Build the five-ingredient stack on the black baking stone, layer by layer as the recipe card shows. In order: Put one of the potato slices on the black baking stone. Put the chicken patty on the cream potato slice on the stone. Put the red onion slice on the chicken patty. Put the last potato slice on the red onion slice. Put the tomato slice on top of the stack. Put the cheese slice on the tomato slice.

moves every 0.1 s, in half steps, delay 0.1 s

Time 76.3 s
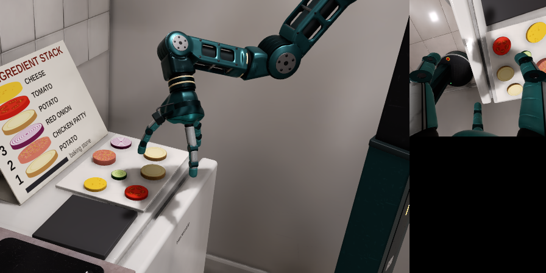C527 R498646515498600499455500589148t500416653i573542653m427542653e554594552

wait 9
R501498502
R502486507498504501500t500506500i495497500m505497500
R504472516496510501500t500512500i490494500m510494500
R509452529491518502500t500511500i490494500m510494500
R514436543486524505500t500509500i491495500m509495500
R517432547484528506500t500506500i491495500m509495500
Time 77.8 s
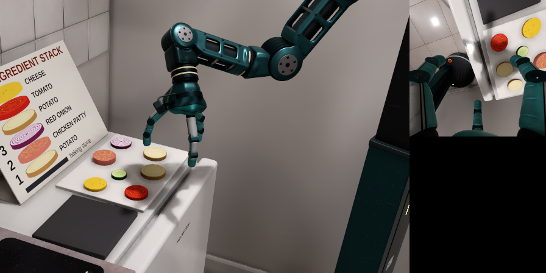C527 R500639520496600494464504593128t500427653i563536653m437536653e559598557

R517438547483532504500t500505500i491495500m509495500
R516446545483534504500t500505500i491495500m509495500
R516450545483532504500t500507500i491495500m509495500
R516456545482532506500t500508500i491495500m509495500
R516460545482532506500t500508500i490494500m510494500
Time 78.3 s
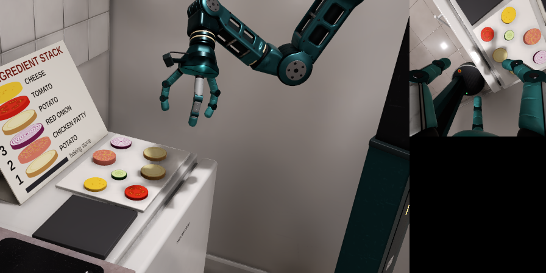C527 R504623532487597480491519598102t500437653i550529653m450529653e568603565

R516462545483532504500t500508500i491495500m509495500
R515464547483532504500t500508500i496498500m504498500
R515468547484532506500t500508500i497498500m503498500
R517472547484532506500t500508500
R518474546483532504500t500506499i489494498m511494498
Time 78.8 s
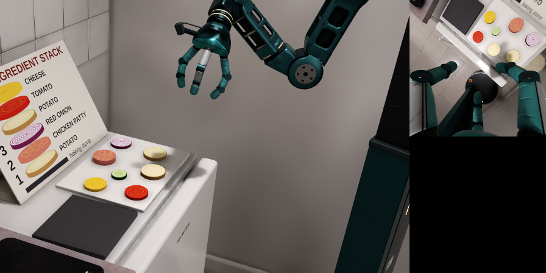C527 R508613544474592470519535592080t500450653i541523653m459523653e579606571

R517474547483532504500t500501500i499500500m501500500
R519476550484532506500t500501500
R518478552484532506500
R518482554482532506500
R520484554482532506500
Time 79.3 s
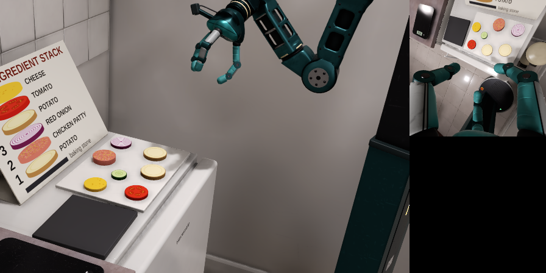C527 R512606557460585465542551575074t500454653i539522653m461522653e591609571

R521484557484532504500
R521484559484532504500
R522486563484532506500
R523488567484532506500
R525488574483532504500
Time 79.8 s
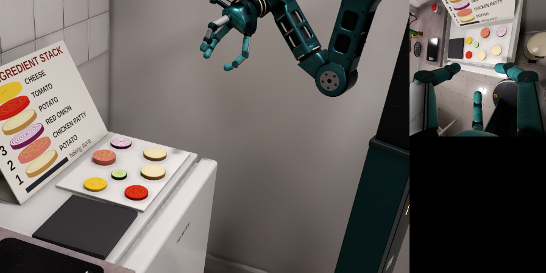C527 R517602572446577466557563554075t500454653i539523653m461523653e598609569

R528486579483532504500
R525486576487524503500
R521488567493516502500
R515492549
R511494531
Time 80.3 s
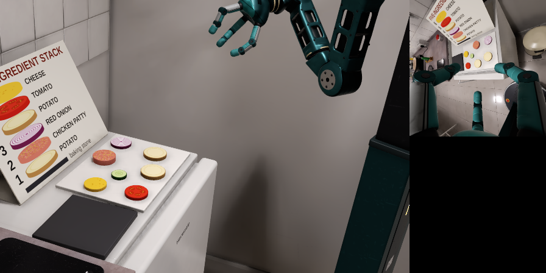C527 R523598592436571470564571530075t500454653i539523653m461523653e599609569

R504498516
hold
R500500500
hold
R500500500500502500500 B500500501
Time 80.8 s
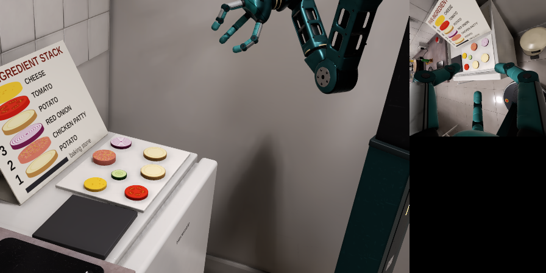C527 R525597596436571471564571529075t500454653i539523653m461523653e598609572

B500500508
B500500521
B500500536
R499500498 B500500549
B500500560
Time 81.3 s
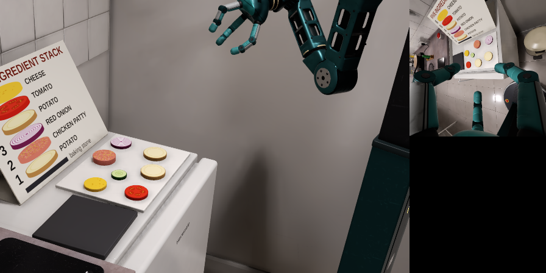C527 R522597589438571467562571534075t500454653i539523653m461523653e597609570

R499500497500498500500 B500500568
B500500572
B500500573
B500500572
B500500567
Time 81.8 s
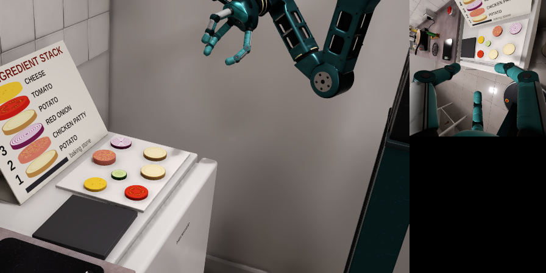C527 R516597561450571450550571550075t500454653i539523653m461523653e593609564

B500500558
B500500546
B500500533
R500498503 B500500519
B503500506
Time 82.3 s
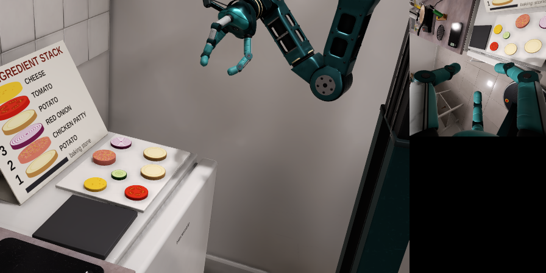C527 R516597545458571443542571557075t500454653i539523653m461523653e592609561

R500500503500502500500 B514500500
B525500498
B528500499
B519500499
hold
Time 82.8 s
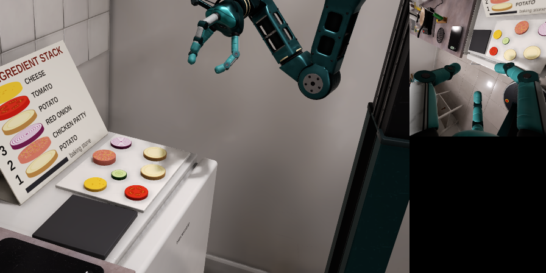C527 R505598547458571443542570557075t500454653i539523653m461523653e582609562

hold
hold
hold
hold
hold
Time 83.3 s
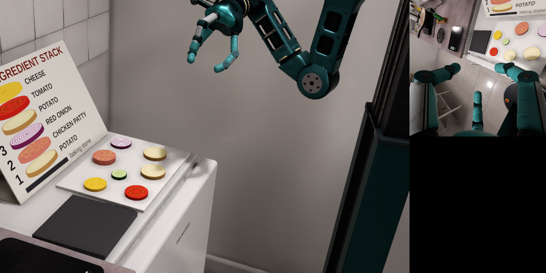C527 R508597547457571443541571557075t500454653i539523653m461523653e582609562

hold
hold
hold
hold
R500502500
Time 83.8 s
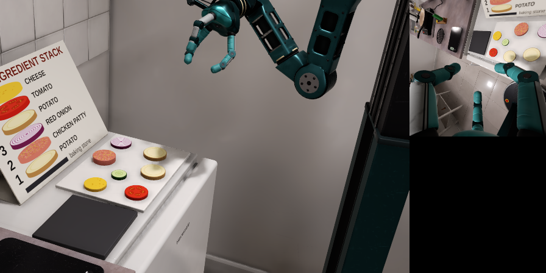C527 R506597547458571443542571557075t500454653i539523653m461523653e582609562

R494512500e500512500
R496524502e499524501
R500534500e499536501
R503540500e500540500
R503550500e506542497
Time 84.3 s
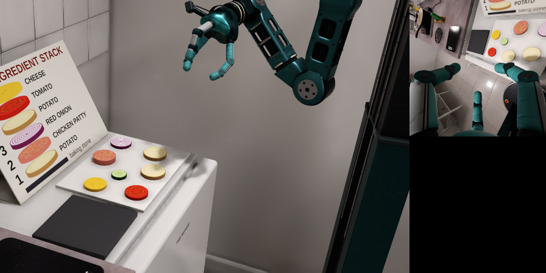C527 R506603547458571443542571557075t500454653i539523653m461523653e582614562

R500552500e507542496
R499546499e503542497
R499542499e500542500
R500542500e500542500
R501542501e500542500
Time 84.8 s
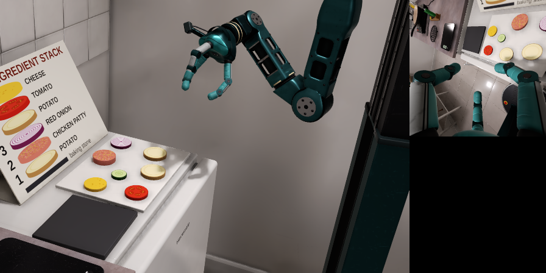C527 R506616547458571443542571557075t500454653i539523653m461523653e583625561

R501540501e499542501
R500540500e499542501
R499542499e500542500
R499542499e500542500
R500542500e500542500
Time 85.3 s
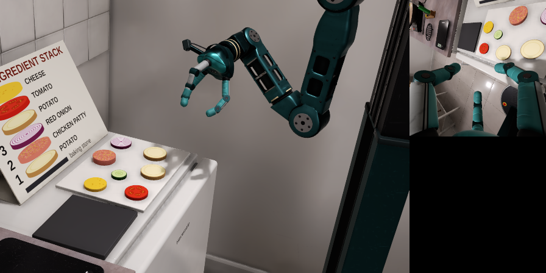C527 R506627547458571443542571557075t500454653i539523653m461523653e583636561

R501540501e500542500
R500538500e499542501
R500542500e500542500
R500542500e500542500
R500542500e500542500
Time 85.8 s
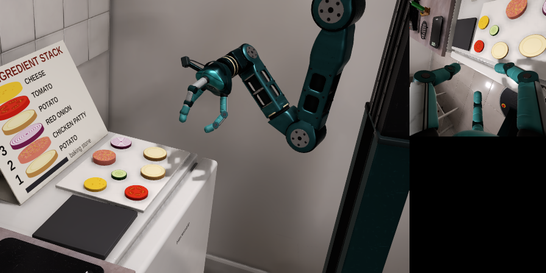C527 R506639547458571443542571557075t500454653i539523653m461523653e583648561

R500540500e499542501
R500534500e494542503
R500522500e492534506
R500512500e494518503
R500504500
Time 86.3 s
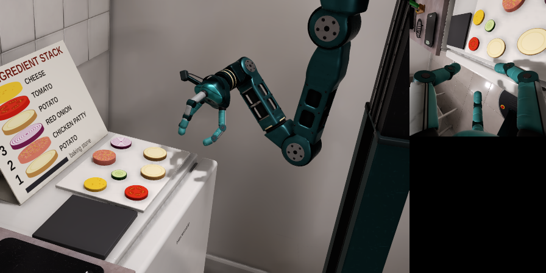C527 R506647547458571443542571557075t500454653i539523653m461523653e582658562

hold
hold
hold
R491510497503500497500
R481520496508500494500
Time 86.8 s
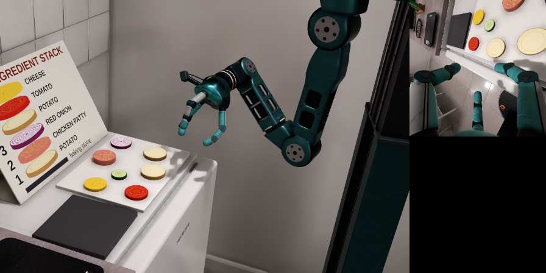C527 R506648547458571443542570557075t500454653i539523653m461523653e582659562

R476526494517500488500
R471530492524500484500
R471530492526498481500
R474528492528498479500
R477526492528500479500
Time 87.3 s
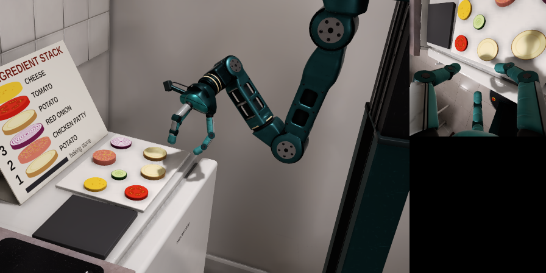C527 R499655545469585458550552569075t500454653i539523653m461523653e575658564

R477524492528500479500
R476524494528500479500
R474524492528500479500
R471524492526500481500
R470522491528498482500
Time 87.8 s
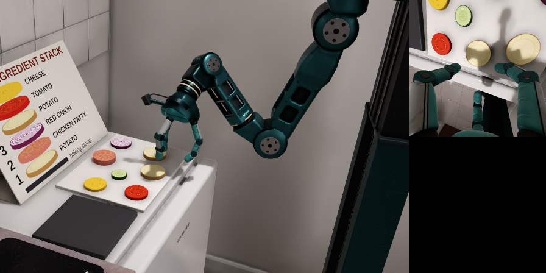C527 R492663544489598484558519580075t500454653i539523653m461523653e558654562

R463522490525498482500
R459520488522500485500
R467514491514500491500
R480508495
R490504499
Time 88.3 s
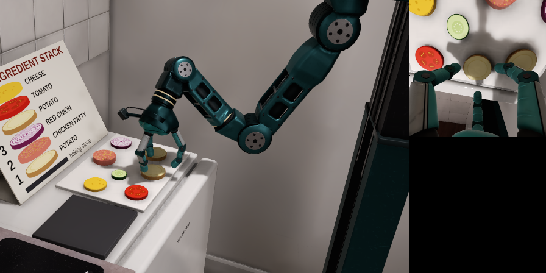C527 R484668542501600500558499581075t500454653i539523653m461523653e548650558

hold
hold
R499500499
hold
hold
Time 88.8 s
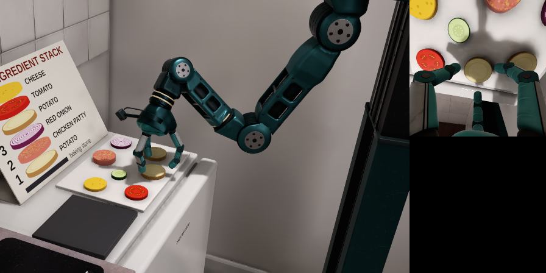C527 R483668542500600500558500582075t500454653i539523653m461523653e547650558

hold
R501510501
R501522501
R500530500
R499530501
R500524500
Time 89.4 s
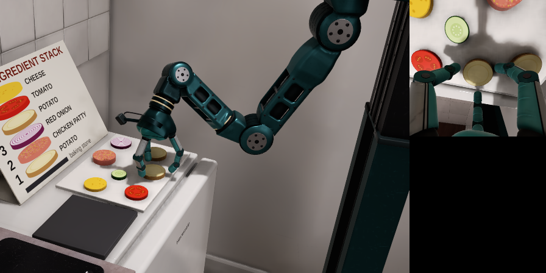C527 R484672542500600500558500581075t500454653i539523653m461523653e549651558

R500516500
hold
hold
R500512500497500500500t500503498i498499497m502499498
R500514500494500503500t500505495i496497495m504498495
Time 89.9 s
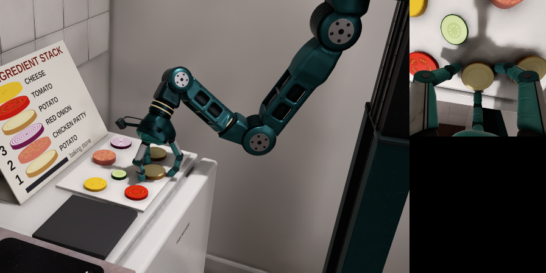C527 R483674542500600500558500581075t500454653i539523652m460523652e550651558

R499518501493500504500t500505495i494497493m505497494
R497518500t500505493i494497493m507496493
R499514499497500503500t500505494i495497493m507496493
R499510499t500506493i495497493m506496493
Rt500505495i494496493m506496493
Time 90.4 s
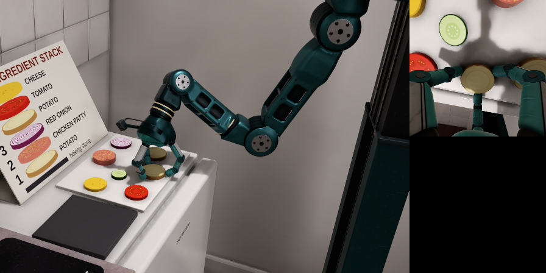C527 R483677542498600497558504581062t500461644i534520642m466519642e553652559

Rt500504499i497498500m503498500
Rt500503502i494496499m506497499
Rt500504501
R500498500
R500496500i494496497m506496497
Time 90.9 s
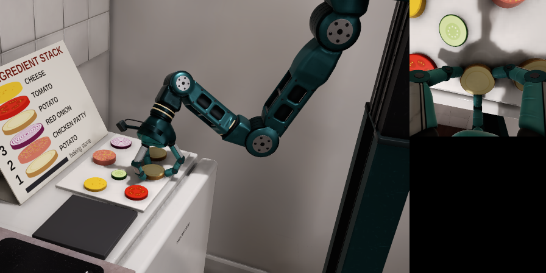C527 R483677542497600496558505581060t500461644i533519641m467519641e553652559

R500492500
R500486500
R500474500
R500466500
R500468500
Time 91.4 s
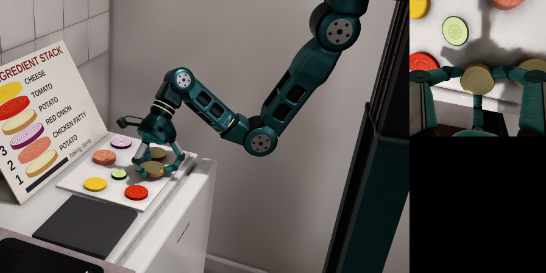C527 R483674542497600496558505581058t500461644i532518640m468518640e551652559

R500474500
R500486500
hold
hold
R495498490
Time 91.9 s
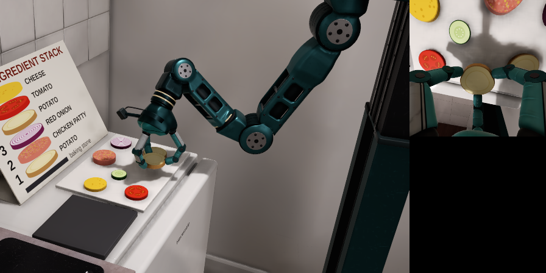C527 R483668542497600496558505581058t500461644i532518640m468518640e549650559

R488498478
R479496461
R469496446
R460496429
R454494415
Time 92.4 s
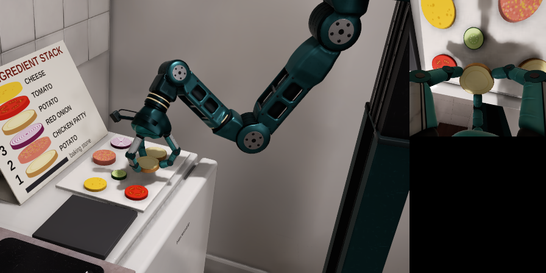C527 R479668534497600496558505581058t500461644i532518640m468518640e545648556

R451494409499502501500
R449496405
R449498405499502501500
R449498408
R449500408
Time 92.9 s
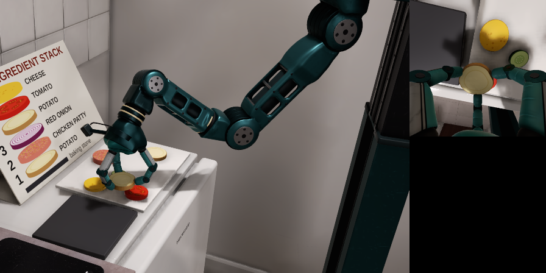C527 R464667508498600496559504581058t500461644i532518640m468518640e532637541

R449502408499502501500
R452506414
R458512425
R472524451
R485534478
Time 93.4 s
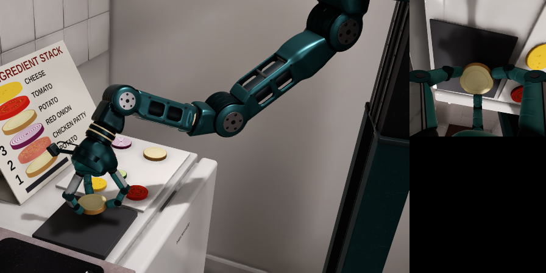C527 R453668487498600496560504580058t500461644i532518640m468518640e524624530

R494532492
R497520497
R499514499
R500510500
R500504500
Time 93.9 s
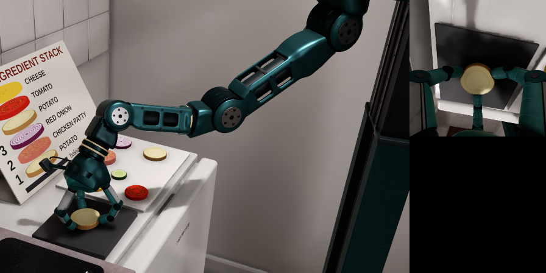C527 R451675483497600496560505580058t500461644i532518640m468518640e523622528

hold
hold
Rt500503500i496498500m504498500
R499496501t500497504i502501506m498501506
R500494500t500491507i509505511m491505511
R500492500t500488507i510506510m489506510
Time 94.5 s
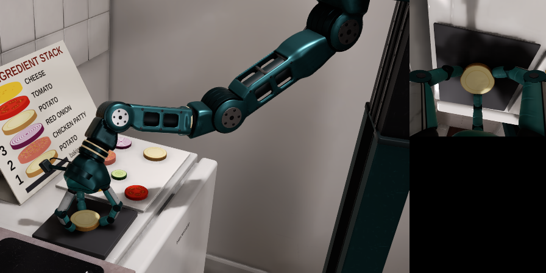C527 R451675483497600496560505580063t500459647i534520644m466519644e523622529

R501494501i512507508m488507508
R501496501i511507505m489506505
R501494501i509505503m491505503
R501490501i506504502
R500484500i501501500m500500499
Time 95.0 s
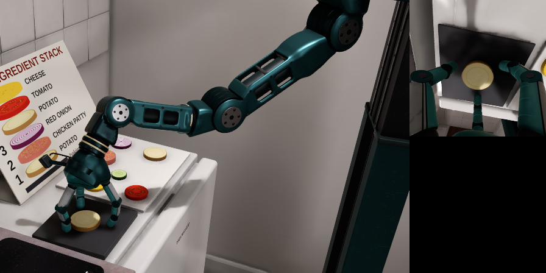C527 R451672483497600496560505580092t500448653i548528654m452528654e522622528

R499476501i497498499m503498499
R500462506497502503500i496497498m504498499
R500452514496504504500
R498452542490508510500
R496456574486514517500
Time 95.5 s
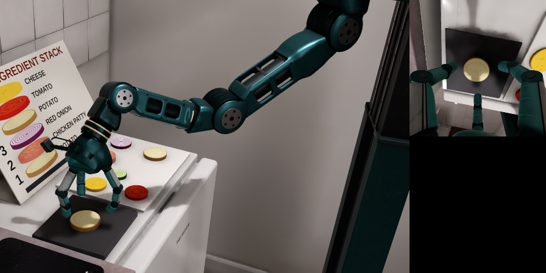C527 R451663485494600493561509579088t500448653i545526653m454526653e523623529

R497476593482518522500
R496492598481518523500
R494502594481518523500
R494504588481520523500
R497504585480520525500
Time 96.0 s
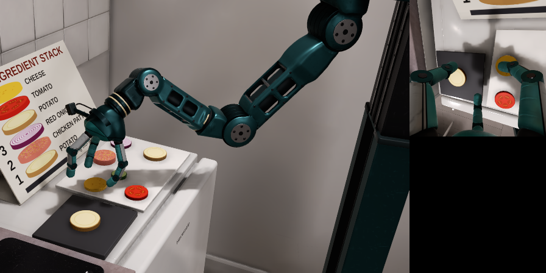C527 R449658511469592478569538562088t500448653i545526652m455526653e536642548

R498502586479520525500
R496502589479520525500
R496502592481518523500
R496504598481518523500
R493506601484518520500
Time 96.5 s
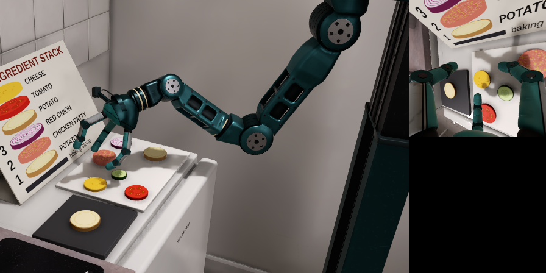C527 R447658535445578469566563540088t500448653i545526652m455526653e551652560

R493510589489512514500
R495516572493506507500
R497518550497504503500
R498514528499502501500
R499508513
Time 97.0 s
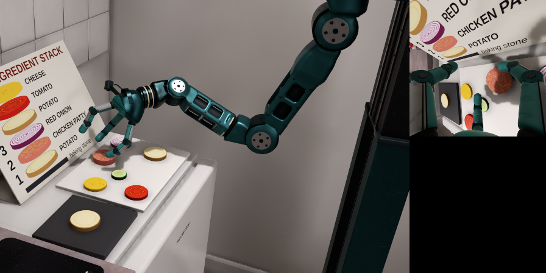C527 R446662553437571468564570532088t500448653i545526652m455526653e555653565

hold
hold
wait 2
R501512501
R503522500
R503530500
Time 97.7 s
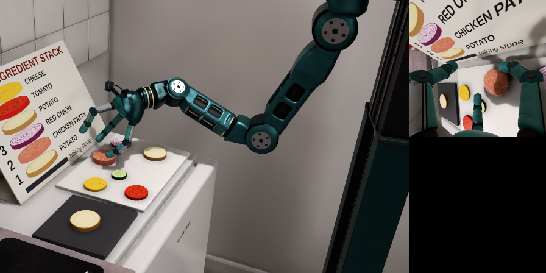C527 R446663553437571468564570532088t500448653i545526652m455526653e555653565

R503530500
R501524501
R500516500
R500508500
hold
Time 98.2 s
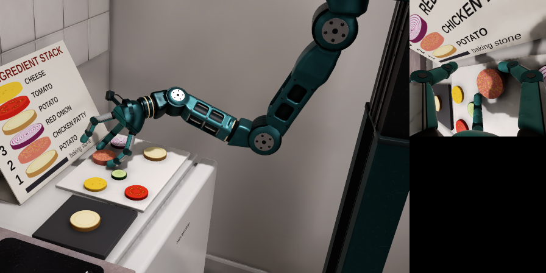C527 R446669553437571468564570532088t500448653i545526652m455526653e557654565

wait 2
R501502501t500505500i495497500m504497500
R503504500t500510496i491495496m509495496
R503504500t500503500i496498500m503498500
R501502501t500504500i495497500m505497500
R501502501t500503498i497498498m502499499
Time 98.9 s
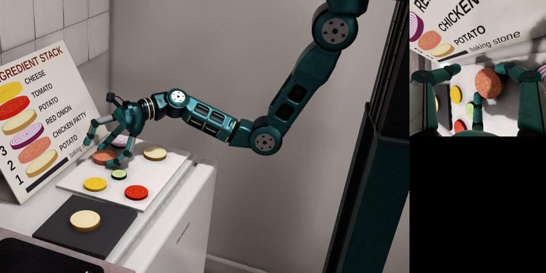C527 R446670553437571468564570532075t500454651i539523651m460523652e558654565

R500504500t500505499i495497499m506497499
Rt500505499i494497498m507496498
Rt500501500i498499500m503498500
Rt500502499i494497499m506497499
hold
R500496500
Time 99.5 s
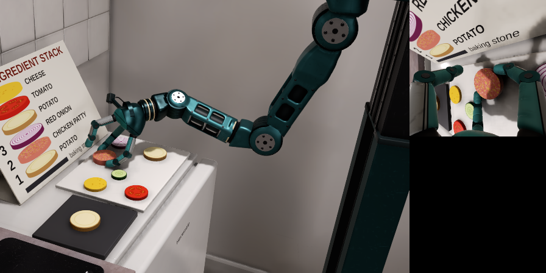C527 R447671553437571468564570532066t500461650i537521650m463521651e558654565

R500494500t500499500i498499499m502499499
R500490500t500501500i495497499m505497499
R500486500
R500474500
R500466500
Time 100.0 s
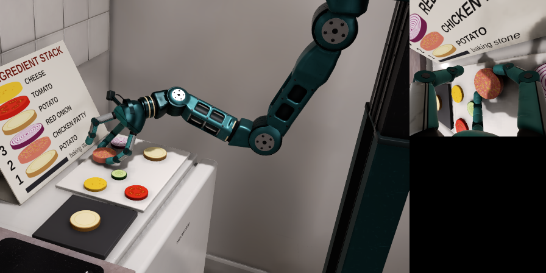C527 R447668553437571468564570532065t500462649i536521650m463521651e557654565

R500468500
R500476500
R500486500
R500492500
R500498500
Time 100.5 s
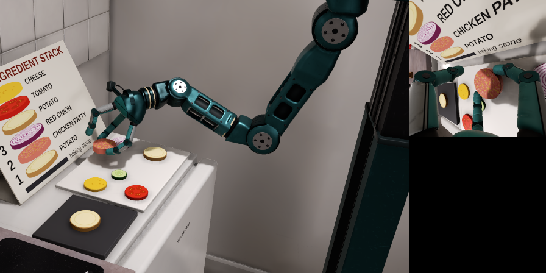C527 R447662553437571468564570532065t500462649i536521650m463521651e556653565

hold
hold
R500498489
R502498474
R503496453500498500500
R502494433500496500500
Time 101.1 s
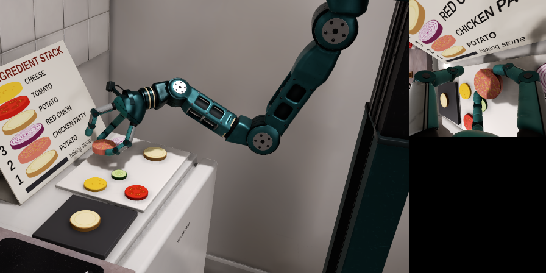C527 R447662550437571468564570532065t500462649i536521650m463521651e556654563

R502494414500494500500
R503494401500492503500
R504496394500490503500
R504496391499488501500
R502496390499488501500
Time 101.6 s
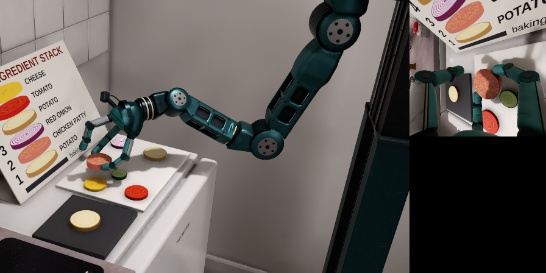C527 R447660528439571465561571536065t500462649i536521650m463521651e556654558

R504498391499488501500
R504502391499490501500
R503500392499490501500
R503502398499492501500
R504508408499494501500
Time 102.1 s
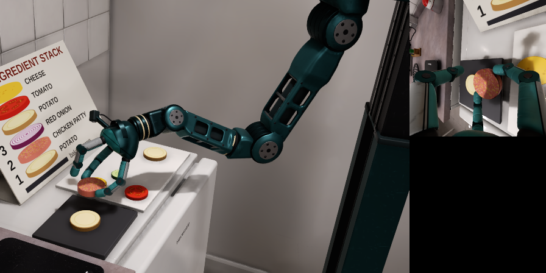C527 R448660498442570458556572541065t500462649i536521650m463521651e552651548

R505516433
R503524459
R501526482
R500520494
R501514499
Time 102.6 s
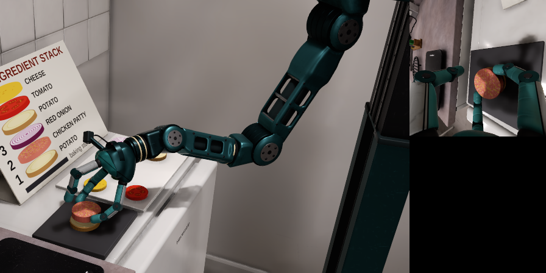C527 R449665482443569456555572542065t500462649i536521650m463521651e551650542

R501510499
R500506500
hold
hold
R500500500
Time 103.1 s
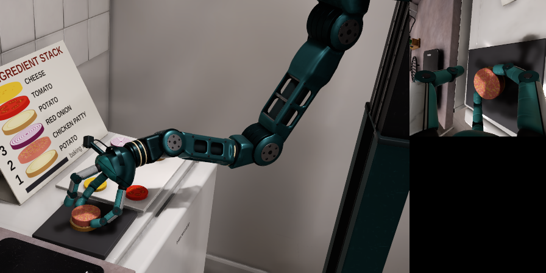C527 R449667482443569456555572542065t500462649i536521650m463521651e551650542

R499498499t500498501i498499500m503498500
R499494499t500493502i502501501m499501501
R499492499t500491503i505503502m496502501
R499490499i505503502m496502501
R499486499t500496501m496502501
R500480500m498501500
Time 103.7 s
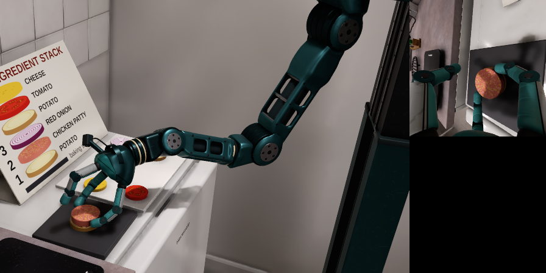C527 R449666481443569456555572542077t500453652i541524652m459523652e550649542

R499478501
R499484501
hold
hold
hold
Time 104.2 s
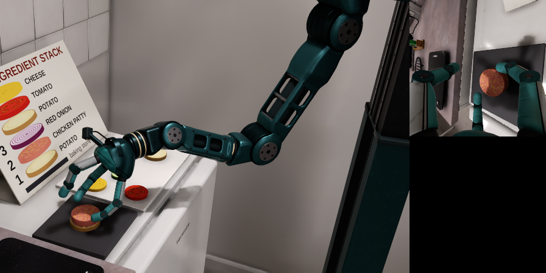C527 R449662481443569456555572542080t500452652i542524653m458524652e550649542

R500488506t500505498i496497498m504498499
R502476518501500499500
R504476545504500496500t500505498i496498498m504498499
R505484573508500488500t500503500i496498500m504497500
R507494592512500484500t500508499i490494498m511494498
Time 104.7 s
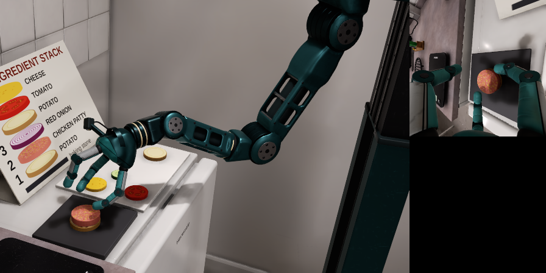C527 R449658488444571458557570544070t500457650i538522651m462522651e550649543

R507500600515500481500t500502499i496498499m504498499
R507504603515502478500t500506498i492495497m508495497
R507504603518502475500t500509497i488493496m511493496
R506504602519500474500t500510497i488493496m512493496
R506502602520500473500t500493500i508505501m492505500
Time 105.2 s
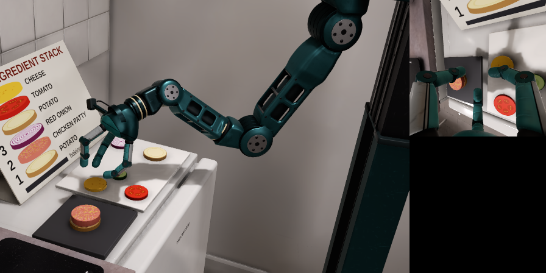C527 R452659518461587471570549553039t500470647i523513647m477513647e544648553

R506504602520500473500
R506504602520502473500
R506504602520502473500
R506504602519500474500
R506504602519500477500
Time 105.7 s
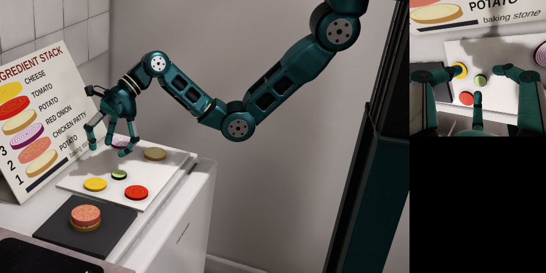C527 R454660544482597486578523558065t500459648i535520649m465520648e536643560

R506504602518500478500
R507508600515500481500
R506514596512502484500
R507522580507502490500
R505524562504500496500
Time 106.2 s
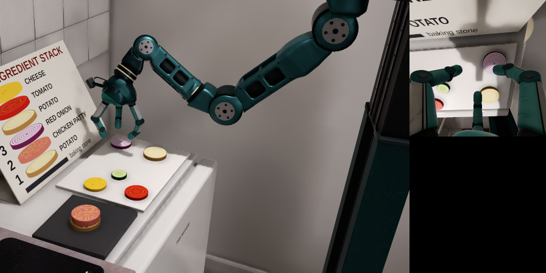C527 R456663571499600499581501559066t500458649i535520649m464521648e529636569

R504524542
R502518524
R502510510
R500504503
hold
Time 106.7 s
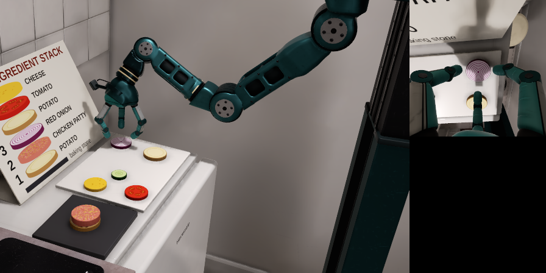C527 R457668579500600500580500559066t500458649i535520649m464521648e530636574

hold
hold
R501512501
R504524501
R504530501
R501530501
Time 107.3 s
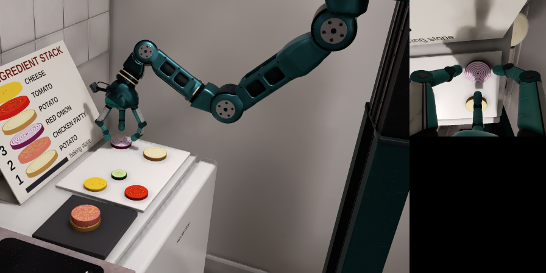C527 R457671579500600500580500559066t500458649i535520649m464521648e531637574

R500526500
R500518500
hold
hold
R500508500499500501500t500503497i498499496m502499496
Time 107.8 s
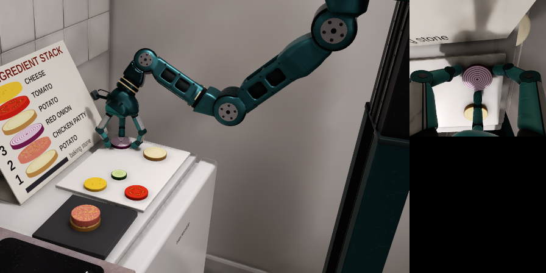C527 R457675579500600500580500559066t500458648i535520649m465520648e532638573

R500514500496500504500t500505493i496498493m504498493
R500518500495500506500m505497493
R501516499496500504500t500504494i496498493m505497493
R501512499497500503500i495497495m505497495
Ri495497496m505497496
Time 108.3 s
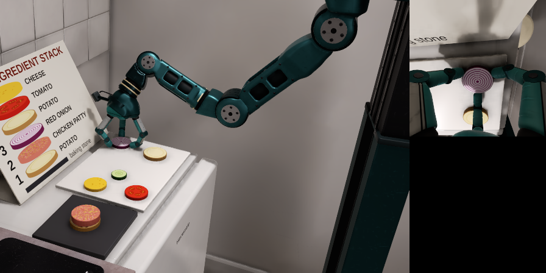C527 R457677579496600498580504559057t500463642i532518641m469518640e534640574

Rt500503498i494497498m506497498
Rt500505496i499499500m501499500
Rt500506497
Rt500503501i497498499m503498499
R500502500t500503501i495497498m505497498
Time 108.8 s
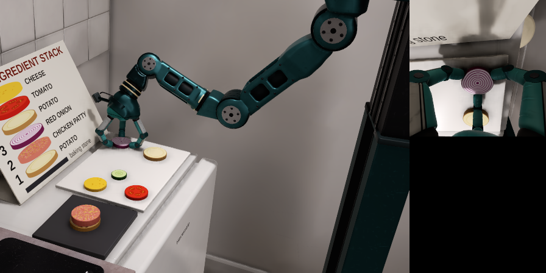C527 R457678579496600497580505559054t500465638i530518638m470517638e535640574

R500498500
R500492500
R500486500m505497498
R500474500
R500466500
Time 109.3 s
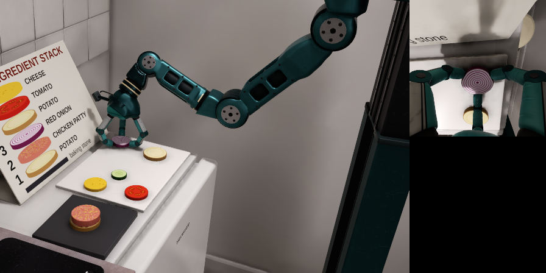C527 R457676579496600497580505559053t500464640i530517638m471517638e534640574

R500466500
R501474499
R501486499
hold
hold
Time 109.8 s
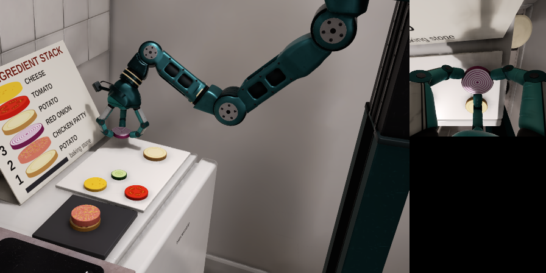C527 R457670579496600497580505559053t500464640i530517638m471517637e533639574

R497498489
R496494475
R497490453
R497488434500498500500
R496484414500496500500
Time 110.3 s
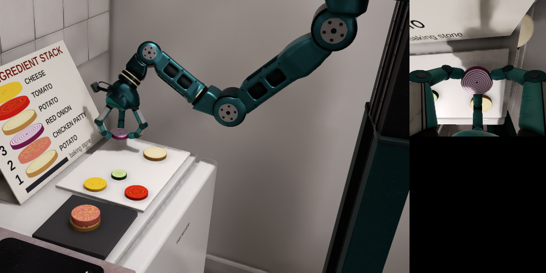C527 R457668574496600497580505559052t500464640i530517638m471517637e532639572

R494482401500494500500
R493482394500494500500
R493484391500494500500
R493488391500494500500
R493494391499492501500
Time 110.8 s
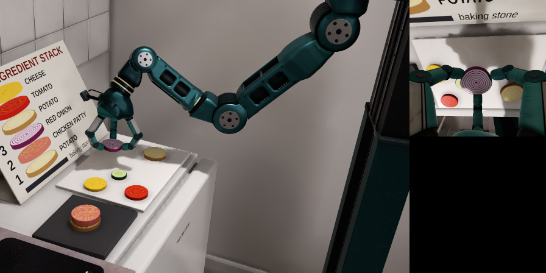C527 R455664547496600497577505563052t500464640i530517638m471517637e530638560

R493498391499492501500
R494498390500492500500
R493498391500494500500
R493500391497494500500
R494500390497494500500
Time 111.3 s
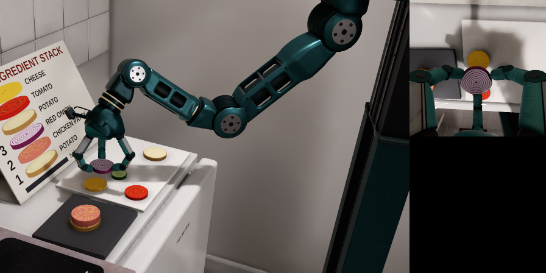C527 R453663518497600497573504568052t500464640i530517638m471517637e527634545

R493500391500494500500
R493502397
R494506407499498501500
R497516431
R497524456
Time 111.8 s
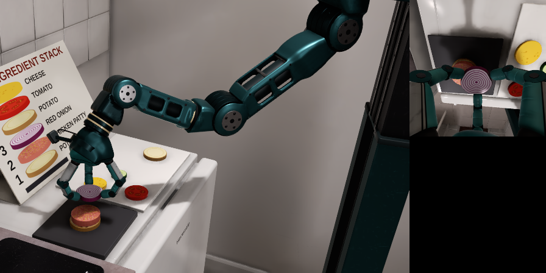C527 R452664490497600497570504571052t500464640i530517638m471517637e524625531

R498524479
R500520492
R500516500
R500512500
hold
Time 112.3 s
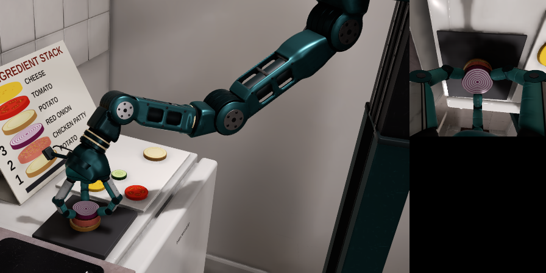C527 R451670483497600496570505571052t500464640i530517638m471517637e524623528

hold
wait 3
R500500500t500503500i497498500m503498500
R500496500t500499506i501500507m499501507
R500494500t500495510i506504513m494504513
R500494500t500494510i508505513m493504513
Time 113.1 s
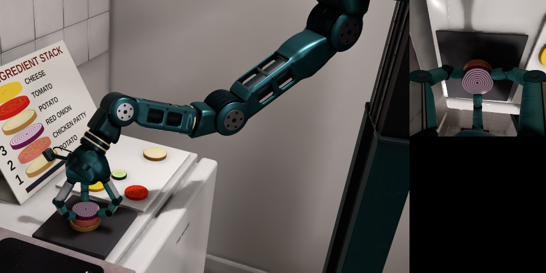C527 R451670483497600496570505571056t500463644i531518642m469518642e524623528

R500492500t500495506m493504509
R500488500
R500486500m499501501
R500484500
R500480500t500499500
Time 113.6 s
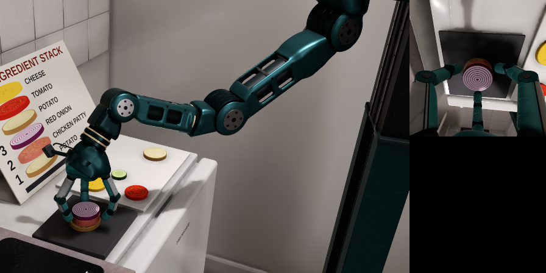C527 R451667483497600496570505571072t500457652i539522653m461522653e524623527

R500478503
R503472514
R511470529t500499500
R521478556501502499500
R531490581
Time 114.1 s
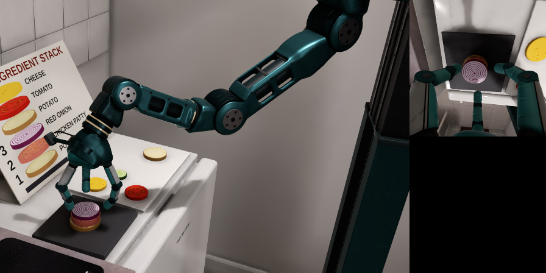C527 R452661486496600496570505571072t500456652i539522653m461522653e524624529

R535498594501502499500
R535504597501502499500
R537506598503504497500
R537506598
R537506598503504497500
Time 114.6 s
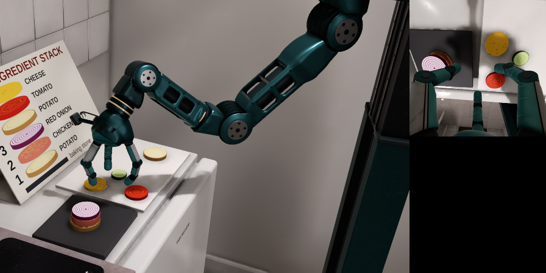C527 R461660510497600497572505569073t500456652i539522653m461522653e530636541

R537506598
R537504598501504496500
R534504598503504494500
R535506597
R535506597503502497500
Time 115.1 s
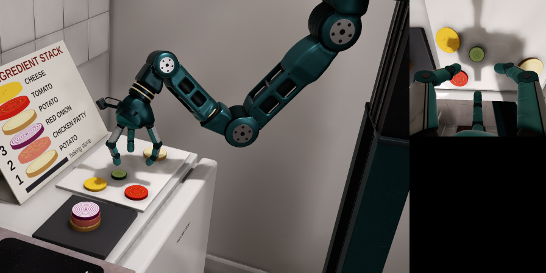C527 R471661537498600498574502567073t500456652i539522653m461522653e537644554

R537508595
R535512591501502499500
R529518577501502499500
R520524560
R512522539
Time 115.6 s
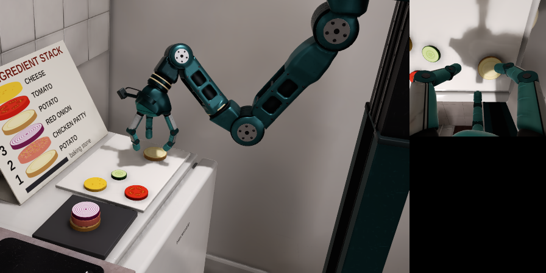C527 R480664561499600499575501566073t500456652i539522653m461522653e545648565

R509516522
R505508510
R502504504
hold
hold
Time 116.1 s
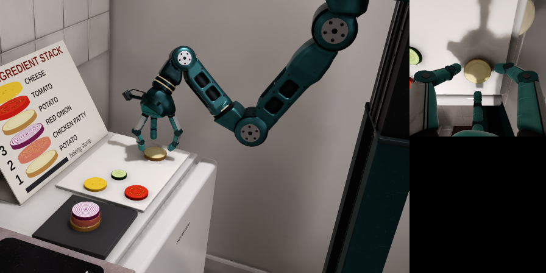C527 R482668567500600500575500566073t500456652i539522653m461522653e548650568

hold
R501510499
R501522499
R501530499
R501528499
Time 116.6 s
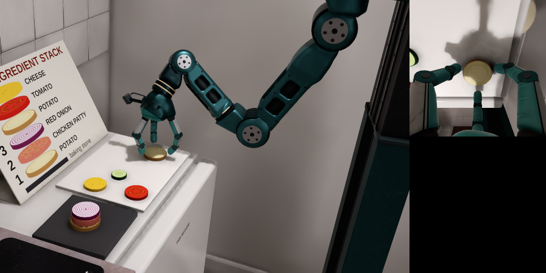C527 R483671567500600500576500566073t500456652i539522653m461522653e549650567

R500522500
R500514500
R500506500
hold
hold
R500510500499500501500t500505494i496497494m504497494
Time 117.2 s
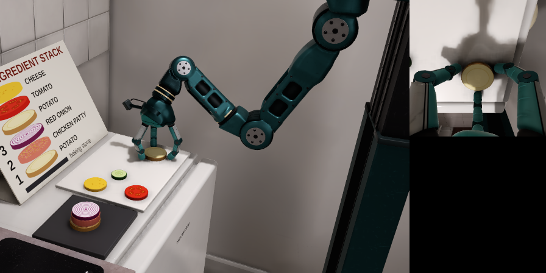C527 R483674567500600500575500566073t500456652i539522653m461522652e551651567

R501514501496500504500
R501516501495500506500t500505493i495497493m505497493
R500514500496500504500t500504493i496498493m504497493
R500512500497500503500t500505493i495497493m505497493
Ri494497493m506497493
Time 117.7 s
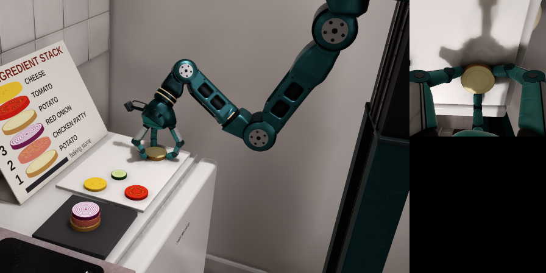C527 R483677567497600497575504566062t500461643i534520643m466520643e554652567

Ri493496494m507496494
Rt500503503i494497499m506497499
Rt500503502i494496499m506496499
Rt500504501
R500498500
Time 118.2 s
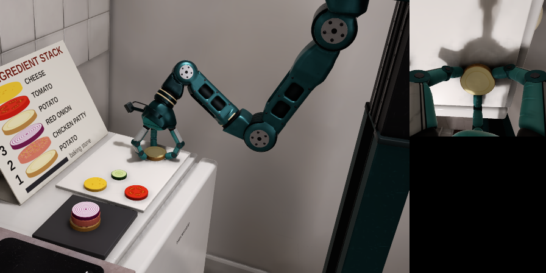C527 R483677567496600497575505566060t500461644i533519640m467519640e554653567

R500496500t500505498i494496497m506496497
R500490500
R500484500
R500474500
R500466500
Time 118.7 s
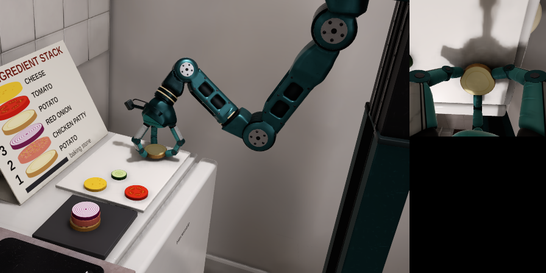C527 R483675567496600497575505566058t500462643i532518639m468518640e554652567

R500468500
R500476500
R500486500
R500494500
hold
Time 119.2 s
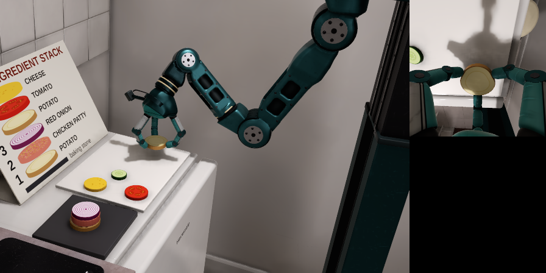C527 R483668567496600497575505566058t500462643i532518639m468518639e550651568

hold
hold
R495498490
R491494478
R485488461
R479484444
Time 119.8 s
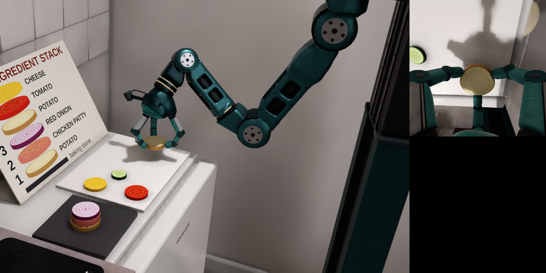C527 R482668565496600497575505565058t500462643i532518639m468518639e549650567

R471480426500498500500
R466478413
R465476406500498500500
R465480403499496501500
R463486402499496501500
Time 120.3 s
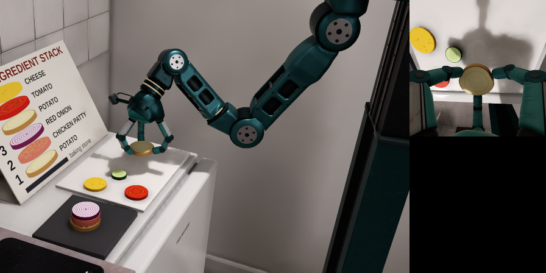C527 R473662542497600497574504567058t500462643i532518639m468518639e539645556

R463490402499496501500
R463494402
R462496403500496500500
R462498403
R463498402499496501500
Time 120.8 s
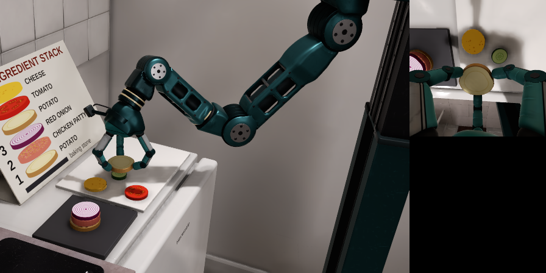C527 R463660515497600497572504569058t500462643i532518639m468518639e531637543

R463500402
R462500403499498501500
R466504410
R469508422
R479518444
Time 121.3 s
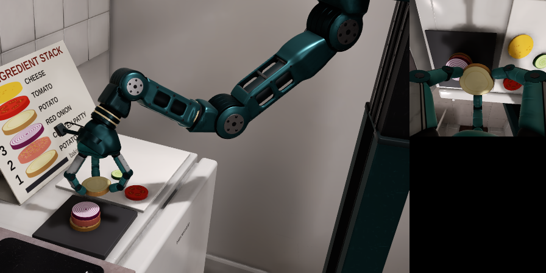C527 R454661490498600497571504571058t500462643i532518639m468518639e524624529

R486524468
R494526486
R496520496
R499514499
R500510500
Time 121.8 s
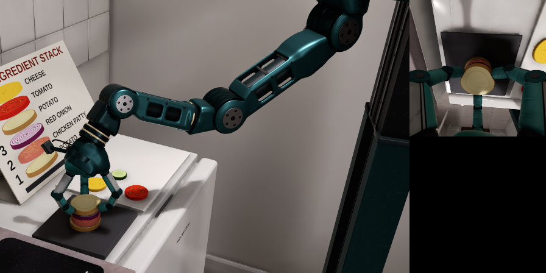C527 R451666483497600497571505571058t500462643i532518639m468518639e523622527

hold
hold
hold
R499500501t500504499
R499498501t500502502i497498502m504498502
R500494500t500499505i501501507m499501507
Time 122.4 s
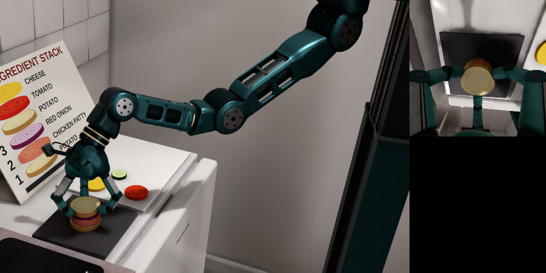C527 R451667483497600496571505571059t500461644i532519640m468519640e523622527

R500492500t500497506i504502510m496502510
R500490500t500498504i504502508m496502508
R500490500i503502506m497502505
R500486500i501501502
R500484500t500499500m501500500
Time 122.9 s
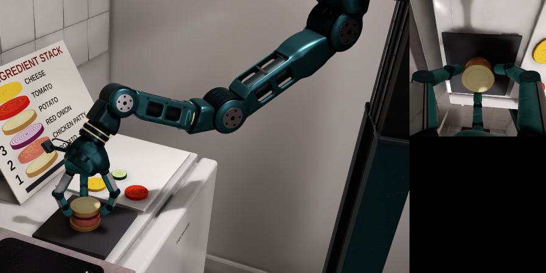C527 R451664483497600496571505571069t500458650i538522651m462522651e523621527

R500482500i499499499
R503480503
R507474513
R518472525
R534484549501504499500
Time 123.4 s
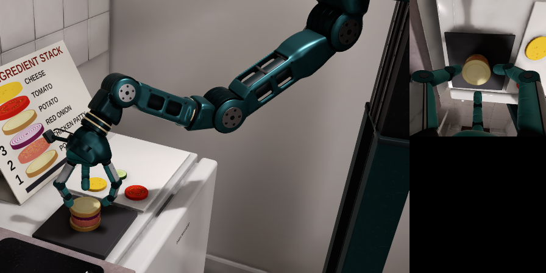C527 R452659485497600496571505571068t500458650i537521650m463521650e523621527

R549498568503508497500
R556508578504508496500
R559512580504508496500
R557518579504508496500
R553524575503508494500
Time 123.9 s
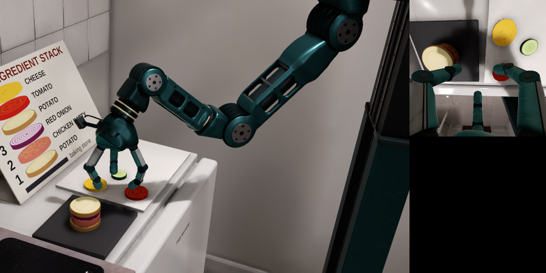C527 R466659504498600498575503566068t500458650i537521650m463521650e531635536

R544530561501506496500
R532534544503504497500
R519530526
R510520512
R503512506500500500500
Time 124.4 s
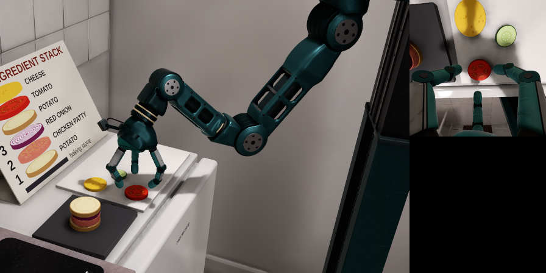C527 R475667516500600500578500563068t500458650i537521650m463521650e541645545

hold
hold
hold
hold
R503512500
R504522501
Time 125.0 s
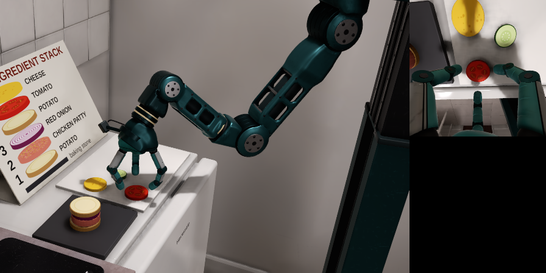C527 R475668517500600500578500563068t500458650i537521650m463521650e542645545

R504530501
R501530501
R500524500
R500514500
R500506500
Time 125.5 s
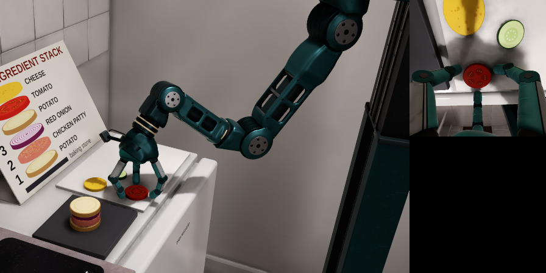C527 R475675517500600500578500563068t500458650i537521650m463521650e545647546

hold
R500504500
Rm499500500
Rt500503496i498499496m502499496
R500508500t500505493i496498493m504498493
R500512500i496498493m504498493
R500512500499500501500t500505493i496498493m504498493
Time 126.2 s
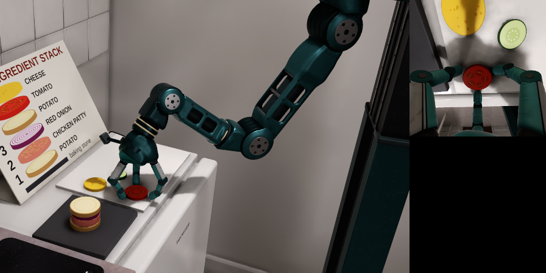C527 R475676517500600500578500563063t500461646i534520647m466520647e545648546

R501510501497500503500i496498493m504498493
R501510501497500503500i496497494m504497494
R500508500497500503500t500502498i495497496m505497496
Rt500503497i495497498m506497498
R501506501t500504497i495497499
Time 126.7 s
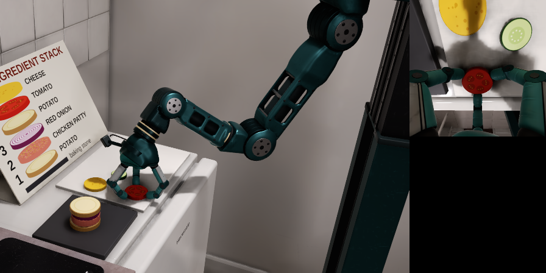C527 R475678517497600498578504563053t500464639i530517637m470517637e548649547

R501504501500500500500t500505498i499499500m501499500
Rt500503502i497498499m503498499
Rt500503501i496498498m504498498
hold
R500502500
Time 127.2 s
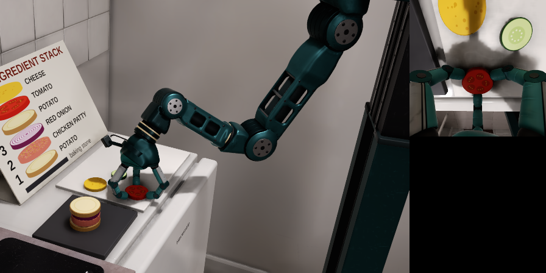C527 R475678517497600498578504563052t500465639i529517637m471517637e548649547

R500498500t500503499
R500492500
R500486500
R500474500
R500464500
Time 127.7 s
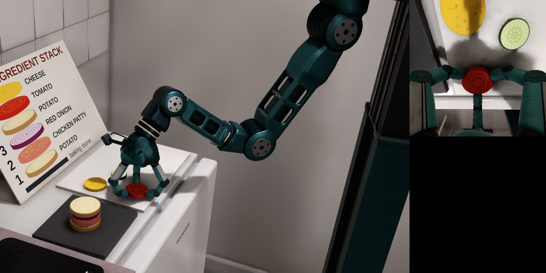C527 R476676517497600498578504563051t500465639i529517637m471517637e547649547

R499466499
R500476500
R500486500
hold
hold
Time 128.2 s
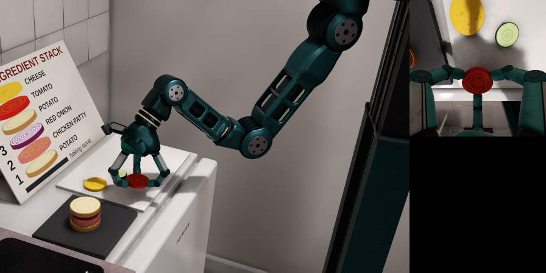C527 R475670517497600498578504563051t500465639i529517637m471517637e545647546

hold
R496494493
R490486485
R479474472500498500500
R470466458500494500500
R459460442500492500500
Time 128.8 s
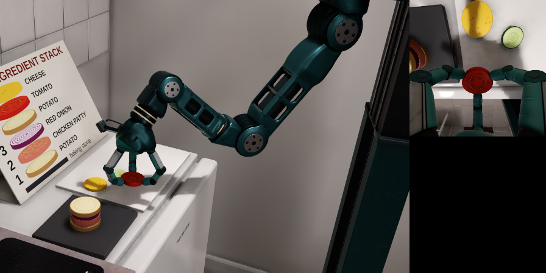C527 R472666512497600497577504564051t500465639i529517637m471517637e541645544

R448462429500490500500
R441472420500488500500
R438484417499486501500
R443496421500488503500
R450506431500492503500
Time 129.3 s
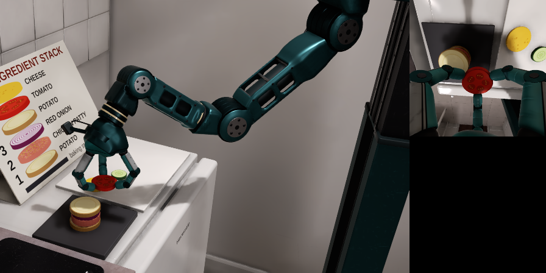C527 R456659490498600498569503572051t500465639i529517637m471517637e525626530

R465518453499496501500
R481526474
R493528490
R497520497
R500514500
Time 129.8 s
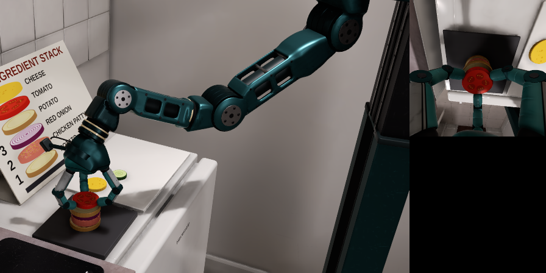C527 R451664483498600498568503573051t500465639i529517637m471517637e522620527

R500510500
hold
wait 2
R499500501t500503500i497498500m503498500
R500498500t500501503i500500504m500500504
R500494500t500498505i504502508m496502508
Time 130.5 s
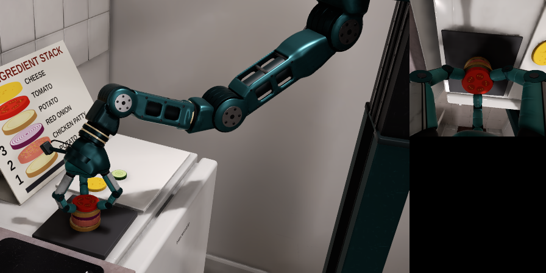C527 R451665483498600497568503573051t500465639i529517637m471517637e522621527

R500494500t500497505i505503508m495503508
R500492500i504502506m496502506
R500490500t500499501i503502504m498501502
R500486500
R500484500i499500500
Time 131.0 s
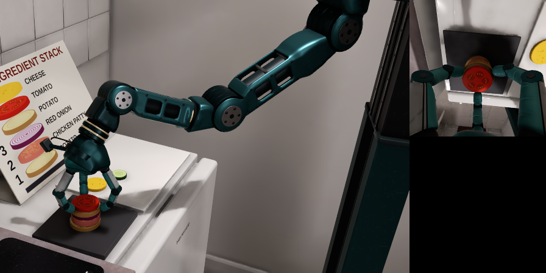C527 R451663483498600498568503573062t500462645i535520647m465520646e522620527

R500480500i499499499
R500478503t500498501
R499474513
R499474530
R497486558501500499500
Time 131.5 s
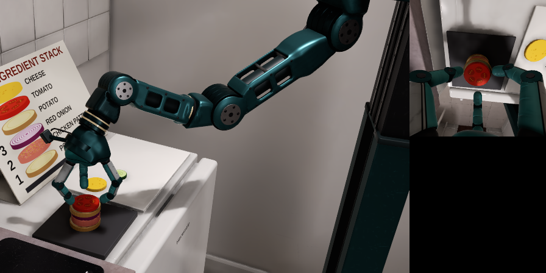C527 R451657485497600497568504573062t500461646i534520646m466520646e521620528

R498500581501498499500
R497510593503498497500
R497516596
R499522595503500497500
R498528586503498497500
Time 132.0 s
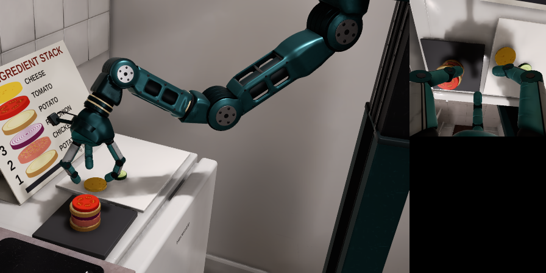C527 R451658505499600499567502574062t500461646i534520646m466520646e521625538

R499532568
R499536548
R499530527
R500522514
R500510506
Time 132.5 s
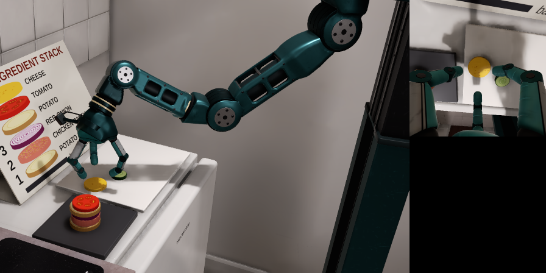C527 R450666521500600500567500575062t500461646i534520646m466520646e523630547

R499504501
hold
hold
hold
R497512500
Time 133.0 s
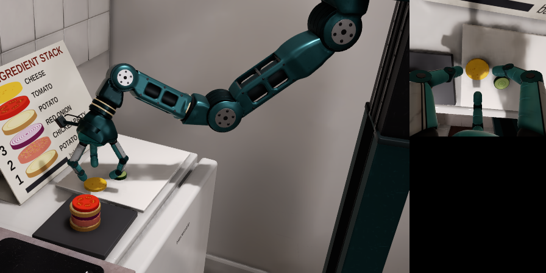C527 R450668522500600500567500575062t500461646i534520646m466520646e524631547

R494524500
R496534502
R497534500
R500528500
R500518500
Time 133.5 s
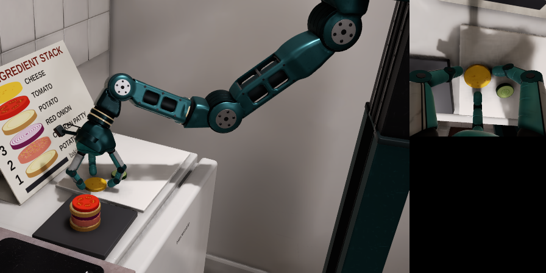C527 R449675522500600500567500575062t500461646i534520646m466520646e524632547

R500508500
hold
hold
R500508500499500501500t500504495i496498493m505497493
R501514501t500505493
R501516501497500503500i496498493m504497493
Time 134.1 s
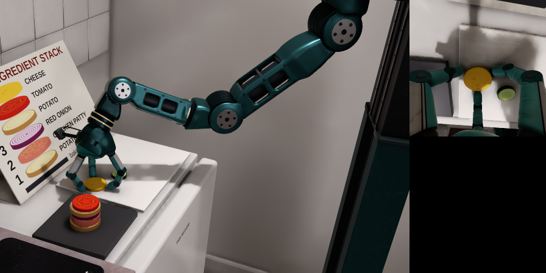C527 R449676522499600500567501575060t500461645i533519645m467519645e525632548

R501514501497500503500t500502497i496498495m504498495
R501510501i495497497m505497497
Rt500502498i495497498
Rt500504498i495497499m505497499
Rt500505498i499500500m500500499
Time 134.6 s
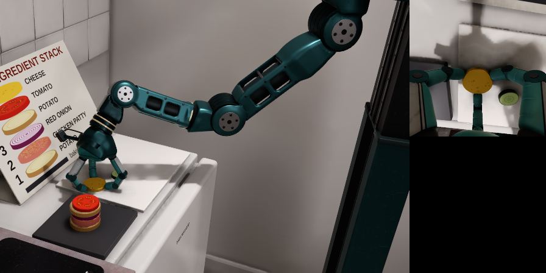C527 R449678522497600498566504575051t500465638i529517637m472516637e526634548

Rt500506499
Rt500502500i498499499m502499499
R501502501t500502500i496498499m504497499
R501498501i496498498
R500494500
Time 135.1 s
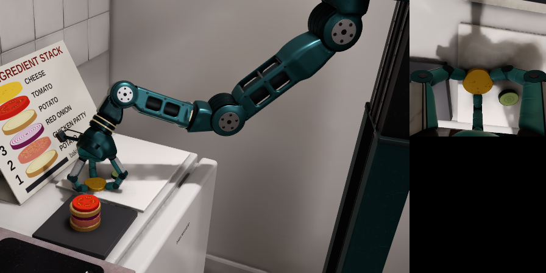C527 R449678522497600498566503575050t500467638i529517637m471517636e526634548

R500486500
R500474500
R500466500
R499466501
R499474501
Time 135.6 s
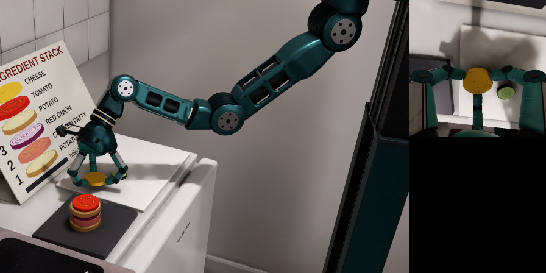C527 R449673522497600498566503575049t500466638i528516636m472516637e525632548

R500486500
R500496500
hold
hold
R501492493
R501482484
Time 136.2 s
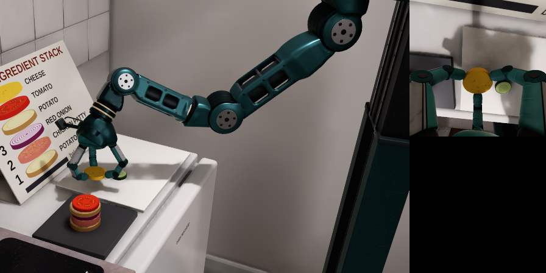C527 R449670522498600498566503575049t500466638i528516636m472516637e525632548

R502470469
R502460455
R502450433497502500500
R503450418
R506464406
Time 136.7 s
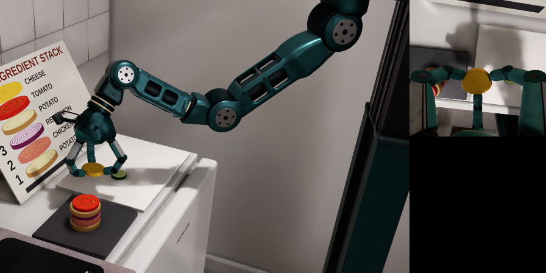C527 R450660510498600497567504574049t500466638i528516636m472516637e522627540

R506480401
R504494405500502500500
R503504418
R503516445
R501526470
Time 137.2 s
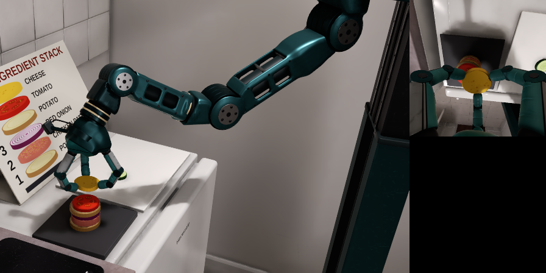C527 R451657486498600497568503573049t500466638i528516636m472516637e521619527

R501526487
R500520497
R500514500
R500510500
hold
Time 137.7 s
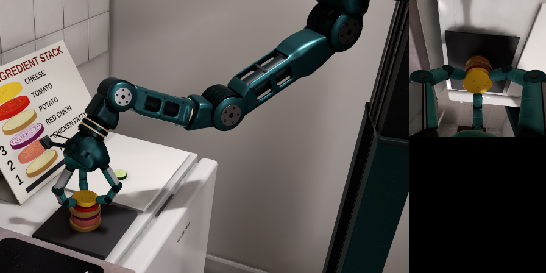C527 R451663483498600497568504573049t500466638i528516636m472516637e522620527

hold
hold
R500498500t500501501i499499501m501499501
R500496500t500491509i508505510m492505509
R500494500t500479513i516509513m480512514
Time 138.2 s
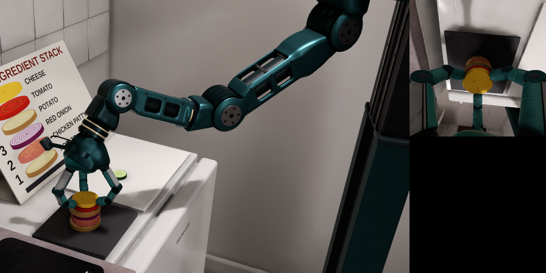C527 R451663483498600497568504573054t500464641i530517639m470517639e522620527

R500494500t500476511i519511512m477513513
R500490500i518510507m483510507
R500488500t500492501
R500486500
R501484501t500498500
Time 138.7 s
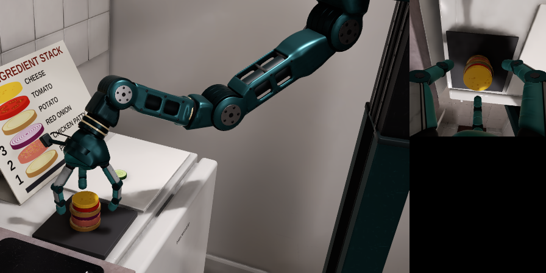C527 R451660483498600497568504573105t500440652i553530652m447530652e522619527

R500482500
R500478503
R500464508499500501500
R500454517496500504500
R503452541488500510500
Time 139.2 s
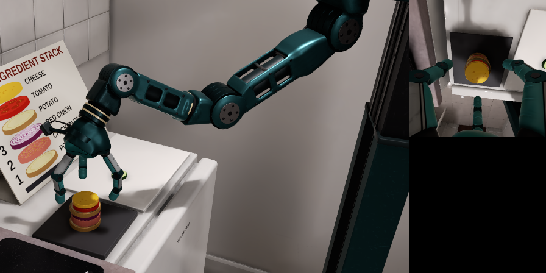C527 R451652485496600495568506573106t500439653i553531652m447531652e521619527

R505458568478500518500
R505472579472498523500
R505486579474498525500
R505494576474498525500
R505498573472500523500
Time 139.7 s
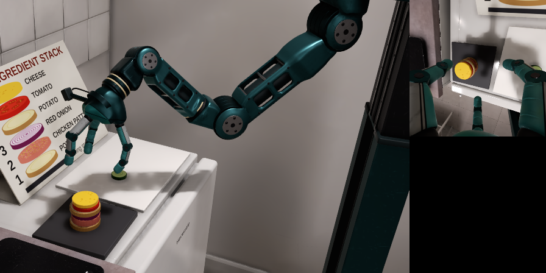C527 R452645503475593473562537569106t500439653i553531652m447531652e529636545

R505498573472500523500
R505496576472498523500
R504496578474498522500
R502498571479500519500
R501498551486500512500
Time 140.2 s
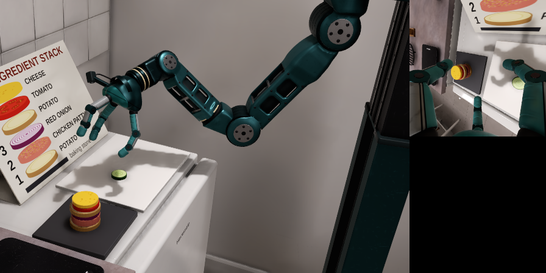C527 R452643521459578453552562558106t500439653i553531652m447531652e539645558

R501498531492500506500
R500500514
hold
hold
hold
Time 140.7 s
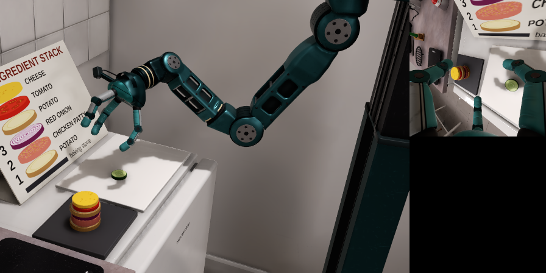C527 R452643527456574449550567555106t500439653i553531652m447531652e543647562

R500500500
hold
hold
hold
hold
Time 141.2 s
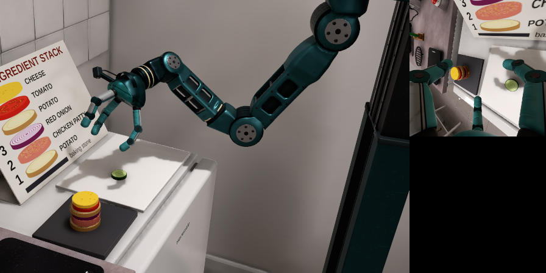C527 R452643527456574449550567555106t500439653i553531652m447531652e542647562

done
